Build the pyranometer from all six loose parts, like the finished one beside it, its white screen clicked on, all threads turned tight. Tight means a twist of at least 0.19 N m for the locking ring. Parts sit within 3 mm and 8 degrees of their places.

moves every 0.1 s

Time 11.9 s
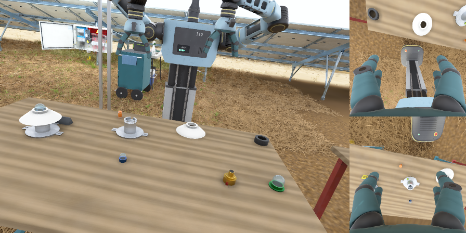C522 R457527483500600500600500507112t519434631i519566631m481566631r481434631e413460544 L550514483500600500400500493112t519566631i519434631m481434631r481566631e616473519

R500499501 L501500501t500499500i500501500m500501500r500499500
R496500500 L496504503500497500500t500488500i500512500m500512500r500488500
R490500497 L490512505500492500500
R482500494 L482525507500482500500t500489500i500511500m500511500r500489500
R475499490 L476540508500473500500t500489500i500511500m500511500r500489500
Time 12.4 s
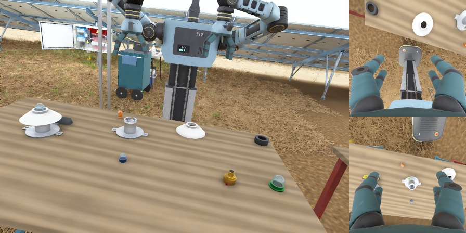C522 R453527481500600500600500507112t519434631i519566631m481566631r481434631e412461545 L546519485500600500402500480091t519553631i519446631m481446631r481554631e615473518

R475499490 L473552509500465500500t500489500i500511500m500511500r500489500
R479499492 L473558510500461500500t500489500i500511500m500511500r500489500
R487500496 L475558510499461501500t500489500i500511500m500511500r500489500e483507486
R494499499 L477553510499463501500t500489500i500511500m500511500r500489500
L479541509499470501500t500489500i500511500m500511500r500489500
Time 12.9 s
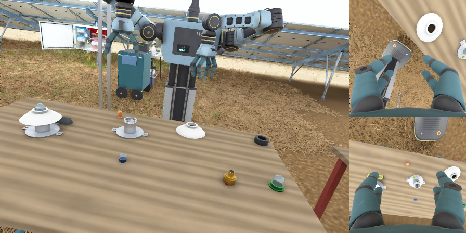C522 R446527479500600500600500507112t519434631i519566631m481566631r481434631e409463546 L535543489500600500427500432058t519536631i519462632m481462632r481539632e608476512

L482528508500477501500t500488500i500511500m500511500r500489500
L487516506500486500500t500488500i500512500m500512500r500488500
Lt500494500i500512500m500512500r500488500
Lt500495499i500506499m500506499r500494499
hold
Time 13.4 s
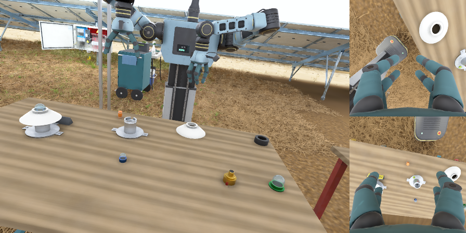C522 R445527479500600500600500507112t519434631i519566631m481566631r481434631e409463546 L530549490501600500439501420033t519524631i519475632m481475632r481525632e602477509

Lt500488496i500515495m500515495r500486495
Lt500498499i500503499m500503499r500497499
Lt500488496i500520493m500520493r500480493
Lt500505502i500495502m500495502r500504502
R502499502 L502499502
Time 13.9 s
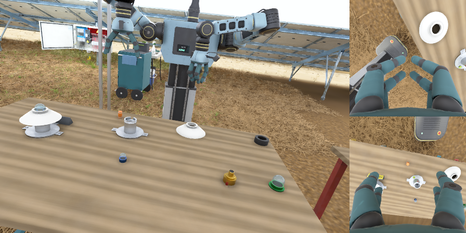C522 R446527479500600500600500507112t519434631i519566631m481566631r481434631e409463546 L530549490500600500439500421014t519516629i519486628m481486628r481514628e602477509

hold
hold
hold
hold
B501500499
B504499492
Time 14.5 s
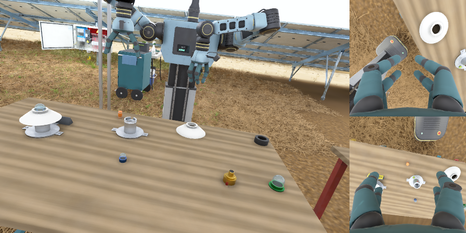C522 R446527479500600500600500507112t519434631i519566631m481566631r481434631e409463546 L530549491500600500439500421027t519522631i519478631m481478631r481521631e603477509

B510497480
L500500500 B517495466
B524493454
B530491443
R499500500 B535489433
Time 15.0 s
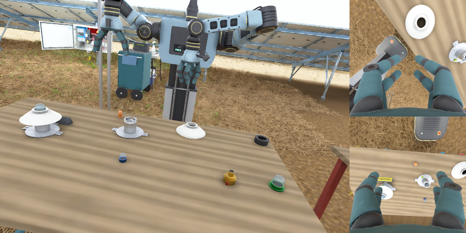C522 R431527480500600500600500494112t519434631i519566631m481566631r481434631e403463550 L516549480500600500429500429028t519522631i519478631m481478631r481521631e590478490

B538487426
B540486422
B541486421
B540486421
B538487424
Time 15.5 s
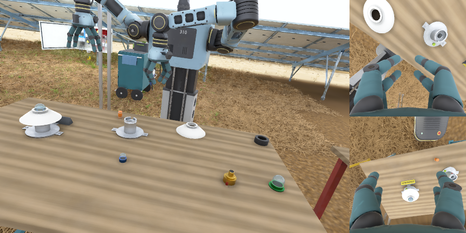C522 R403527486500600500595500470112t519434631i519566631m481566631r481434631e392463564 L485549466500600500414500449028t519522631i519478631m481478631r481522631e555477454

B536488430
B532490439
L502499501500500501500 B527491449
B520494460
B513496473
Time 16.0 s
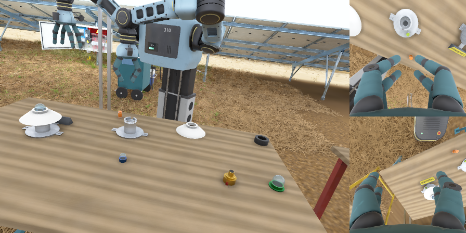C522 R379527498500600500586500449112t519434631i519566631m481566631r481434631e387463576 L455549460500600500405500469028t519522631i519478631m481478631r481522631e524477434

B506498487
hold
hold
L502500500
hold
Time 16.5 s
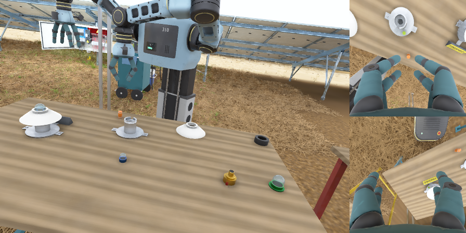C522 R376526501500600500584500446112t519434631i519566631m481566631r481434631e386463577 L451549460500600500404500472028t519522631i519478631m481478631r481522631e520477432

hold
hold
hold
hold
L498506507500495500500
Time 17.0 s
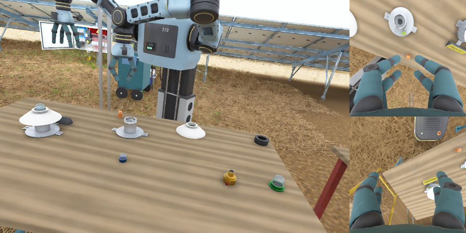C522 R376527501500600500584500446112t519434631i519566631m481566631r481434631e386463577 L451549460500600500404500472028t519522631i519478631m481478631r481522631e520477432

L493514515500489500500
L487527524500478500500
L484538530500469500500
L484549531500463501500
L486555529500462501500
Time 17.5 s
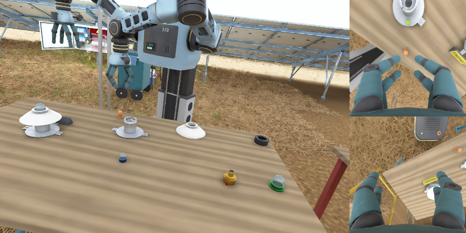C522 R376527501500600500584500446112t519434631i519566631m481566631r481434631e386463577 L445561470501600500418501443028t519522631i519478631m481478631r481522631e509480435

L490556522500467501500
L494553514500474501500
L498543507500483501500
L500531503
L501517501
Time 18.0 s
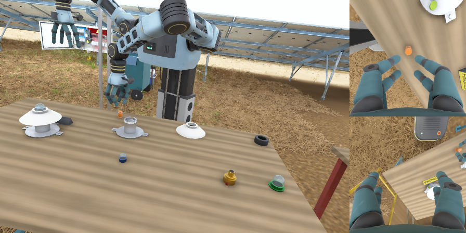C522 R376527501500600500584500446112t519434631i519566631m481566631r481434631e386463577 L442582476500600500443500418028t519522631i519478631m481478631r481522631e498489439

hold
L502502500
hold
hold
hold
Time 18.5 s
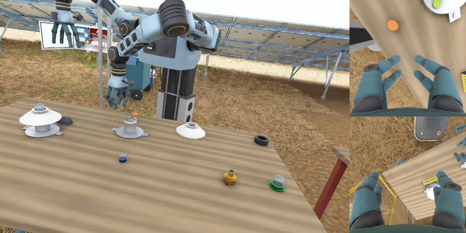C522 R376527501500600500584500446112t519434631i519566631m481566631r481434631e386463577 L442584476500600500444500417028t519522631i519478631m481478631r481522631e497490439

hold
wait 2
L511497501
L522494501
L537491500e522482492
L546490499e529479490
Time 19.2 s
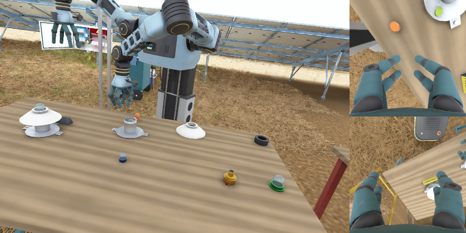C522 R375527501500600500584500446112t519434631i519566631m481566631r481434631e386463577 L446583476499600500444500417028t519522631i519478631m481478631r481522631e501487437

L545492500e527484491
L537497500
L523506501
L511512500
L504510500500500499500
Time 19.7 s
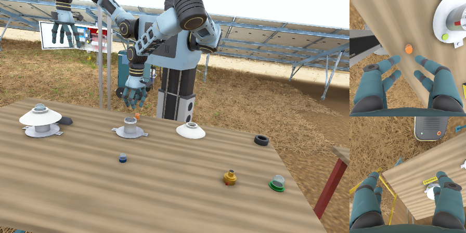C522 R376527501500600500584500446112t519434631i519566631m481566631r481434631e386463577 L462583475499600500444500417028t519522631i519478631m481478631r481522631e509483434

L501505500
hold
L502500501
hold
hold
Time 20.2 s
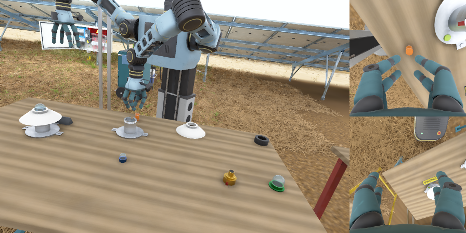C522 R376527501500600500584500446112t519434631i519566631m481566631r481434631e386463577 L462584475500600500444500417028t519522631i519478631m481478631r481522631e508484434

L501500500
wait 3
L502506498
L503513496
L503519496
L502519497t500495500i500505500m500505500r500495500
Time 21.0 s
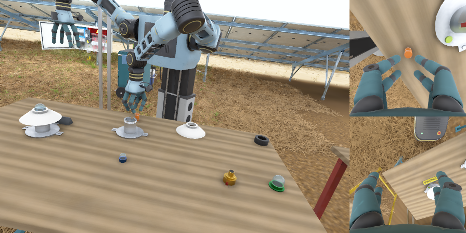C522 R376527501500600500584500446112t519434631i519566631m481566631r481434631e386463577 L462588474500600500444500417028t519522631i519478631m481478631r481522631e508486434

L501514499
L501507500i500505500m500505500
L502503501t500495500i500505500m500505500r500495500
Lt500495500i500505500m500505500r500495500
L501501500i500505500m500505500
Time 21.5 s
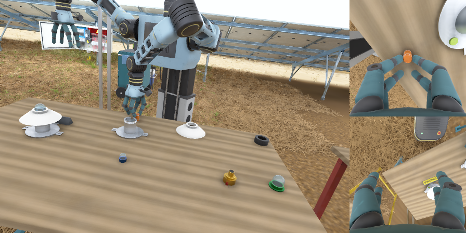C522 R376527501500600500584500446112t519434631i519566631m481566631r481434631e386463577 L462591474500600500444500417015t519515631i519484631m481485631r481515631e507489434

Lt500501500i500500499m500505500r500495500
Li500500499m500505500r500495500
Lm500505500
Lm500505500r500495500
Lm500505500r500495500
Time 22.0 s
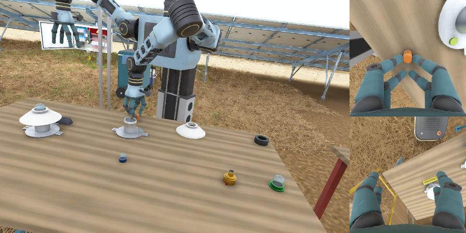C522 R376527501500600500584500446112t519434631i519566631m481566631r481434631e386463577 L462592473500600500444500417017t519516631i519483631m481492631r481509631e507489434

Lm500504500r500495500
Lt500496499i500504499m500504498r500497498
Lt500492498i500510497m500509496r500492496
Lt500491497i500512496m500511494r500489494
Li500512496
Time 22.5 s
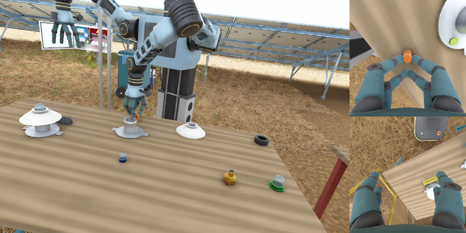C522 R376527501500600500584500446112t519434631i519566631m481566631r481434631e386463577 L462592473500600500444500417013t519514631i519485631m481494631r481506631e507489434

L502498501
L502489500m500510495
L502479497
L501466487
L501459474
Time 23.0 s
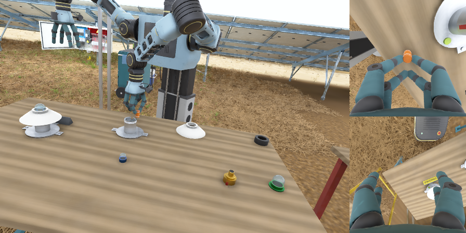C522 R376527501500600500584500446112t519434631i519566631m481566631r481434631e386463577 L462586472500600500444500417013t519514631i519485631m481495630r481506630e510485433

L501459460
L501465450
L501474444
L501482444e526499496
L501492452e517502497
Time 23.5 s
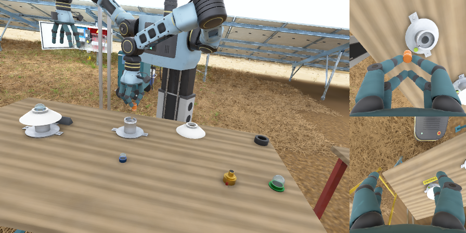C522 R376527501500600500584500446112t519434631i519566631m481566631r481434631e386463577 L461572452500600501444500417013t519514631i519485631m481495630r481506630e525481430

L501500463e508504498
L501508478
L501512490
L501510498
hold
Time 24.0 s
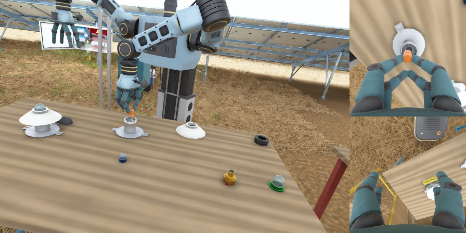C522 R376527501500600500584500446112t519434631i519566631m481566631r481434631e386463577 L461574442500600500444500417013t519514631i519485631m481495630r481506630e527483429

L501502501
hold
L501500500
hold
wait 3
L501502499
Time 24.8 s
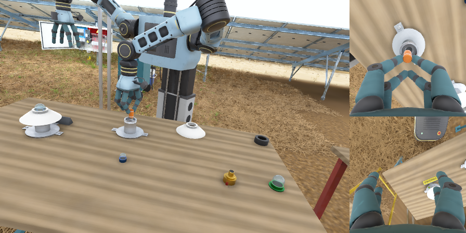C522 R376527501500600500584500446112t519434631i519566631m481566631r481434631e386463577 L461575442500600500444500417013t519514631i519485631m481495630r481506630e527483429

L501504497
L501508497
L501509498
L501510500
L501509500
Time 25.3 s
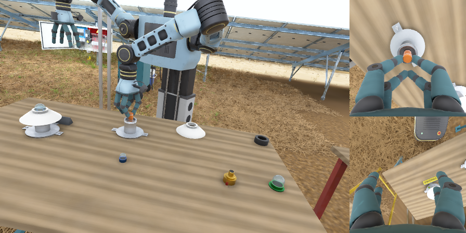C522 R376527501500600500584500446112t519434631i519566631m481566631r481434631e386463577 L460578441500600500444500417013t519514631i519485631m481495630r481506630e526485428

L501509501
L501507500
L501505501
hold
hold
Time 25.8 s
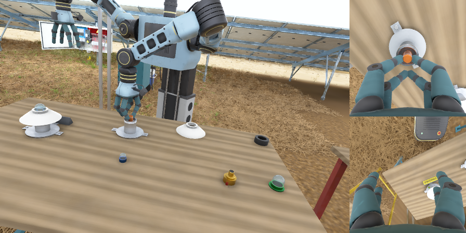C522 R376527501500600500584500446112t519434631i519566631m481566631r481434631e386463577 L460581441500600500444500417013t519514631i519485631m481495630r481506630e525486428

hold
Lt500495499i500509497m500508497r500492497
Lt500498499i500503499m500503499r500497499
L501499500500501500500t500501500i500499500m500499500r500501500
L502497500
L506491497500505500500t500502500i500498500m500498500r500502500
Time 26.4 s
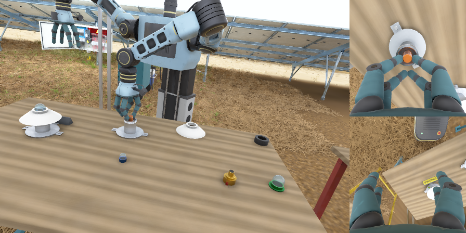C522 R376527501500600500584500446112t519434631i519566631m481566631r481434631e386463577 L461581441500600500443500418016t519515631i519483631m481493631r481508631e525486428

L512484493500509500500t500504500i500496500m500496500r500504500
L526480485500515500500t500513500i500487500m500482500r500517500
L539481477500520500500t500509500i500490500r500517500e547499499
L550485470500522500500t500506500i500495500m500486500e560509500
L555489466500522500500e566519503
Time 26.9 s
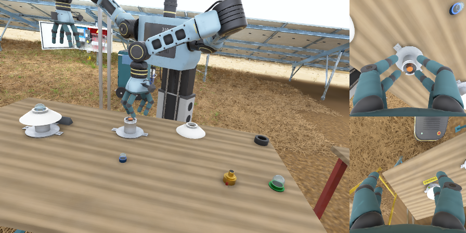C522 R376527501500600500584500446112t519434631i519566631m481566631r481434631e386463577 L473573432500600500424500435036t519526631i519473631m481476631r481524631e540485427

L558493464500521500500m500497500e565520508
L559496464500521499500e562521513
L559497463500520499500e556522517
L559499464499520499500e549518520
L559500464499520499500e542516521
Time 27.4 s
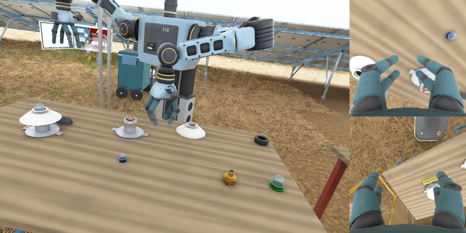C522 R376527501500600500584500446112t519434631i519566631m481566631r481434631e386463577 L498572415499600500408499460036t519526631i519474631m481474631r481526631e567494432

L558501463499520499500e538515522
L558502463500519499500e533518521
L559503463500519499500e527515520
L559504464499520499500
L559504464499520499500
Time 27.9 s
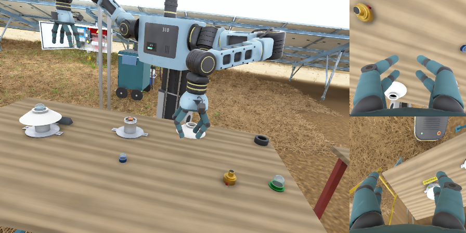C522 R376527501500600500584500446112t519434631i519566631m481566631r481434631e386463577 L519573400499600501401499486036t519526631i519474631m481474631r481526631e582501441

L559505464499520499500
L558507464499521499500
L557509464499522499500
L554511466499522499500
L546513471499521499500
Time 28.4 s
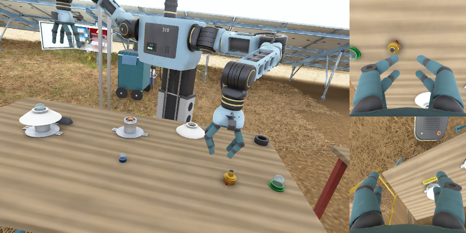C522 R376527501500600500584500446112t519434631i519566631m481566631r481434631e386463577 L543576383499600501401499517036t519526631i519474631m481474631r481526631e586503444

L536515478499519499500
L522516487499514499500
L510516494
L503511499
L500506501
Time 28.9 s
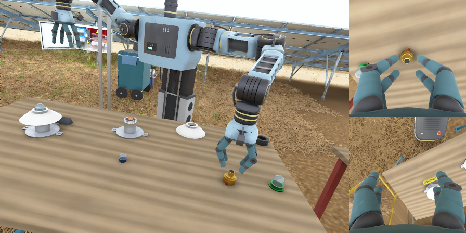C522 R376527501500600500584500446112t519434631i519566631m481566631r481434631e386463577 L552583377500600500406500535036t519526631i519474631m481474631r481526631e584504443

hold
L500500501500500500500
hold
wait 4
L499498502
hold
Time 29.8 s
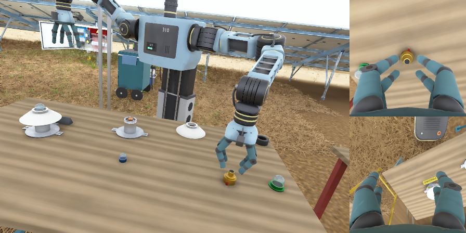C522 R376527501500600500584500446112t519434631i519566631m481566631r481434631e386463577 L552583377500600500406500535036t519526631i519474631m481474631r481526631e584504442

hold
hold
L501505501500499500500
L501512501
L501520501500498500500
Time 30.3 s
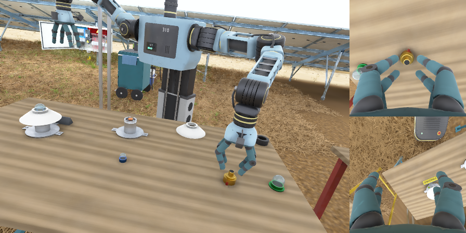C522 R376527501500600500584500446112t519434631i519566631m481566631r481434631e386463577 L552586377500600500406500534036t519526631i519474631m481474631r481526631e583504442

L501524501499498500500
L501523501
L501519501t500495500i500505500m500505500r500495500
L500511501
L499505501t500495500i500505500m500505500
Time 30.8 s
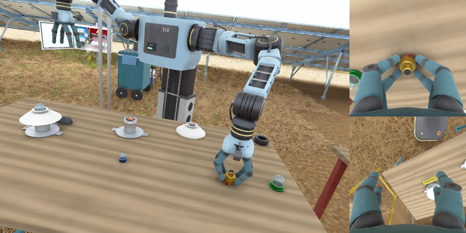C522 R376527501500600500584500446112t519434631i519566631m481566631r481434631e386463577 L552594377500600500406500533028t519522631i519478631m481478631r481522631e581506440

L500502501t500495500i500505500m500505500r500495500
L500501502500500500500t500495500i500505500m500505500r500495500
Lt500495500i500505500m500505500
Lt500499500i500505500m500505500r500495500
Lt500499500i500501500m500501500r500499500
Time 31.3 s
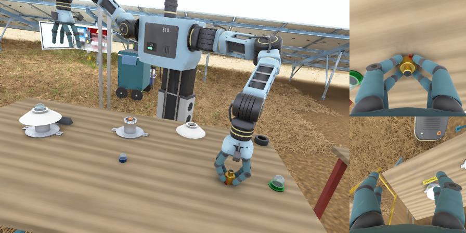C522 R376527501500600500584500446112t519434631i519566631m481566631r481434631e386463577 L552594377500600500406500533019t519518631i519482632m481482632r481517631e581506440

Lt500496498i500506498m500506498r500495498
Lt500492497i500510496m500510496r500490496
Lt500494498i500508497m500509497r500492497
Lm500508497
L500498501
L499490501500504500500
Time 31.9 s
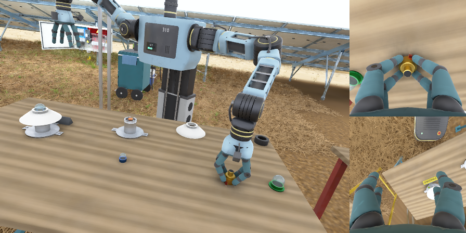C522 R376527501500600500584500446112t519434631i519566631m481566631r481434631e386463577 L552595377500600500406500533017t519516631i519483631m481484631r481516631e581506440

L497481503500509500500
L488472509500519500500
L478468516500529500500
L466469523500536500500t500495498i500508497m500508497r500492497
L459472527500540500500t500494498i500510497m500510497r500491497
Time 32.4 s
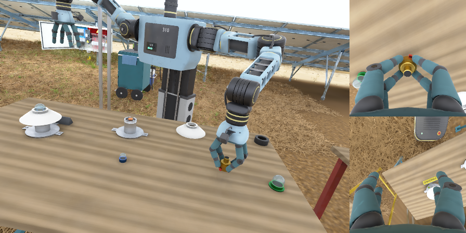C522 R376527501500600500584500446112t519434631i519566631m481566631r481434631e386463577 L546584381500600499419500559017t519516631i519483631m481484631r481516631e585505443

L453477531501541500500t500493498i500511496m500511496r500490496
L449480533501541500500
L447483536501541500500
L445485536501541500500t499494498e488492490
L445487537501541500500e483489485
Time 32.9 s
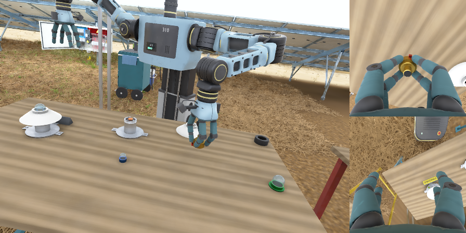C522 R376527501500600500584500446112t519434631i519566631m481566631r481434631e386463577 L528576394500600499462501592016t519515631i519484631m481484631r481516630e584503442

L444488537501541500500e481489483
L444490538501541501500e476490481
L444492538501541501500
L444493538501541501500
L444495538501541500500
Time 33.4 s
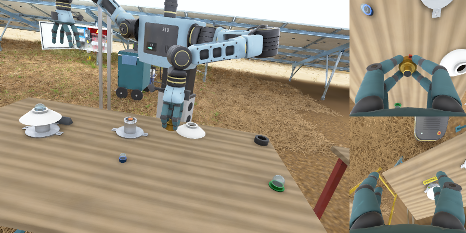C522 R376527501500600500584500446112t519434631i519566631m481566631r481434631e386463577 L504572410500600499522500598016t519515631i519484631m481484631r481516630e573499435

L444496537501541500500
L445497537501541501500
L446499536501541501500e451493482
L448500535501541501500e450494485
L452503533500541501500e451497488
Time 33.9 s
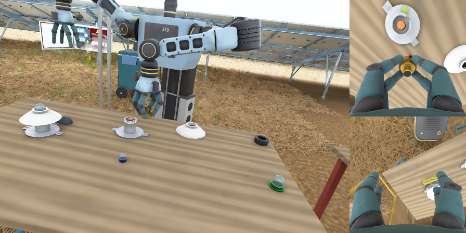C522 R376527501500600500584500446112t519434631i519566631m481566631r481434631e386463577 L479571427501600500578500563016t519515631i519484631m481484631r481516630e553496427

L456505530500540501500e453499492
L465507524500538501500
L474510518501534501500
L486513511501524500500
L494515505
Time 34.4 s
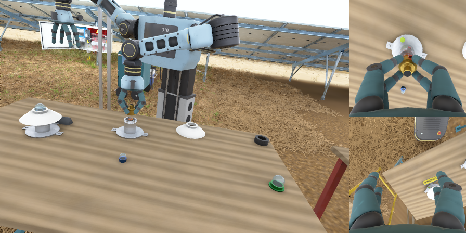C522 R376527501500600500584500446112t519434631i519566631m481566631r481434631e386463577 L465574437500600500598500518016t519515631i519484631m481484631r481516630e537497425

L499511502500504501500t499496499i501507498m501507498r501494498
L501506501500501501500
hold
hold
hold
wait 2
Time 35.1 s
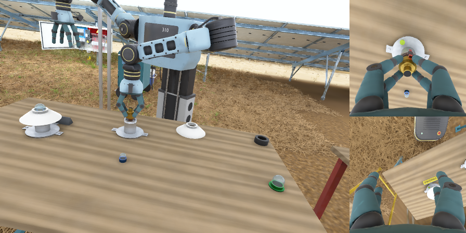C522 R376527501500600500584500446112t519434631i519566631m481566631r481434631e386463577 L464577438500600500599500511016t518516631i519483631m481484631r481516630e536498425

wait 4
L502500500
hold
hold
hold
L502502501500498500500
L503504501500496500500
L502506501
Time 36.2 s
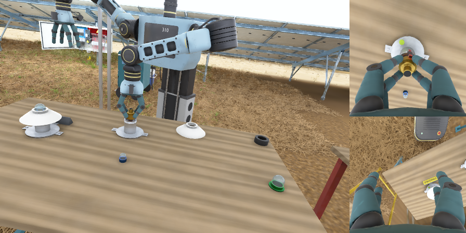C522 R376527501500600500584500446112t519434631i519566631m481566631r481434631e386463577 L465578438500600500599500513016t518516631i519483631m481484631r481516630e536498425

L502506501
L501507501
L501506501
L501504501
Li501508497m501509497
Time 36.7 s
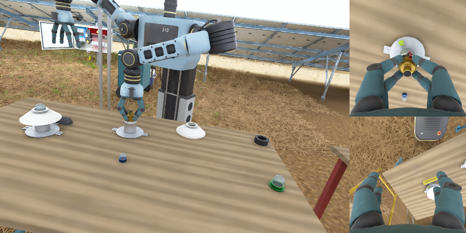C522 R376527501500600500584500446112t519434631i519566631m481566631r481434631e386463577 L465581438500600500599500514016t518516631i519483631m481484631r481516630e536500425

hold
hold
Lt500498499i500504498m500504498r500497499
Lt500499500i500499500m500499500r500499500
Lt500502500i500498500m500498500r500502500
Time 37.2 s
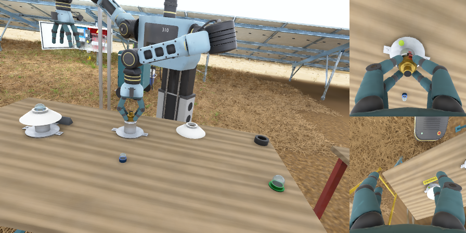C522 R376527501500600500584500446112t519434631i519566631m481566631r481434631e386463577 L465581438500600500599500514018t519517631i519482631m481483631r481517631e536500425

L501497500t500504500i500496500m500496500r500504500
L501489500t500510500i500491500m500491500r500510500
L501480500t500503500i500498500m500498500r500503500
L502474497500497500500t500503500i500497500m500497500r500503500
L503473492499493500500
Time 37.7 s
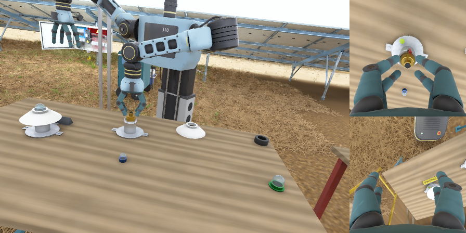C522 R376527501500600500584500446112t519434631i519566631m481566631r481434631e386463577 L465575437500600500599500516030t519523631i519477631m481477631r481523631e537498425

L505479479500487500500
L507486467500482500500
L510495455500479500500
L511501449500478500500
L512506446499478500500
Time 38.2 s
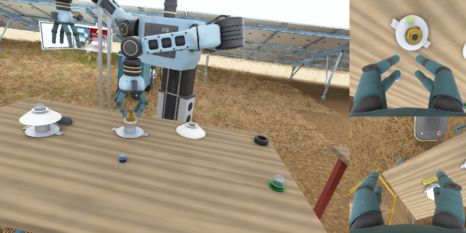C522 R376527501500600500584500446112t519434631i519566631m481566631r481434631e386463577 L467570423500600500592500539031t519524631i519476631m481476631r481524631e542497425

L512509445499478500500e502503500
L512512445499478500500
L512514446499478500500
L511517447499478500500
L511519450499478500500
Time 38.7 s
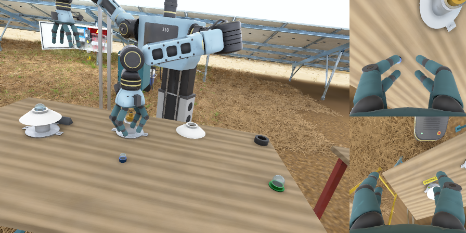C522 R376527501500600500584500446112t519434631i519566631m481566631r481434631e386463577 L471576397500600501572499570031t519524631i519476631m481476631r481524631e540500425

L510520459499479500500
L507521469498482500500
L504520482498488500500
L502518492
L501512498499498501500
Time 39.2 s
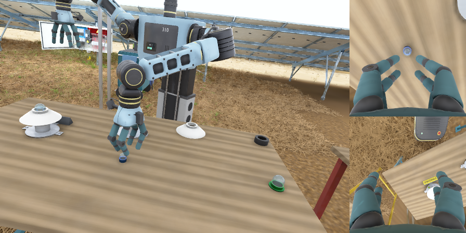C522 R376527501500600500584500446112t519434631i519566631m481566631r481434631e386463577 L473585386500600500556500583031t519524631i519476631m481476631r481524631e535505425

hold
hold
hold
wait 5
L501509501500500499500
L500519502
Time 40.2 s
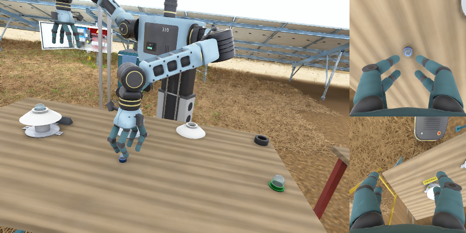C522 R376527501500600500584500446112t519434631i519566631m481566631r481434631e386463577 L473586386500600500556501583031t519524631i519476631m481476631r481524631e535506425

L500526502
L500525501t500495500i500505500m500505500r500496500
L501518501
L501509501t500495500i500505500m500505500r500496500
L501503501t500495500i500505500m500505500r500496500
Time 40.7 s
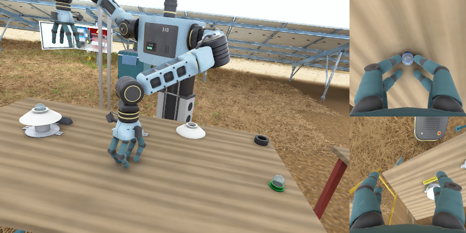C522 R376527501500600500584500446112t519434631i519566631m481566631r481434631e386463577 L473595386501600500556500583024t519519631i519480631m481480631r481521631e532511425

L501501501t500495500i500505500m500505500r500496500
Lt500499500i500499500m500505500r500496500
Lt500501500i500500499m500505500r500496501
Li500500499m500505500r500496500
Lm500505500r500495500
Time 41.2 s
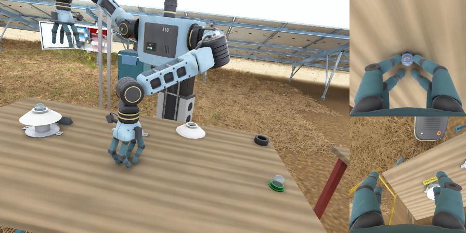C522 R376527501500600500584500446112t519434631i519566631m481566631r481434631e386463577 L473596386500600500556500583022t519518631i519480631m481487631r481515631e532511425

Lm500505500r500495500
Lm500505500r500495500
Lm500505500r500495500
Lm500504500r500495500
Lm500503500r500495500
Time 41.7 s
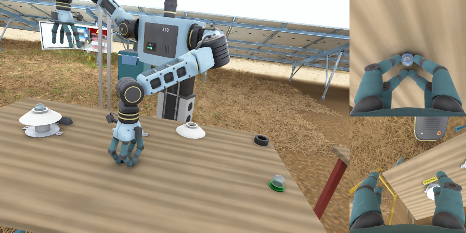C522 R376527501500600500584500446112t519434631i519566631m481566631r481434631e386463577 L473596386500600500556500583022t519518631i519480631m481494631r481508631e532511425

Lt500497499i500503499m500503498r500497498
Lt500493498i500508498m500508496r500493496
Lt500491497i500512496m500512494r500490494
hold
L501498501
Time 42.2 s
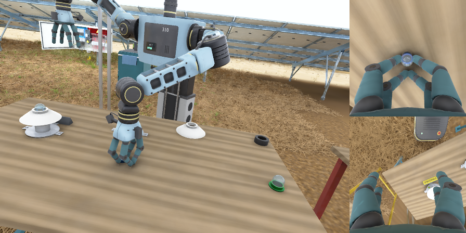C522 R376527501500600500584500446112t519434631i519566631m481566631r481434631e386463577 L473596386500600500556500583018t519516631i519481631m481495631r481507630e532511425

L501490501r500490496
L501479503
L499465510
L498456520501500500500
Re500499497 L497453533e518473500
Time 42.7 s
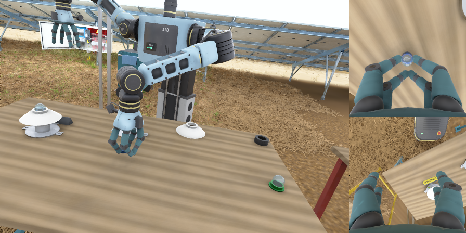C522 R376527501500600500584500446112t519434631i519566631m481566631r481434631e386463577 L473588388500600499556500583018t519516631i519481631m481495631r481507631e536506425

L496456543e519473502
L495463552
L494470556
L493476559
L493481561
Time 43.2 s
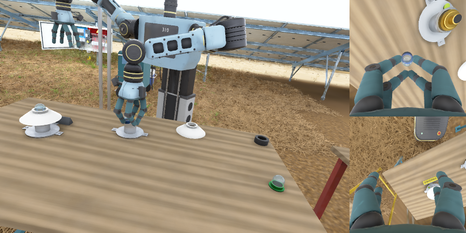C522 R376527501500600500584500446112t519434631i519566631m481566631r481434631e386463577 L471571410500600499556500583018t519516631i519481631m481495631r481507631e543496425

L494486561
L494492559
L495499549
L496505538e492498499
L498511522e493501499
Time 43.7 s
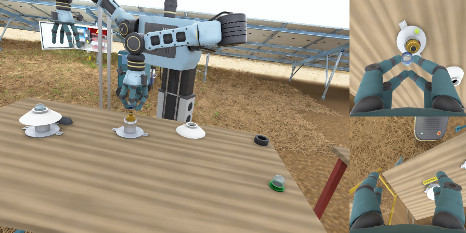C522 R376527501500600500584500446112t519434631i519566631m481566631r481434631e386463577 L469568433500600500556500583018t519516631i519481631m481495631r481507631e543494425

L500514511501500501500e496504499
L501511504e499505499
L501506501e498502500
Le499499500
hold
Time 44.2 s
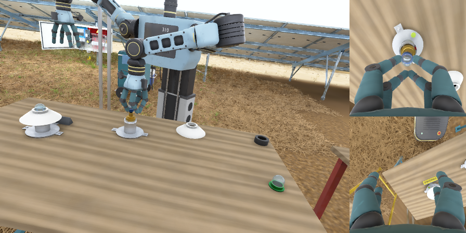C522 R376527501500600500584500446112t519434631i519566631m481566631r481434631e386463577 L469572435500600500556500583018t519516631i519481631m481495631r481507631e541495425

hold
hold
hold
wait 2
L502502502
L503505503
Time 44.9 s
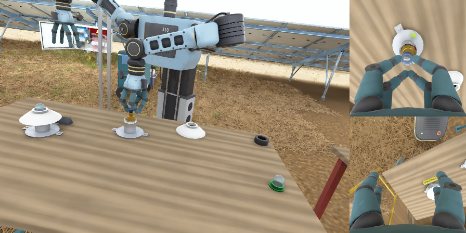C522 R376527501500600500584500446112t519434631i519566631m481566631r481434631e386463577 L469572435500600500556500583018t519516631i519481631m481495631r481507631e541495425

L503508503
L502509502
L501509501500500499500
L501508500
L501507500
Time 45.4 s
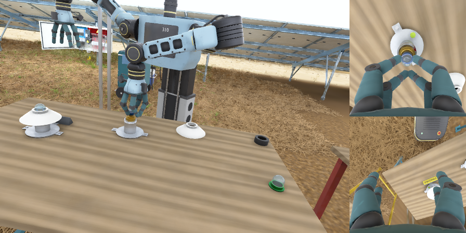C522 R376527501500600500584500446112t519434631i519566631m481566631r481434631e386463577 L469576436501600501556499583018t519516631i519481631m481495631r481507631e541496425

L501506501
L501504501
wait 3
Lt500497499i500506498m500505498r500495498
Lt500499500i500499500m500499500r500500501
L501499501500501500500t500502500i500498500m500498500r500502500
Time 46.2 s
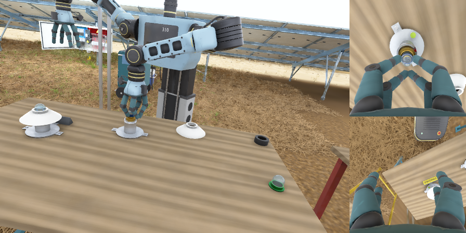C522 R376527501500600500584500446112t519434631i519566631m481566631r481434631e386463577 L469578436501600500556499583019t519516631i519481631m481495631r481507631e540497425

L501497501t500504500i500496500m500496500r500504500
L501489501t500510500i500491500m500486500r500515500
L502479500500499501500t500502500i500498500m500491500r500508500
L506473498500495501500t500507500i500492500m500484500r500514500
L513473495500490500500t500503500i500498500
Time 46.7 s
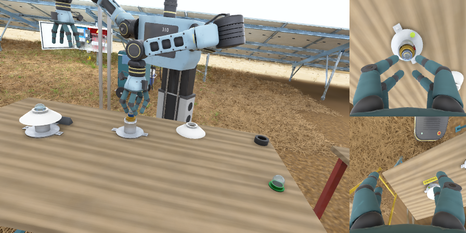C522 R376527501500600500584500446112t519434631i519566631m481566631r481434631e386463577 L469573436500600500556500583032t519522631i519475631m481484631r481518631e542495425

L527477489500485500500i500499500
L541483483500481499500i500502500
L553490477500479500500m500498500
L560494474500478499500
L563498473500478500500
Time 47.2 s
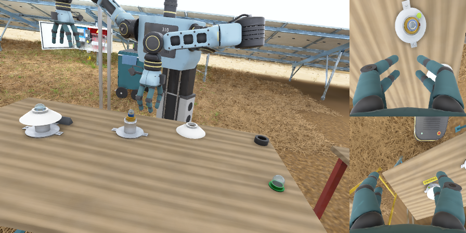C522 R376527501500600500584500446112t519434631i519566631m481566631r481434631e386463577 L486565427499600500532500595036t519526631i519474631m481474631r481526631e561494429

L564499473500479499500
L564501473499480499500
L563502473500481499500
L563504473500481499500
L563505473500481499500
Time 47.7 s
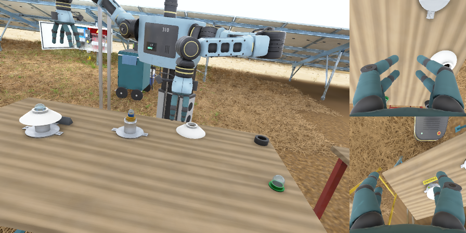C522 R376527501500600500584500446112t519434631i519566631m481566631r481434631e386463577 L512565414499600501502499600036t519526631i519474631m481474631r481526631e583501442

L564506473499481499500
L564506473499481499500
L563507473500481499500
L563507473500481499500
L563508472500481499500e509508517
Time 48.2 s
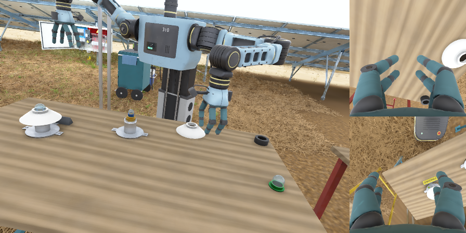C522 R376527501500600500584500446112t519434631i519566631m481566631r481434631e386463577 L536568403499600501477499597036t519526631i519474631m481474631r481526631e594506454

L563508472499481499500e507508514
L563509472499481499500e505507510
L563510473499480498500
L563511473500480498500
L562512474500479499500
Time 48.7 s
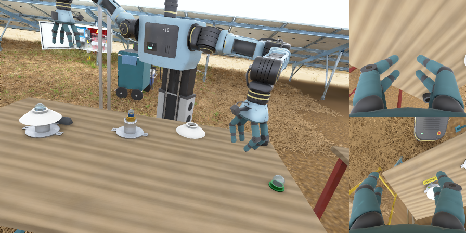C522 R376527501500600500584500446112t519434631i519566631m481566631r481434631e386463577 L564572389499600501447499585036t519526631i519474631m481474631r481526631e596508458

L561513474499479499500
L558514475499478499500
L549515479499479499500
L538516484499481498500
L522517490499486498500
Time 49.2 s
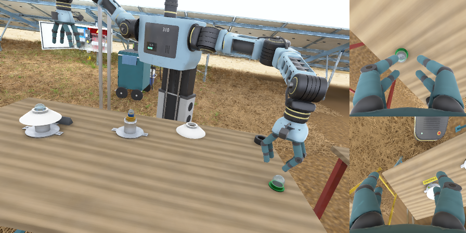C522 R376527501500600500584500446112t519434631i519566631m481566631r481434631e386463577 L587579378498600501424498565036t519526631i519474631m481474631r481526631e592506452

L511516495
L503511499
L501505501
hold
hold
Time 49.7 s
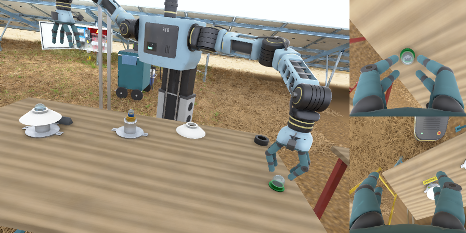C522 R376527501500600500584500446112t519434631i519566631m481566631r481434631e386463577 L589583376500600500420500560036t519526631i519474631m481474631r481526631e591506450

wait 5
L498499502
hold
hold
hold
hold
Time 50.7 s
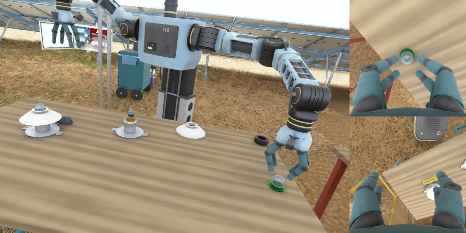C522 R376527501500600500584500446112t519434631i519566631m481566631r481434631e386463576 L589583377500600500420500560036t519526631i519474631m481474631r481526631e591506450

L500505501
L500512500
L500520500
L500525500
L500524501
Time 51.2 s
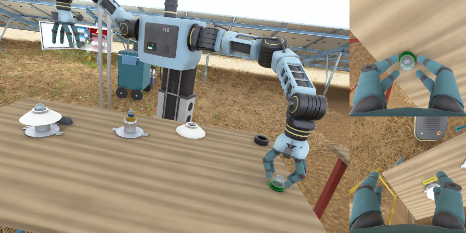C522 R376527501500600500584500446112t519434631i519566631m481566631r481434631e386463576 L589590376500600500420500560036t519526631i519474631m481474631r481526631e589506448

L499520501t500495500i500504500m500505500r500495500
L500512502
L499506502t500495500i500504500m500505500r500495500
Lt500495500i500504500m500505500r500495500
L499501501t500495500i500504500m500505500r500495500
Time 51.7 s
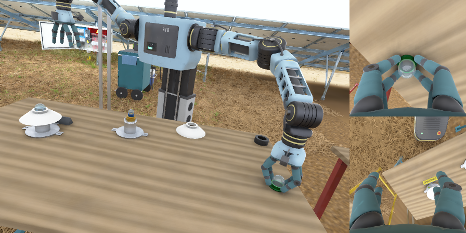C522 R376527501500600500584500446112t519434631i519566631m481566631r481434631e386463577 L589595376500600500420500560024t519519631i519479631m481480631r481520631e587507446

L500500501t500495500i500504500m500505500r500495500
Lt500495500i500504500m500505500r500495500
Lt500495500i500504500m500505500r500495500
Lt500501500i500504500m500500499r500495500
Lt500497499i500503499m500505498r500496498
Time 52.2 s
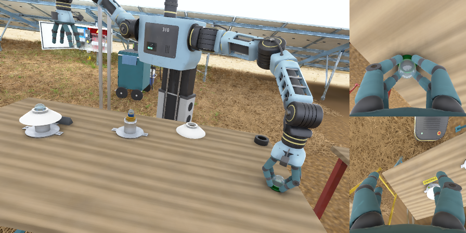C522 R376527501500600500584500446112t519434631i519566631m481566631r481434631e386463576 L589595376500600500420500560017t519516631i519482631m481483631r481515632e587507446

Lt500494497i500508497m500510496r500492496
Lt500492497i500511496m500512496r500489495
L499497501i500511496
L498488502r500491497
L495477503
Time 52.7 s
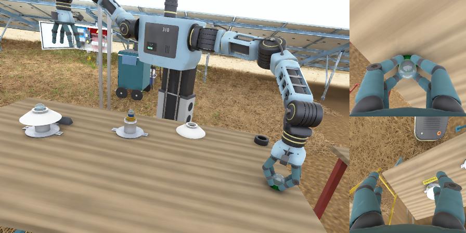C522 R376527501500600500584500446112t519434631i519566631m481566631r481434631e386463576 L589593376500600500420500560013t519513630i519484630m481487630r481513630e587507446

L484466509
L471460515
L458460520
L450465524
L445471526
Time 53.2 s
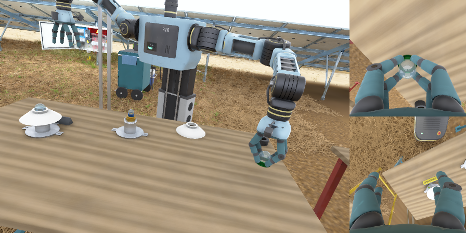C522 R376527501500600500584500446112t519434631i519566631m481566631r481434631e386463576 L574578383500600499420501560013t519513630i519484630m481487630r481513630e595507455

L442475527
L441479528
L440482529
L439484529
L439486529
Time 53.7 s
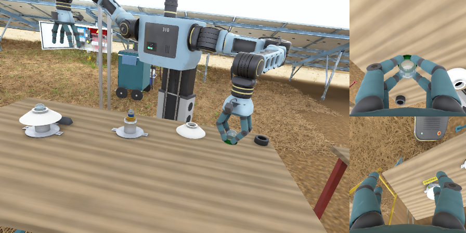C522 R376527501500600500584500446112t519434631i519566631m481566631r481434631e386463576 L552570394501600499420501560013t519513630i519484630m481487630r481513630e596506457

L438487529
L438489529
L438490530
L438491530
L438492530
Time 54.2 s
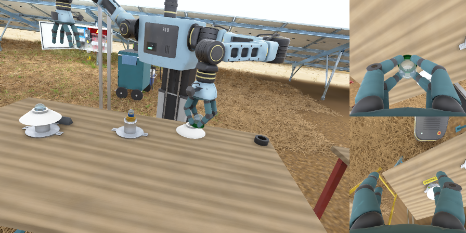C522 R376527501500600500584500446112t519434631i519566631m481566631r481434631e386463576 L524565408501600499420501560013t519513630i519484630m481487630r481513630e590504449

Re500500500 L438493530e470488468
L438494530
L438494530
L438495530
L438496530
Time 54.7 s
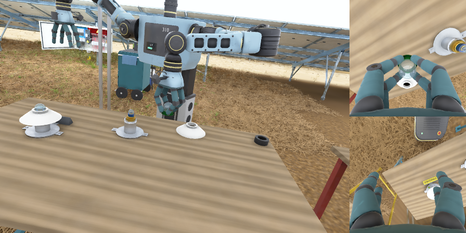C522 R376527501500600500584500446112t519434631i519566631m481566631r481434631e386463576 L500563420501600499420501560013t519513630i519484630m481487630r481513630e575499436

L438498530e445487472
L438499530
L439501530
L442503528
L451506525
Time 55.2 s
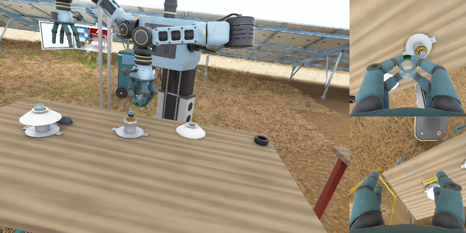C522 R376527501500600500584500446112t519434631i519566631m481566631r481434631e386464577 L472563434501600499420501560013t519513630i519484630m481487630r481513630e550495426

L462510519
L477513512
L489516506
L498512503
hold
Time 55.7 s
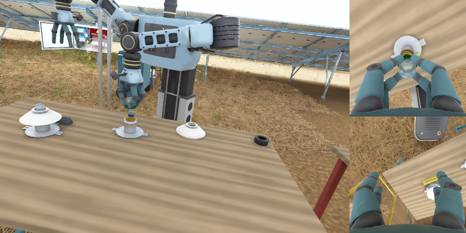C522 R376527501500600500584500446112t519434631i519566631m481566631r481434631e386464577 L464568438500600500420500560013t519513630i519484630m481487630r481513630e538497425

L501502501
hold
Lt499494498i501510496m501508497r501492497
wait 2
Li501509497m501508497r501492497
hold
L502500500
L503500500
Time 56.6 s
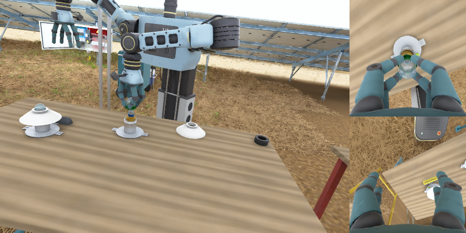C522 R376527501500600500584500446112t519434631i519566631m481566631r481434631e386464577 L464568438500600500420500560012t519513630i519485630m481487630r481513630e538497425

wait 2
Li501509497m501508497r501492497
Li501509497m501508497r501492497
L501500501i501509497m501508497r501492497
L501505501i501509497m501508497r501492497
L501510502i501509497m501508497r501492497
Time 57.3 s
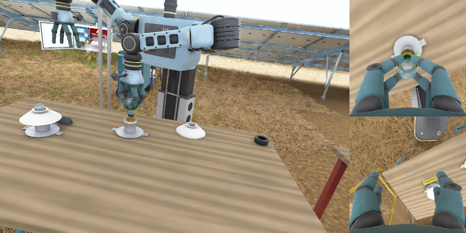C522 R376527501500600500584500446112t519434631i519566631m481566631r481434631e386464577 L465568438500600500420500560012t519513630i519485630m481487630r481513630e539497425

L502516501i501509496m501508497r501492497
L502518501i501509496m501508497r501492497
L501518500t499495498i501509496m501508497r501492497
L501515501i501509497m501508497r501492497
L501511500i501509497m501508497r501492497
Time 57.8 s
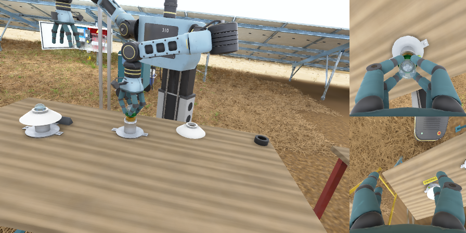C522 R376527501500600500584500446112t519434631i519566631m481566631r481434631e386464577 L465575438500600500420500560012t519513630i519485630m481487630r481513630e538501425

L501508501i500508497m500509496r500491496
L501505501
hold
hold
hold
Lt500496498i500506498m500507497r500493497
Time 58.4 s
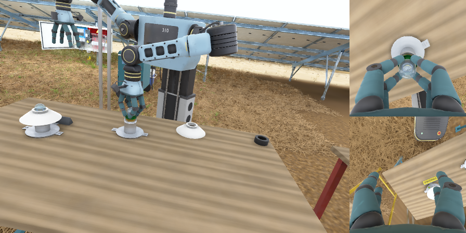C522 R376527501500600500584500446112t519434631i519566631m481566631r481434631e386464577 L465578438500600500420500560012t519513630i519485630m481486630r481512630e537502425

L501499500500501500500t500499499i500502499m500502499r500498499
Lt500501500i500499500m500499500r500501500
L501496500t500503500i500497500m500497500r500503500
L501488501t500505500i500495500m500495500r500505500
L501477501t499512500i500488500m500489500r500512500
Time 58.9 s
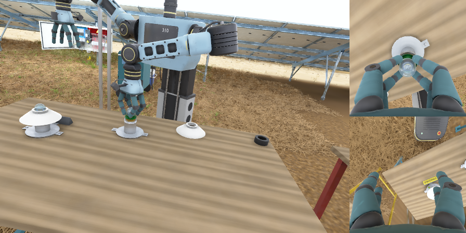C522 R376527501500600500584500446112t519434631i519566631m481566631r481434631e386464577 L465576438500600500420500560020t519517630i519481630m481483630r481516630e537501425

L502469500500498500500t499511501i500489501m500489501r500512501e505485501
L506466498500494500500t500507501i500494501m500493501r500508501e507482502
L515470493500488500500t500513501i500488501m500486501r500514501
L526477487500482500500r500512500
L535486480500479500500m500490500
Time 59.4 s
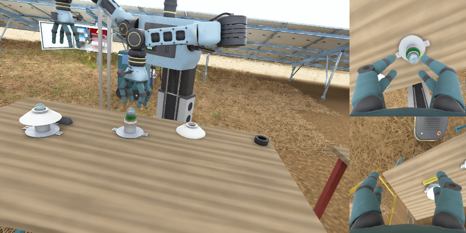C522 R376527501500600500584500446112t519434631i519566631m481566631r481434631e386463577 L470564435499600500412500548053t519535631i519466631m481466632r481534631e543495425

L542493477501477500500
L547499474501477499500i500498500
L551502472500477499500
L554504470500477499500
L556504469500478499500
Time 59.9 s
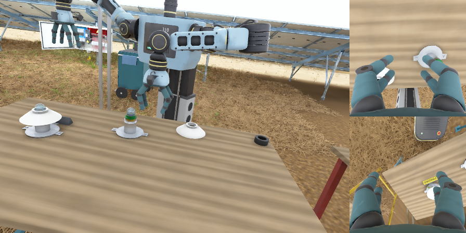C522 R376527501500600500584500446112t519434631i519566631m481566631r481434631e386463577 L488564424499600500402499519057t519537631i519464631m481463631r481537631e564497430

L554504469500480499500
L550503472499483499500
L539502478499488499500
L528501485499492499500
L516500492
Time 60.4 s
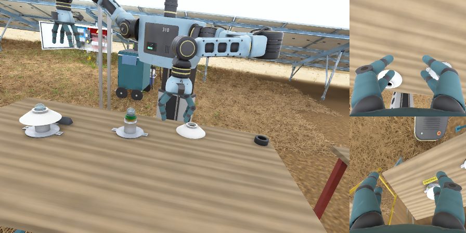C522 R376527501500600500584500446112t519434631i519566631m481566631r481434631e386463577 L508565411500600500400500494057t519537631i519463631m481463631r481537631e578501438

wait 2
L500499501500500500500
hold
B500500501
B499499508
B497496520
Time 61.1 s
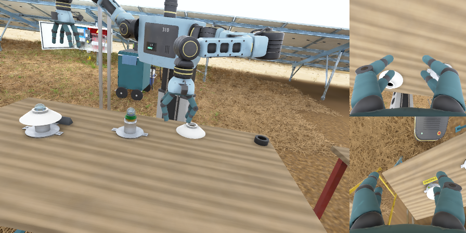C522 R376527501500600500585500447112t519434631i519566631m481566631r481434631e386463576 L509565411500600500400500494057t519537631i519463631m481463631r481537631e580501439

B494493536
B492490550
L500499502 B490487562
B489485570
B488485575
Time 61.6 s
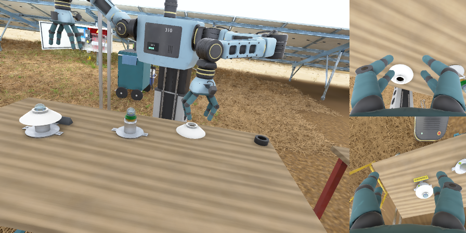C522 R383527485500600500593500463112t519434631i519566631m481566631r481434631e379463562 L530565422500600500403500475057t519537631i519463631m481463631r481537631e594501463

B489485577
B489485575
B489485571
B490487563
B492490552
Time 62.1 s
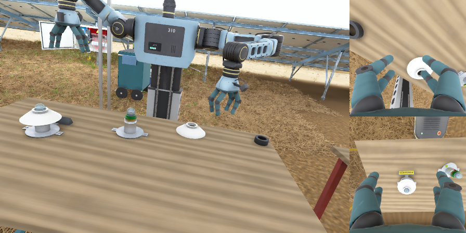C522 R397527466500600500599500489112t519434631i519566631m481566631r481434631e373463539 L555565443500600500413500451057t519537631i519463631m481463631r481537631e607501499

B494493538
B496495523
hold
hold
hold
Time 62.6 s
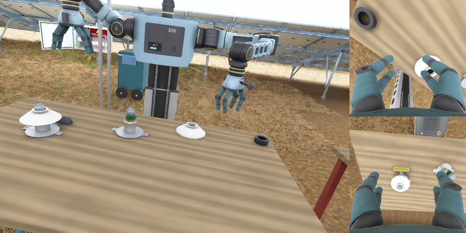C522 R402527461500600500600500496112t519434631i519566631m481566631r481434631e373463532 L562565450500600500417500444057t519537631i519463631m481463631r481537631e609501510

hold
hold
L511501502500498500500
L524504501500495500500
L542509501500489500500
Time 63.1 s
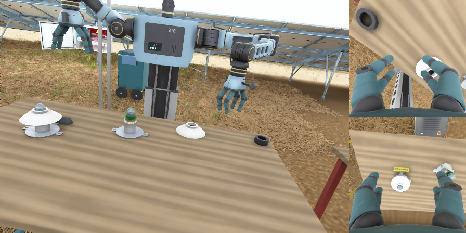C522 R402527462500600500600500496112t519434631i519566631m481566631r481434631e373463532 L563565450500600500417500444057t519537631i519463631m481463631r481537631e609502511

L556513500500484500500
L563517501500480500500
L564519501500478499500
L560522501500477499500
L555524501499476499500
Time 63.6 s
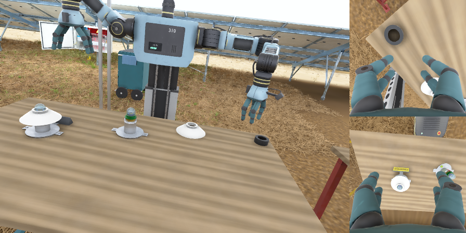C522 R402527462500600500600500496112t519434631i519566631m481566631r481434631e373463532 L590573449499600501437500422057t519537631i519463631m481463631r481537631e612504520

L546528501499476499500
L537530501499478499500
L523529501500484499500
L511525501
L502515501
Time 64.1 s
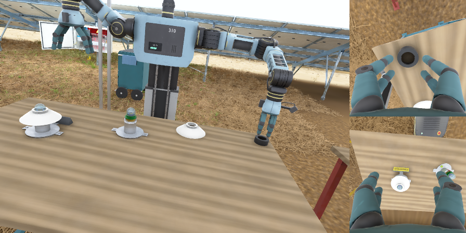C522 R402527462500600500600500496112t519434631i519566631m481566631r481434631e373463532 L604585448499600501461500408057t519537631i519463631m481463631r481537631e612506520

L499507501
hold
hold
hold
hold
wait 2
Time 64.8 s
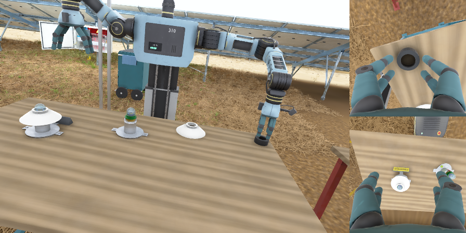C522 R402527462500600500600500496112t519434631i519566631m481566631r481434631e373463532 L604587448500600500461500408057t519537631i519463631m481463631r481537631e612506520

hold
L498499500
hold
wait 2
L500507501
L500515501
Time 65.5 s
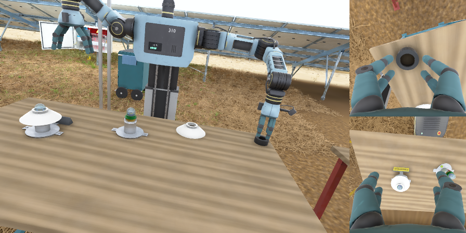C522 R402527462500600500600500496112t519434631i519566631m481566631r481434631e373463532 L604587448500600500461500408057t519537631i519463631m481463631r481537631e612506520

L501520500
L501520500499499500500t500495500i500505500m500505500r500495500
L500514500
Lt500495500i500505500m500505500r500495500
L499502501t500495500i500505500m500505500r500495500
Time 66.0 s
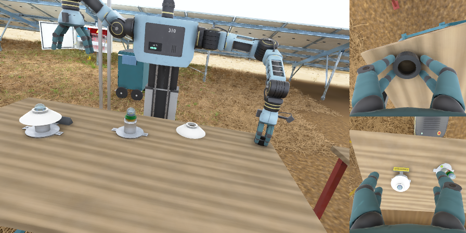C522 R402527461500600500600500496112t519434631i519566631m481566631r481434631e373463532 L604595448500600500462500408049t519532631i519467631m481467631r481533631e611508517

L499501501t500495500i500505500m500505500r500495500
Lt500495500i500505500m500505500r500495500
L500500501t500499500i500501500m500505500r500495500
Lt500499500i500502500m500502500r500499500
Lt500495499i500507499m500507499r500494499
Lt500491498i500512497m500512497r500489498
Li500513497m500513497r500488497
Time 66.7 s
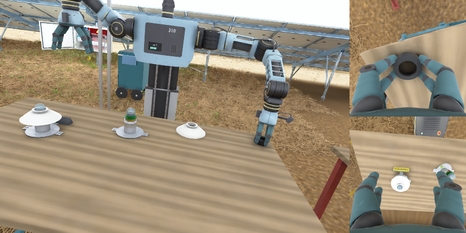C522 R402527462500600500600500496112t519434631i519566631m481566631r481434631e373463532 L604595448500600500462500408041t519528631i519471631m481471631r481528631e611508517

hold
L499494501500499500500t500494498i500508498m500508498r500493498
L498484501500497500500
L491473500500492500500t500494499i500509498r500492498
L480464499500485500500i500510498m500510498r500491498
L467462497500480500500t500493499i500512498m500512498r500490498
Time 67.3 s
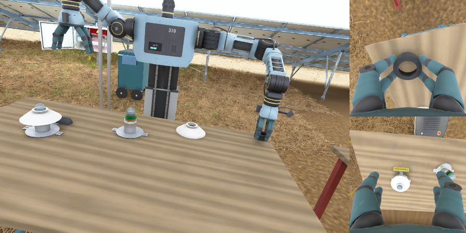C522 R402527462500600500600500496112t519434631i519566631m481566631r481434631e373463532 L601588448500600499470499405041t519528631i519471631m481472631r481528631e612507519

L457464496500478500500t500492498m500512497
Re500500499 L449468495501477500500e497492487
L443473495501477500500r500489497
L440476495501477500500i500512497
L438479495500477500500
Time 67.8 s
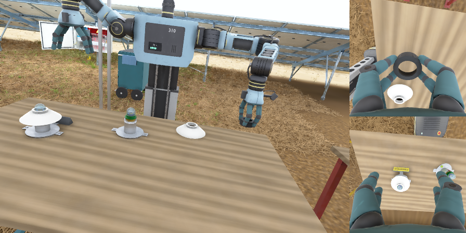C522 R402527461500600500600500496112t519434631i519566631m481566631r481434631e373463532 L580574446501600500503500400040t519528631i519471631m481472631r481528631e610504515

L436482495500477501500
L435483494500477501500e484490463
L434485494500477501500
L434486494500478501500
L434488494500478501500
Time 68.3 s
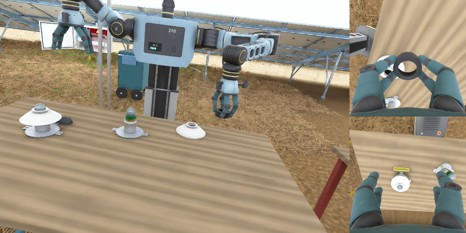C522 R402527462500600500600500496112t519434631i519566631m481566631r481434631e373463532 L555568444501600500533499406040t519528631i519471631m481472631r481528630e603500500

L434489494500478501500
L434490494500477501500
L434491495500477501500e460491459
L433492494500477501500
L433492494500477501500
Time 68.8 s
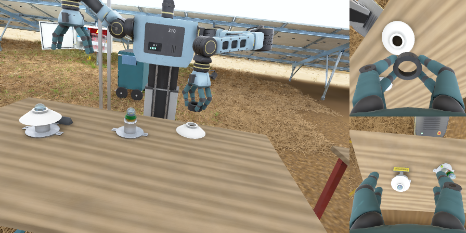C522 R402527461500600500600500496112t519434631i519566631m481566631r481434631e373463532 L524563442501600500565500424040t519528631i519471631m481472631r481528630e587496482

L434493494499477501500
L434494494499477501500
L435496494499477501500
L436497494500477501500
L438498495500477501500
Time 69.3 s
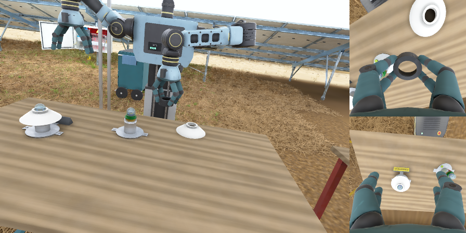C522 R401527462500600500600500496112t519434631i519566631m481566631r481434631e373463532 L495561440501600501587499450040t519528631i519471631m481472631r481528630e564495471

L441499495499477501500
L444500495499477501500
L449502495499477501500
L455504496499478501500
L464507497499478500500
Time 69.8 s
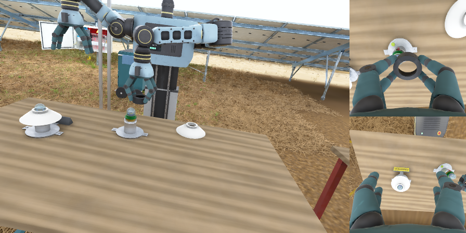C522 R401527462500600500600500496112t519434631i519566631m481566631r481434631e373463532 L471562439501600501598499482040t519528631i519471631m481472631r481528630e541497468

L476511497499482500500
L488514498499488501500
L497513499
L501508500
L502503501
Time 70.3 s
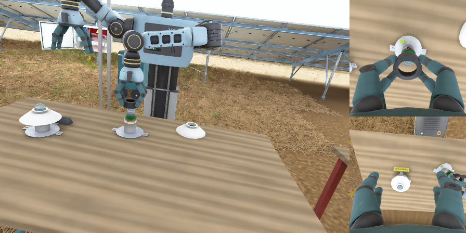C522 R401527462500600500600500496112t519434631i519566631m481566631r481434631e373463532 L464566438500600500600500499040t519528631i519471631m481472631r481528630e534500468

hold
hold
Lt499493499i501512497m501512497r501490498
hold
hold
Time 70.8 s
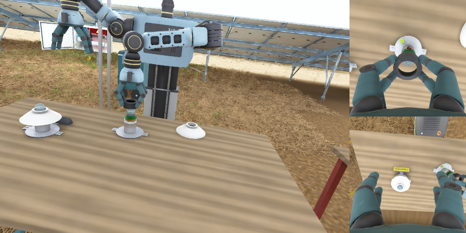C522 R401527462500600500600500496112t519434631i519566631m481566631r481434631e373463532 L464567438500600500600500499040t519528631i519471631m481472631r481528630e534500468

hold
hold
hold
hold
L503499501
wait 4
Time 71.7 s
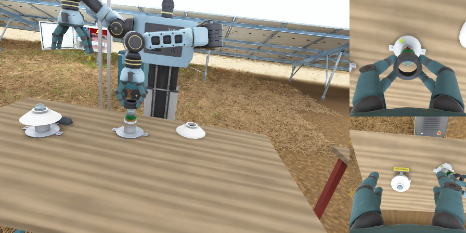C522 R401527462500600500600500496112t519434631i519566631m481566631r481434631e373463532 L465567438500600500600500499040t519528631i519472631m481472631r481528631e535500468

L502505501
L502510501
L502517501
L502519501
L502521501
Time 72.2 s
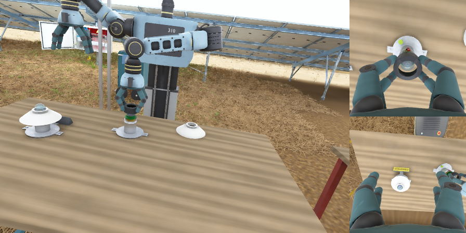C522 R401527462500600500600500496112t519434631i519566631m481566631r481434631e373463532 L465572438500600500600500499040t519528631i519472631m481472631r481528631e534502468

L501521501
L501519501
L501515501
L501511502
L501508502
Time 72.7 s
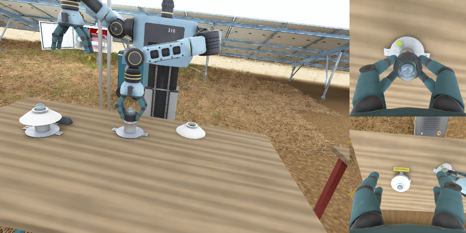C522 R401527462500600500600500496112t519434631i519566631m481566631r481434631e373463532 L465580438500600500600500499040t519528631i519472631m481472631r481528631e533506468

hold
L501502501
hold
hold
L502500501500524499500
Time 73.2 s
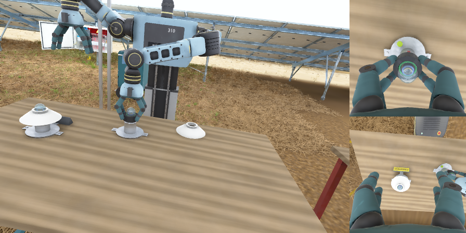C522 R401527462500600500600500496112t519434631i519566631m481566631r481434631e373463532 L465581438500600500600500498040t519528631i519472631m481472631r481528631e533507468

L502500501500549499500t500494499i501510498m501510498r501491498
L502500501500568499500i501509498m501509498r501492498
L503500501500573500500t500495499i501509498m501509498r501492499
L503500501500574500500i501509498m501509498r501493499
L502500501500574500500i501509498m501509498r501493499
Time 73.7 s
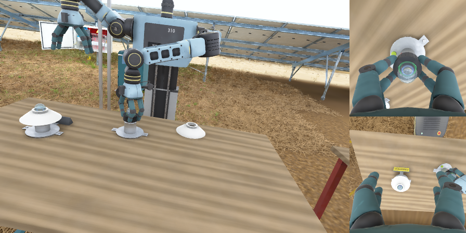C522 R401527462500600500600500496112t519434631i519566631m481566631r481434631e373463532 L465581438500600500563500422040t519528631i519471631m481471631r481528631e533508468

L502500501500574500500i501508499m501508499r501493499
L502500501500574500500i501508499m501508499r501493499
L503500501499574500500i501508499m501508499r501493499
L503500501499574500500i501508498m501508498r501493498
L503500501499574500500i501508498m501508498r501493498
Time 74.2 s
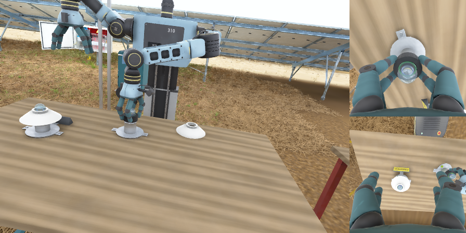C522 R401527462500600500600500496112t519434631i519566631m481566631r481434631e373463532 L465581438500600500450500414040t519528631i519472631m481472631r481529631e533509468

L503500501500574500500i501507499m501507499r501493499
L503500501500574500500
L502500501500574500500
L502500501500574500500
L502500501500575500500
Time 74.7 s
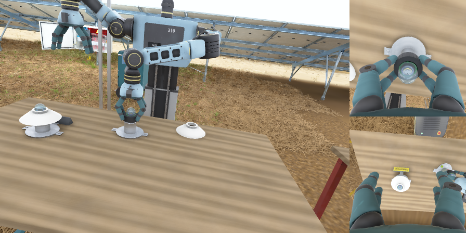C522 R401527462500600500600500496112t519434631i519566631m481566631r481434631e373463532 L465581438500600500400500495040t519529631i519472631m481473631r481529631e533509468

L502500501500575500500t499495499i501506499m501506499r501492498
L502500501500574500500
L502500501500574500500
L502500501500574500500
L502500501500574500500
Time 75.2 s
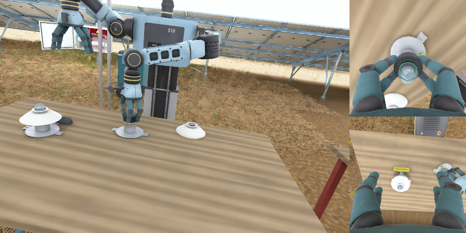C522 R401527462500600500600500496112t519434631i519566631m481566631r481434631e373463532 L465581438501600500460501592041t519529631i519472631m481473631r481529631e533510469

L502500501501574500500
L502500501501574500500
L502500501501574500500
L503500501500574500500
L503500501500571500500t500496499i501505499m501505499r501494499
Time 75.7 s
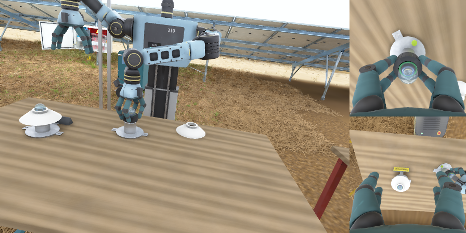C522 R401527462500600500600500496112t519434631i519566631m481566631r481434631e373463532 L465581438500600499564500577041t519528631i519471631m481472631r481528631e534510469

L503500501501551500500t500499500i500502500m500502500r500498500
L502500501501527500500t500502500i500499500m500499500r500502500
Lt500504500i500498500m500497500r500504500
L502500501500502500500t500506500i500496500m500496500r500506500
hold
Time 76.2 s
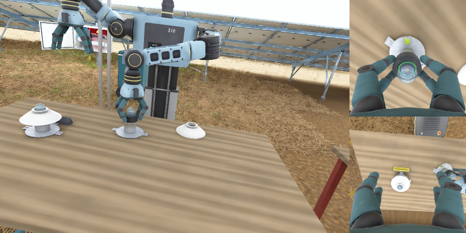C522 R401527461500600500600500496112t519434631i519566631m481566631r481434631e373463532 L465581438500600500586500551049t519533631i519467631m481468631r481532631e534510469

Lr500503500
Lt500501500
L501499501500495500500m500499500
L501499501500475500500m500498500
L501499501500451500500
L501499501500433500500e497497500
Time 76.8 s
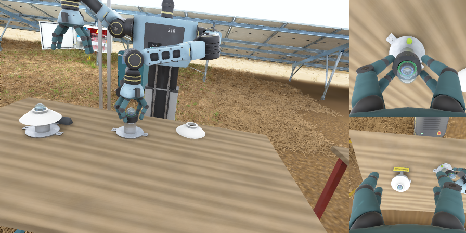C522 R401527462500600500600500496112t519434631i519566631m481566631r481434631e373463532 L465581438500600500571500570052t519534631i519466631m481466631r481534631e534510469

L501500501499427500500i500499500
L501499501499425500500r500501500
L501500502499425500500
L501499502500424500500
L501500501500424500500
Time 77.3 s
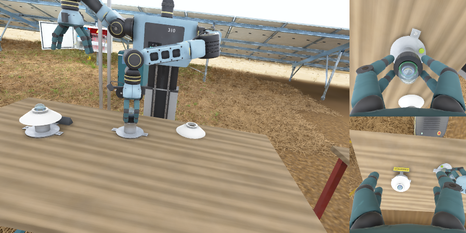C522 R401527462500600500600500496112t519434631i519566631m481566631r481434631e372463532 L465581438500600500481500598053t519534631i519466631m481466631r481534631e533509468

L501499501500425500500
L501500501499425500500
L501499502499425500500
L501499502499424500500
L501499501500424500500
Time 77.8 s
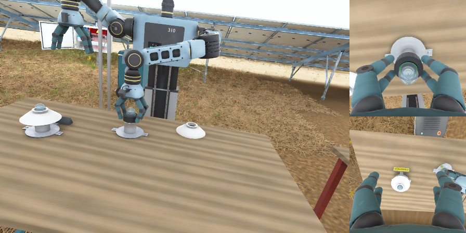C522 R401527462500600500600500496112t519434631i519566631m481566631r481434631e372463532 L465581438500600500401500514053t519534631i519465631m481466631r481535631e533509468

L501500501500425500500
L501500501500425500500
L501500501499425500500
L501499501499424500500e498495500
L501499501500429500500t500495500i500505500m500505500r500495500
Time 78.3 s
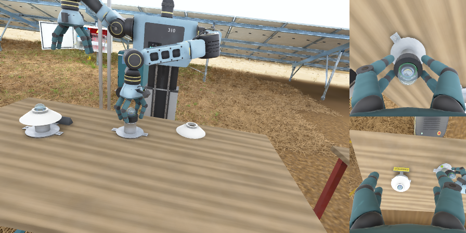C522 R401527462500600500600500496112t519434631i519566631m481566631r481434631e372463532 L465581438500600500444500417053t519534631i519465631m481466631r481535631e533509468

L501499501500449500500
L501499501500477500500t500495500i500505500m500505500
L501499501500515500500t500495500i500505500m500505500r500495500
L501499501500546500500t500495500i500505500m500501500r500501500
L502500501500566500500t499500500i500505500r500501500
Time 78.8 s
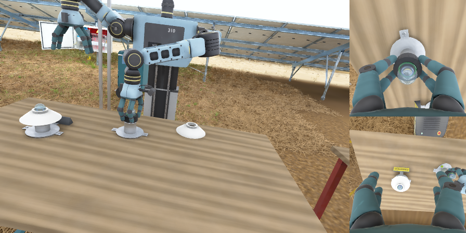C522 R401527462500600500600500496112t519434631i519566631m481566631r481434631e373463532 L465581438500600500473500404042t519528631i519471631m481470631r481530631e533508468

L502500501500574500500t500498499i500504499m500505499r500496499
L502500502500576500500t500495499i500507498m500509498r500490498
L501499502500576500500i500505499
L501499502500576500500m500507499r500490499
L501499502500576500500
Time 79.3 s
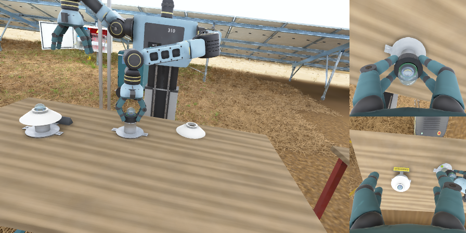C522 R401527461500600500600500496112t519434631i519566631m481566631r481434631e373463532 L465581438500600500400500490039t519528631i519473631m481471631r481531631e533509468

L502499502500576500500
L502499502501575500500
L502499502501575500500
L503500502501575500500
L503500502500576500500
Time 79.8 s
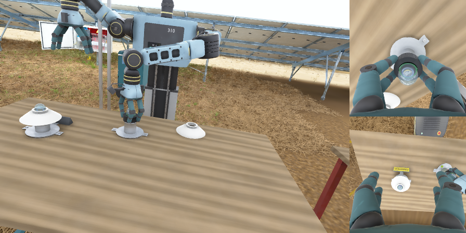C522 R401527461500600500600500496112t519434631i519566631m481566631r481434631e373463532 L465581438500600500448500585039t519528631i519473631m481471631r481530631e533509468

L503500502500576500500
L503499502500576500500
L504499501500575500500
L504500501500575500500i500507498r500493498
L503500500500571500500t499497499i500505499m500506499r500495499
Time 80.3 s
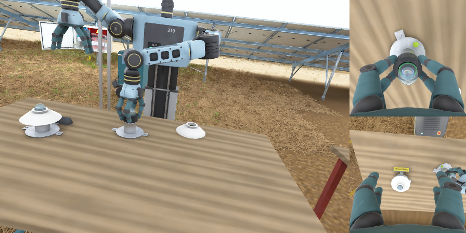C522 R401527462500600500600500496112t519434631i519566631m481566631r481434631e373463532 L465582438500600500554500584039t519527631i519472631m481471631r481529631e534510468

L503499500500551500500t500499500i500502500m500502500r500498500
L503499500500528499500t500501500i500499500m500499500r500501500
Lt500504500i500497500m500497500r500504500
Lt500506500i500496500m500495500r500506500
L502500500500500500500t500507500i500495500m500495500r500505500
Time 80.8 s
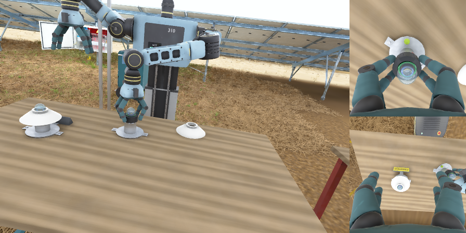C522 R401527461500600500600500496112t519434631i519566631m481566631r481434631e373463532 L465582438501600500586499551046t519530631i519468631m481468631r481532631e534510469

Li500496500m500497500
Lt499502500m500499500
L501499502500496500500i500499500
L500499502500475500500
L500499502500451500500i500501500
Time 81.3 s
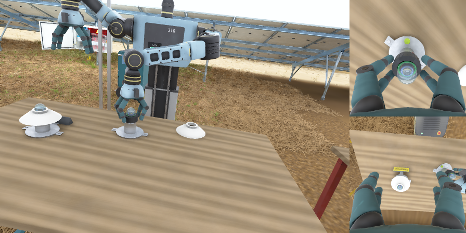C522 R401527462500600500600500496112t519434631i519566631m481566631r481434631e373463532 L465582438501600500582499557054t518535631i519465631m481465631r481535631e534510469

L501499501499433500500
L501499501499426500500
L502499501499425500500
L501499501499424500500
L501499501500425500500
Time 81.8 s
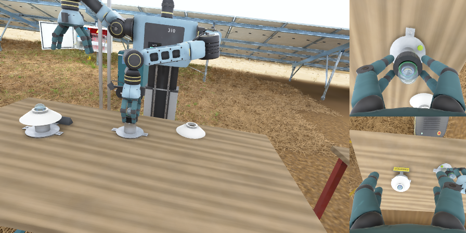C522 R401527462500600500600500496112t519434631i519566631m481566631r481434631e373463532 L465582438501600500492500600053t518535631i519465631m481465631r481535631e533510469

L501499501499425500500e498498500
L501500501499425501500
L501500501499424500500
L501500501500424500500
L501499501500424500500
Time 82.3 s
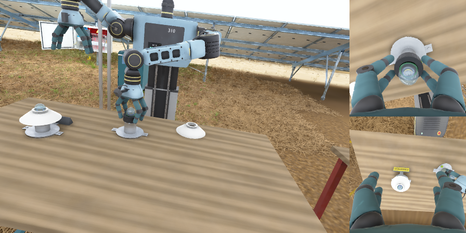C522 R401527462500600500600500496112t519434631i519566631m481566631r481434631e373463532 L465582438500600500411500546053t518535631i519465631m481465631r481535631e533509468

L501499502500425500500
L501499502499425500500
L502500502499425500500
L502500501499425500500e498496500
L501499501500425500500
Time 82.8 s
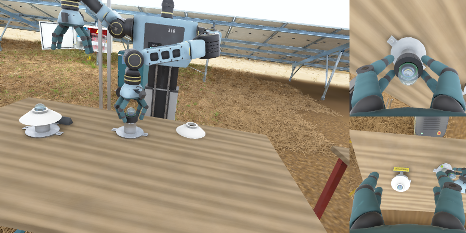C522 R401527462500600500600500496112t519434631i519566631m481566631r481434631e373463532 L465582438500600500427500431053t518535631i519465631m481465631r481535631e534509468

L501499501500428500500t500495500i500505500m500505500r500495500
L501499501500449500500
L501499501500476500500t500495500i500505500m500505500r500495500
L501499501500515500500t500495500i500505500m500505500r500495500
L501499501500547500500t500495500i500505500m500505500r500501500
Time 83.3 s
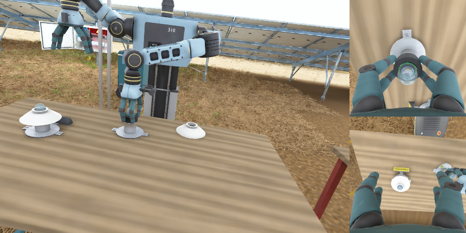C522 R401527462500600500600500496112t519434631i519566631m481566631r481434631e372463532 L465581438500600500484500401044t518530631i519470631m481469631r481531631e533508468

L501500501500567500500t501500500i500505500m500501500r500501500
L501500501500574500500t500499499i500502499m500503499r500497499
L501500501500575500500t500495499i500506498m500508498r500490498
L501500501500576501500t500494499i500507498
L501499501501576501500
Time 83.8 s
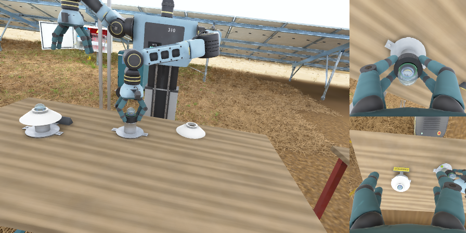C522 R401527462500600500600500496112t519434631i519566631m481566631r481434631e372463532 L465582438501600500405501469039t519528631i519473631m481471631r481530631e533509469

L502499502501576500500
L502499502500575500500
L502499502500575500500
L502499502500575500500
L502499502500576500500
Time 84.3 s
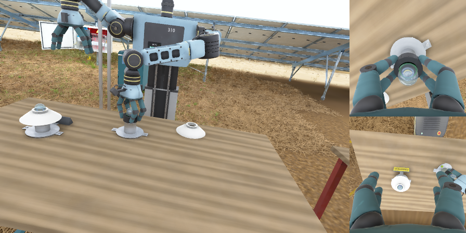C522 R401527461500600500600500496112t519434631i519566631m481566631r481434631e372463532 L465582438500600500430500572039t519528631i519473631m481471631r481530631e533509469

L503499502500576500500
L503499502500576500500
L503499502500575500500
L503499501500575500500
L503499501500575500500
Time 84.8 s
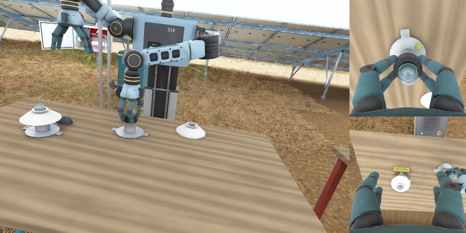C522 R401527462500600500600500496112t519434631i519566631m481566631r481434631e372463532 L464582438500600500524500597039t519527631i519472631m481471631r481529631e534510468

L503499501500572499500t499497499i500506499m500506499r500495499
L503499501500551499500t500499500i500502500m500502500r500498500
L503499500500528499500t500501500i500499500m500499500r500501500
Lt500504500i500497500m500497500r500504500
L503499500500502500500t500506500i500496500m500495500r500506500
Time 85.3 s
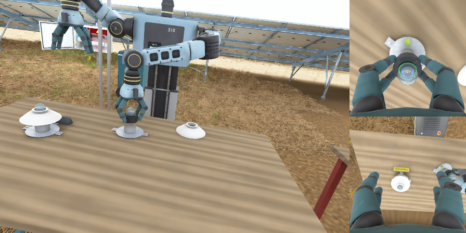C522 R401527462500600500600500496112t519434631i519566631m481566631r481434631e373463532 L465582438500600500586500551042t519528631i519470631m481469631r481530631e533510469

Lt500507500i500495500m500495500r500505500
Li500496500m500497500r500503500
Lt499502500i500496500m500499500
L500499501500496500500i500499500
L500500502500475500500
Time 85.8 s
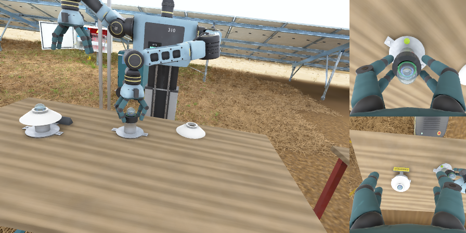C522 R401527461500600500600500496112t519434631i519566631m481566631r481434631e372463532 L465582438500600500586500552055t519535631i519464631m481465631r481535631e534510469

L501500502500451500500i500501500
L501500501500433500500
L501499501499427500500
L501499501499425500500
L501499501499425500500
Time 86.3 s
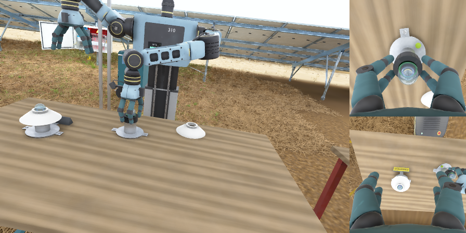C522 R401527462500600500600500496112t519434631i519566631m481566631r481434631e372463532 L465582438501600500514500599054t518535631i519465631m481465631r481535631e533510469

L501499501500424500500
L501499501500424501500
L501499501499424500500e498496500
L502500501499425500500
L501499501499425500500
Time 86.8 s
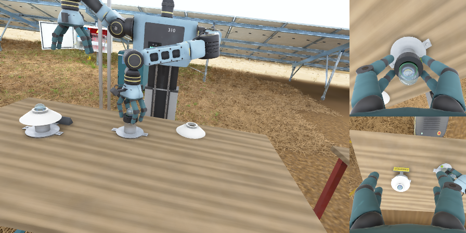C522 R401527462500600500600500496112t519434631i519566631m481566631r481434631e372463532 L465582438500600500417500555054t518535631i519465631m481465631r481535631e533509469

L501500502500425500500
L501499502500425500500
L501500501500424500500
L501499501499424500500
L501499501499424500500
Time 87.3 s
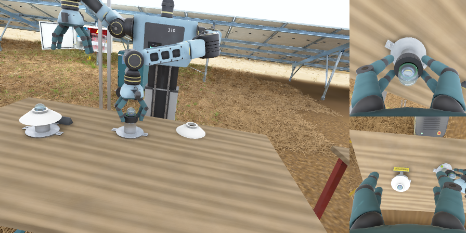C522 R401527462500600500600500496112t519434631i519566631m481566631r481434631e372463532 L465582438500600500414500449054t518535631i519465631m481465631r481535631e533509468

L501499501500425500500
L501499501500429500500t500495500i500505500m500505500r500495500
L501500501500449500500
L501500501500477500500t500495500i500505500m500505500
L501499501500515500500t500495500i500505500m500505500r500495500
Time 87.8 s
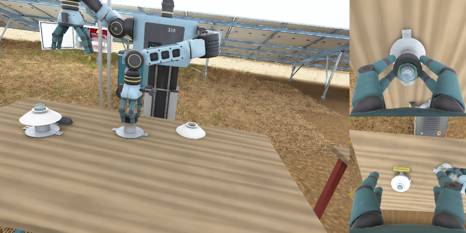C522 R401527462500600500600500496112t519434631i519566631m481566631r481434631e372463532 L465582438500600500484500401046t518531631i519469631m481469631r481531631e533509469

L501499501500547500500t500495500i500505500m500502500r500500501
L502499501500567500500i500505500m500500499r500501500
L502500502500574500500t500499500i500503499m500504499r500497499
L502500502500575500500t500496499i500507498m500509498r500491498
L501500502500575500500r500489498
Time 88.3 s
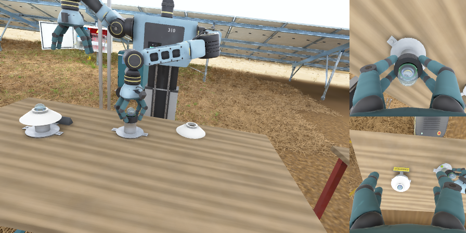C522 R401527461500600500600500496112t519434631i519566631m481566631r481434631e372463532 L465582438500600500415500448040t519529631i519473631m481470631r481531631e533509468

L501499502500576500500t500495499i500505499
L501499502500576500500
L502499502501576500500r500491499
L502499503501575500500
L502499503500575500500
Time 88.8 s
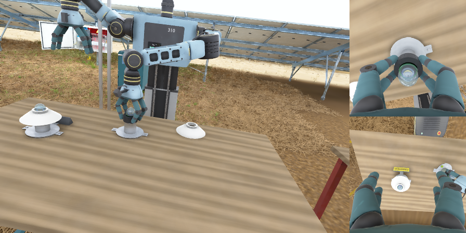C522 R401527461500600500600500496112t519434631i519566631m481566631r481434631e372463532 L465582438500600500416500555039t519528631i519473631m481471631r481531631e533510469

L503499503500576500500
L503499502500576500500
L503499502500576500500
L503500502500575500500
L504500501500575500500
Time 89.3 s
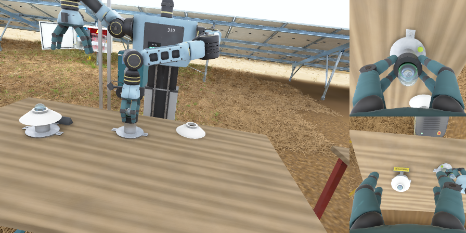C522 R401527462500600500600500496112t519434631i519566631m481566631r481434631e373463532 L464582438500600500513500599039t519528631i519472631m481471631r481529631e534510469

L504499501500575500500
L504499501500571499500t500497499i500505499m500506499r500494499
L503499500500551499500t500499500i500502500m500502500r500498500
L503499500500528499500t500501500i500499500m500499500r500501500
Lt500504500i500497500m500497500r500504500
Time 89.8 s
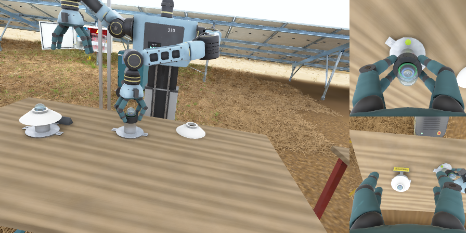C522 R401527462500600500600500496112t519434631i519566631m481566631r481434631e373463532 L465582438500600500584500555040t519527631i519471631m481469631r481529631e534510469

Lt500506500i500495500m500495500r500506500
Lt499507500i500495500m500495500r500505500
Li500496500m500498500r500503500
Lt500502500i500498500
hold
hold
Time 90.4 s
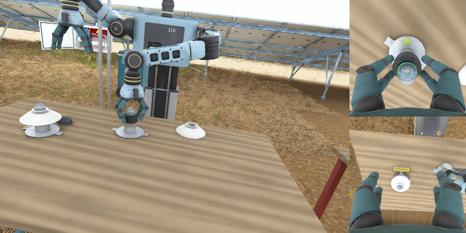C522 R401527462500600500600500496112t519434631i519566631m481566631r481434631e372463532 L465582438501600500586500551054t519535631i519465631m481465631r481535631e533510469

L501500501500475500500
L501500501500450501500
L501500501500431501500
L501499501500426500500
L501499501500425500500
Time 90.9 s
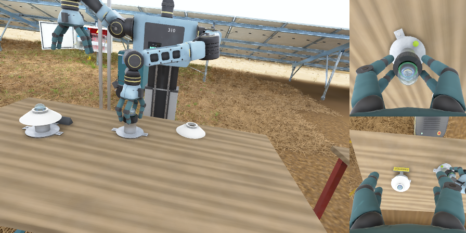C522 R401527462500600500600500496112t519434631i519566631m481566631r481434631e372463532 L465582438500600500536500593054t519535631i519465631m481465631r481535631e533510469

L501499502499425500500
L501499502499425500500e500497500
L502499501499425500500
L502499501500424500500
L501500501500424500500
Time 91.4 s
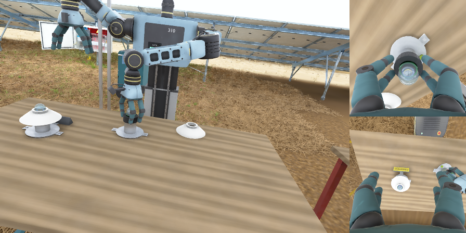C522 R401527462500600500600500496112t519434631i519566631m481566631r481434631e372463532 L465582438500600500431500573054t519535631i519465631m481465631r481535631e533510468

L501500501500424500500
L501500501499425500500
L501499501499425500500
L501499501499425500500
L501499501500425500500
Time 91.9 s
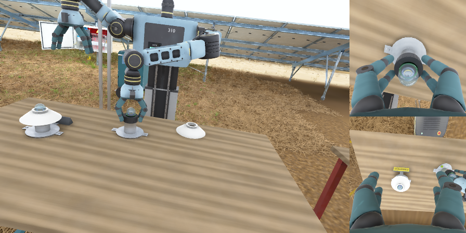C522 R401527462500600500600500496112t519434631i519566631m481566631r481434631e373463532 L465582438500600500405500470054t519535631i519465631m481465631r481535631e533509468

L501500501500425500500
L501500501500424500500
L501500502500424500500e497496500
L501499502500425500500
L501499501500425500500
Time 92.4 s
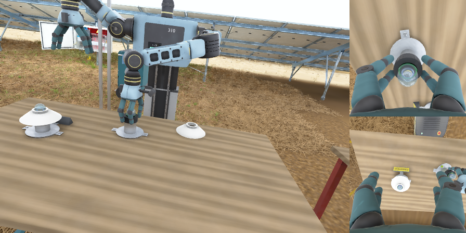C522 R401527461500600500600500496112t519434631i519566631m481566631r481434631e373463532 L465582438500600500475500403054t519535631i519465631m481465631r481535631e533508468

L501499501499425500500
L501499501500428500500t499495500i500505500m500505500r500495500
L501499501500449500500
L501499501500476500500t500495500i500505500m500505500r500495500
L501499501500515500500t500495500i500505500m500505500r500495500
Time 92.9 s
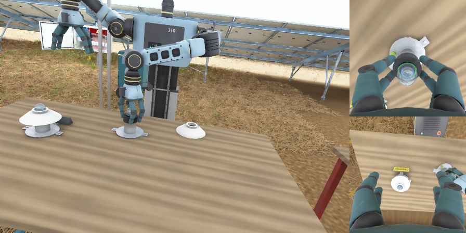C522 R401527462500600500600500496112t519434631i519566631m481566631r481434631e372463532 L465582438500600500566500425047t518531631i519468631m481468631r481531631e533508469

L502499501500547500500t500495500i500505500m500501500r500495500
L502500501500567500500t500495500i500505500m500499500r500495500
L502500501500574500500t500498500i500504499m500505499r500496499
L501500502500575500500t500496499i500510498m500512498r500491498
L501500502500575500500t500494498i500513497m500515497r500488497
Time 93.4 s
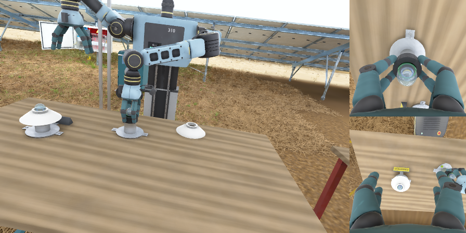C522 R401527461500600500600500496112t519434631i519566631m481566631r481434631e373463532 L465582438500600500487500401040t519527631i519471631m481470631r481529631e533508469

L502500502500575500500i500512497r500487497
L502499501500575500500i500510498m500512498
L502499501500576500500m500511498
L502499501500576500500i500509498r500487497
L502499502500575500500
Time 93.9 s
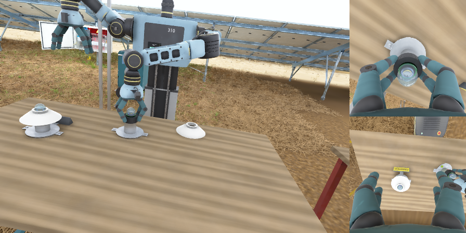C522 R401527461500600500600500496112t519434631i519566631m481566631r481434631e372463532 L465582438500600500405500468039t519528631i519473631m481471631r481529631e533509468

L502499502501575500500
L502499502501575500500
L502499502500575500500
L503499502500575500500
L503499502500574500500
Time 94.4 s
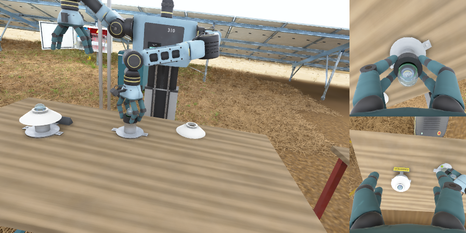C522 R401527461500600500600500496112t519434631i519566631m481566631r481434631e373463532 L465582438500600500430500571039t519528631i519473631m481472631r481529631e533510469

L503499502500570500500
L503499502500564500500
L503499501500555500500
L503499501500547500500
L503499501500538500500
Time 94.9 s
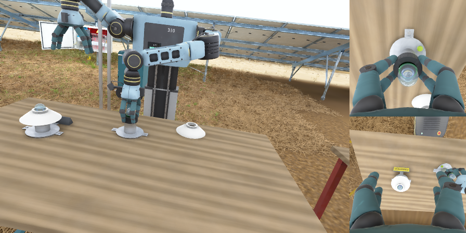C522 R401527462500600500600500496112t519434631i519566631m481566631r481434631e373463532 L465582438500600500507500600039t519527630i519472631m481472631r481529631e533510469

L503499501500529500500
L503499501500518500500
hold
L503499501500504500500
Li500512497
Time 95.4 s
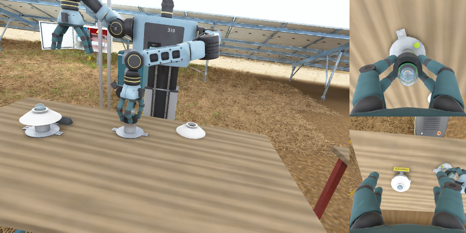C522 R401527462500600500600500496112t519434631i519566631m481566631r481434631e373463532 L465582438500600500538500593039t520527630i519471631m481472631r481528631e534510469

hold
L502499501500500500500
hold
hold
hold
L502499501500502500500t499495499i501510498m501509498r501489497
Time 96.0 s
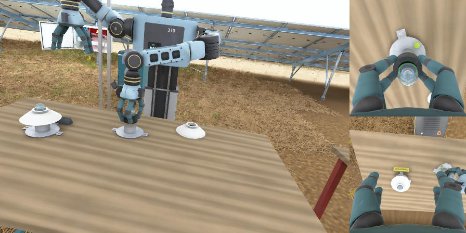C522 R401527462500600500600500496112t519434631i519566631m481566631r481434631e373463532 L465582438500600500537500593039t520527630i519471631m481472631r481528631e533510469

L503499501500503500500t499498499i500504499m500504499r500496499
Lt500501500i500499500m500499500r500501500
L503496501t500503500i500497500m500497500r500503500
L502488501t500505500i500496500m500495500r500505500
L501477501t499509500i500493500m500492500r500508500
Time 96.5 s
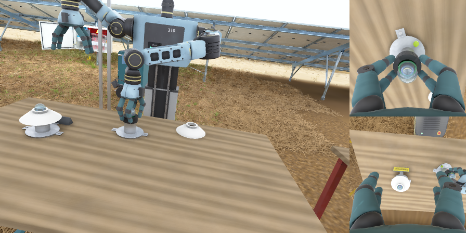C522 R401527461500600500600500496112t519434631i519566631m481566631r481434631e373463532 L465581438500600500539500592047t520530630i519467631m481469631r481531631e534510468

L500465501t499509500i500493500
L502458502t499501501i500501500m500501500r500499500
L512461504t499493500i500508499m500508499r500492499
L524469507t499495500i500505500m500505500r500495500
L540482512t500495500i500505500m500504500r500496500
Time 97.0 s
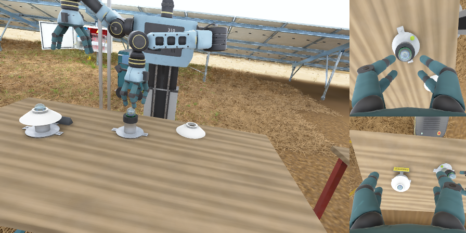C522 R401527462500600500600500496112t519434631i519566631m481566631r481434631e372463532 L469565439500600500540500592047t518531631i519468631m481469631r481530631e539502468

L553491516i500504500m500504500r500496500
L561500519t500500501i500500501m500500501r500500501
L564506520t500497499i500506499m500506499r500494499
L564511520t500499500i500500501m500499500r500501500
L563513520t500499500i500500499
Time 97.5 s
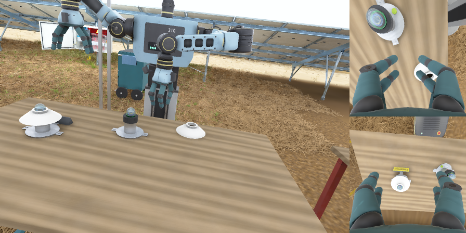C522 R401527462500600500600500496112t519434631i519566631m481566631r481434631e372463532 L495566445499600499540501592041t519529631i519472631m481472631r481527631e565500470

L562516520501500499500i500498500
L562518520t500501500
L561521519e549505532
L559524518e544506533
L550525516e535506530
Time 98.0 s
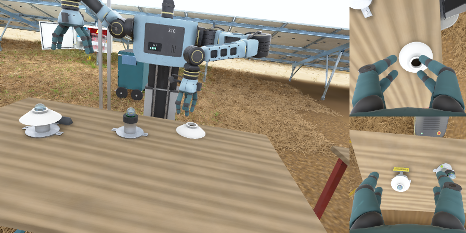C522 R401527462500600500600500496112t519434631i519566631m481566631r481434631e372464532 L521574452500600500540501592043t519530631i519471631m481471631r481529631e587503482

L539525513
L523524509
L511521504
L503514502
hold
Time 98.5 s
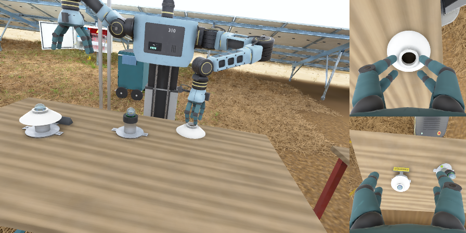C522 R401527461500600500600500496112t519434631i519566631m481566631r481434631e372463532 L529583454500600500540500592043t519530631i519471631m481471631r481529631e594506488

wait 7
L500499501
hold
hold
L498506503
L497513504
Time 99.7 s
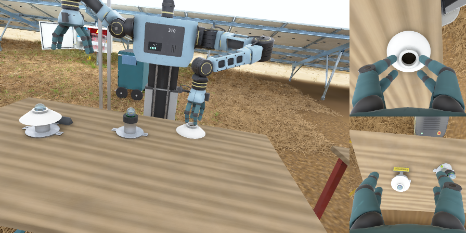C522 R402527462500600500600500496112t519434631i519566631m481566631r481434631e372463532 L529584454500600500540500592043t519530631i519471631m481471631r481529631e594506488

L497518504
L499518503t500495500i500504500m500505500r500495500
L499512502499501501500
Li500504500
Lt500495500i500504500m500499500r500501500
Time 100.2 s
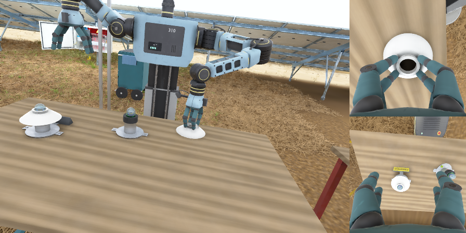C522 R401527462500600500600500496112t519434631i519566631m481566631r481434631e372463532 L528589455500600500540500592037t519527631i519473631m481474631r481527631e593509487

Li500504500m500499500r500501500
L500502500500499500500t500495500i500504500
Li500499500
Lt500499500i500501500m500502500r500499500
Lt500497499i500507499m500508499r500493499
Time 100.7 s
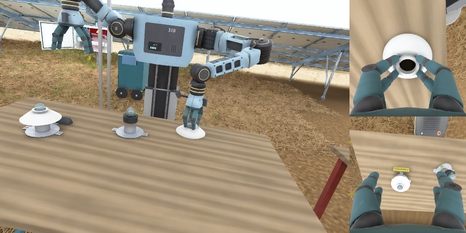C522 R401527462500600500600500496112t519434631i519566631m481566631r481434631e373463532 L528589455500600500540500592032t519524631i519476631m481473631r481526631e593509487

Lt500494498i500513497m500513497r500488497
L501501501r500488497
L500492502
L498479501
L490462498t500495499i500508498m500508498r500491498
L480451494t500496499i500506498m500506498r500493498
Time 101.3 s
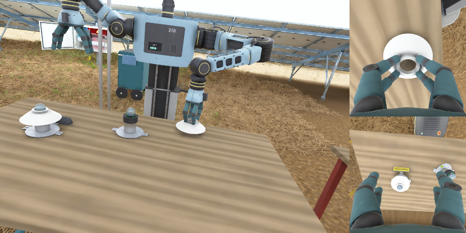C522 R402527461500600500600500496112t519434631i519566631m481566631r481434631e372463532 L526582455500600500540500592030t519523631i519478631m481475631r481525631e593507487

L467450491i500507498m500508498r500492498
L457453488t500495499i500509498m500509498r500490498e468479473
L449460485t500494498i500510497m500511497r500489497
L445466484
L442472483
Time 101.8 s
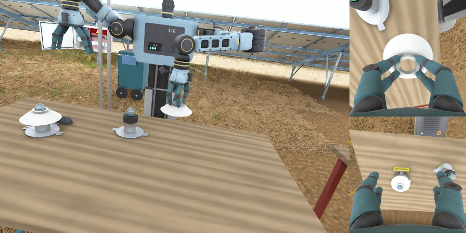C522 R401527461500600500600500496112t519434631i519566631m481566631r481434631e373463532 L509565450500600500540500592029t519523630i519478631m481475631r481525631e579499477

L440476483t499495499
L438480482
L437485482
L438490482
L440495482
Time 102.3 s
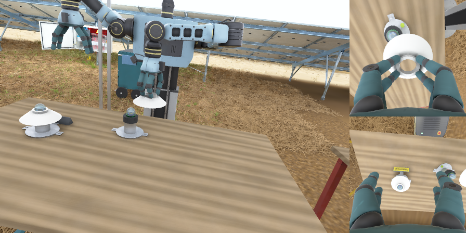C522 R401527461500600500600500496112t519434631i519566631m481566631r481434631e373463532 L479556442501600501540499592029t519523630i519478631m481475631r481525630e553497468

L449501485
L460507488
L476514493
L490517496
L499513499
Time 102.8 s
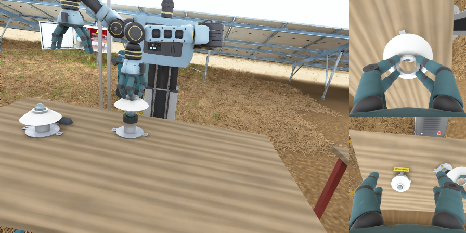C522 R401527462500600500600500496112t519434631i519566631m481566631r481434631e373463532 L465561438500600500540499592029t519523630i519478631m481475631r481525630e535500468

Lt500496499i500508498m500508498r500491498
Lt500497500i500506499m500506499r500493499
L501500501
L501500501i500506498
hold
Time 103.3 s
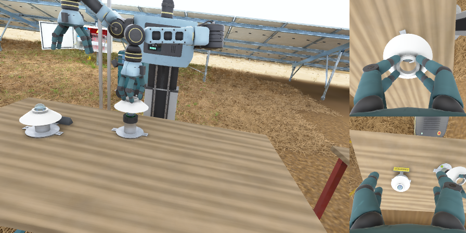C522 R401527462500600500600500496112t519434631i519566631m481566631r481434631e373463532 L465562438500600500540500592030t519524631i519478631m481475631r481526631e536500468

hold
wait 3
L502499502
hold
hold
hold
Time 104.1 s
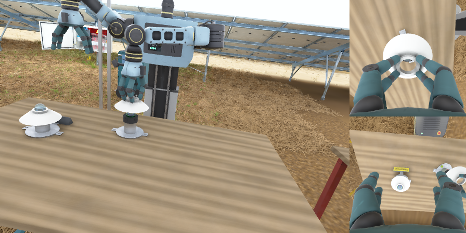C522 R401527462500600500600500496112t519434631i519566631m481566631r481434631e373463532 L465562438500600500540500592030t519524631i519478631m481475631r481526631e536500468

L501505500
L500510499
L500517500
L501519500
L501522501
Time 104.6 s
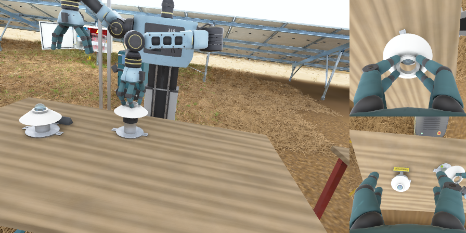C522 R401527462500600500600500496112t519434631i519566631m481566631r481434631e373463532 L465567438500600500540500592030t519524631i519478631m481475631r481526631e535503468

L501522501
L501519501
L501516501
L502512501
L502509501
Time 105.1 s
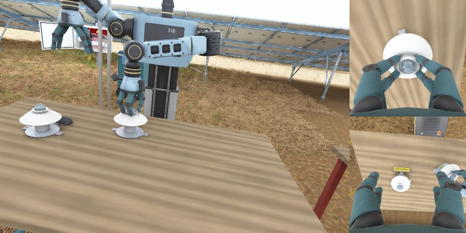C522 R401527462500600500600500496112t519434631i519566631m481566631r481434631e373463532 L465575438500600500540500592030t519524631i519478630m481475631r481526631e534507468

L502505501
Lt500496499m500507499r500491498
Lt499495499i500508498m500508498
Lt499494498i500510497m500509497r500490497
Lm501510497
L502500501t500492497i501513496m501512496r501487496
L502502500t500487496i501521493m501520493r500480493
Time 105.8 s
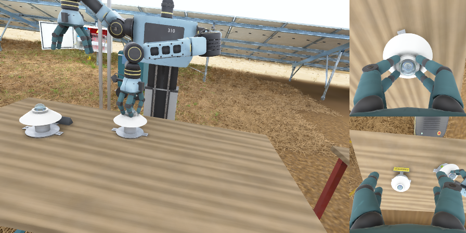C522 R401527462500600500600500496112t519434631i519566631m481566631r481434631e373463532 L465576438500600500540500592029t519523630i519477630m481476630r481524631e534507468

L502505500t500486496i501523492m501522492r500477492
L502507501i501523491
L502509501
L502512500t499487496
L502514500
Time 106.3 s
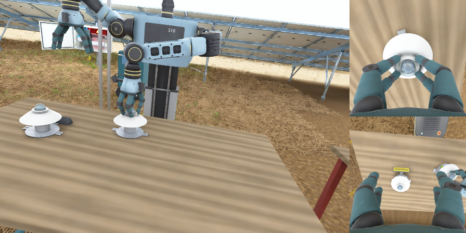C522 R401527462500600500600500496112t519434631i519566631m481566631r481434631e373463532 L465576438500600500540501592028t519522630i519478630m481477630r481524630e534508468

hold
L503513500
hold
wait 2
L503510500
L503507500
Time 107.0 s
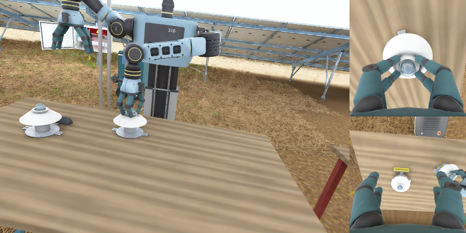C522 R401527462500600500600500496112t519434631i519566631m481566631r481434631e373463532 L465577438500600500540500592028t519522630i519478630m481476630r481523630e534508468

L503503500
L503500500
L503498500
L503497500
hold
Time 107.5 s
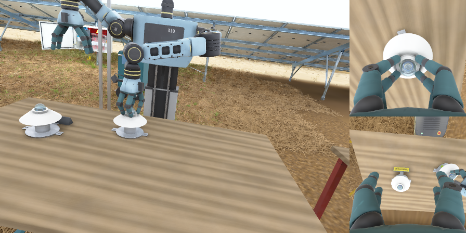C522 R401527461500600500600500496112t519434631i519566631m481566631r481434631e373463532 L465576438500600500540500592028t519522630i519478630m481477630r481523630e534508468

hold
hold
L502499501
hold
hold
hold
L501499501
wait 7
L502498501t499489497i500518494m500517495r500482494
L503497500500501500500t500496499i500507498m500507498r500493498
Lt500501500i500499500m500499500r500501500
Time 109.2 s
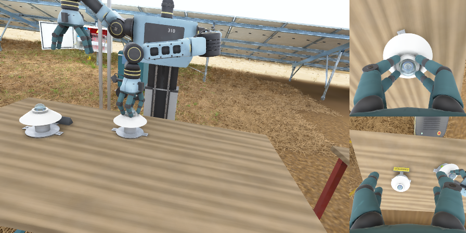C522 R401527462500600500600500496112t519434631i519566631m481566631r481434631e373463532 L465576438500600500541500591029t519523630i519477630m481476630r481524630e534508468

L503495500t500503500i500497500m500497500r500503500
L503486501t500504500i500496500m500496500r500504500
L503475501t499500500i500500499m500499500r500500499
L505460503t500506500i500494500m500494500r500506500
L510448505t500516501i500483501m500484501r500515501
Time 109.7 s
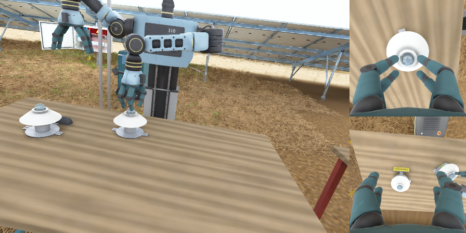C522 R401527461500600500600500496112t519434631i519566631m481566631r481434631e373463532 L466567438500600500541500591039t519528631i519473630m481471630r481529630e536504468

L523447512t500516501i500483501
L537453518t499512500r500512500
L547466522r500506500
L550477522
L542487519
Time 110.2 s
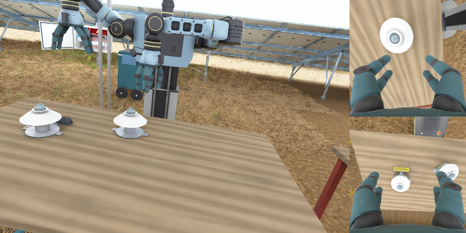C522 R402527462500600500600500496112t519434631i519566631m481566631r481434631e373463532 L482550445499600499541501591069t518543631i519458631m481458631r481543631e553495468

L531493514i500499500
L517497509
hold
hold
hold
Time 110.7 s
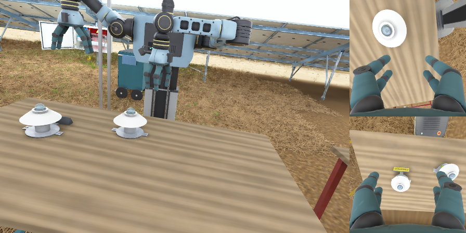C522 R401527462500600500600500496112t519434631i519566631m481566631r481434631e372463532 L488549447500600500541500591069t518543631i519457631m481458631r481543631e561494470

hold
L502499501
hold
hold
hold
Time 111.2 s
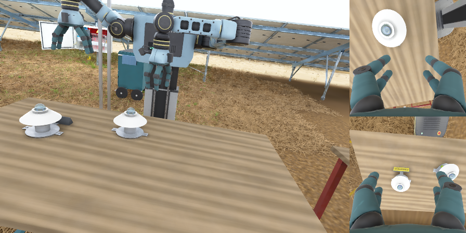C522 R401527462500600500600500496112t519434631i519566631m481566631r481434631e373463532 L488549447500600500541500591069t518543631i519457631m481458631r481543631e561494470

hold
hold
hold
hold
hold
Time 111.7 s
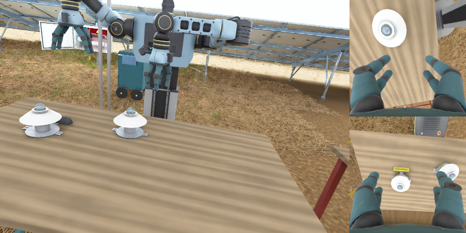C522 R401527462500600500600500496112t519434631i519566631m481566631r481434631e373463532 L488549447500600500541500591069t518543631i519457631m481458631r481543631e561494470

done
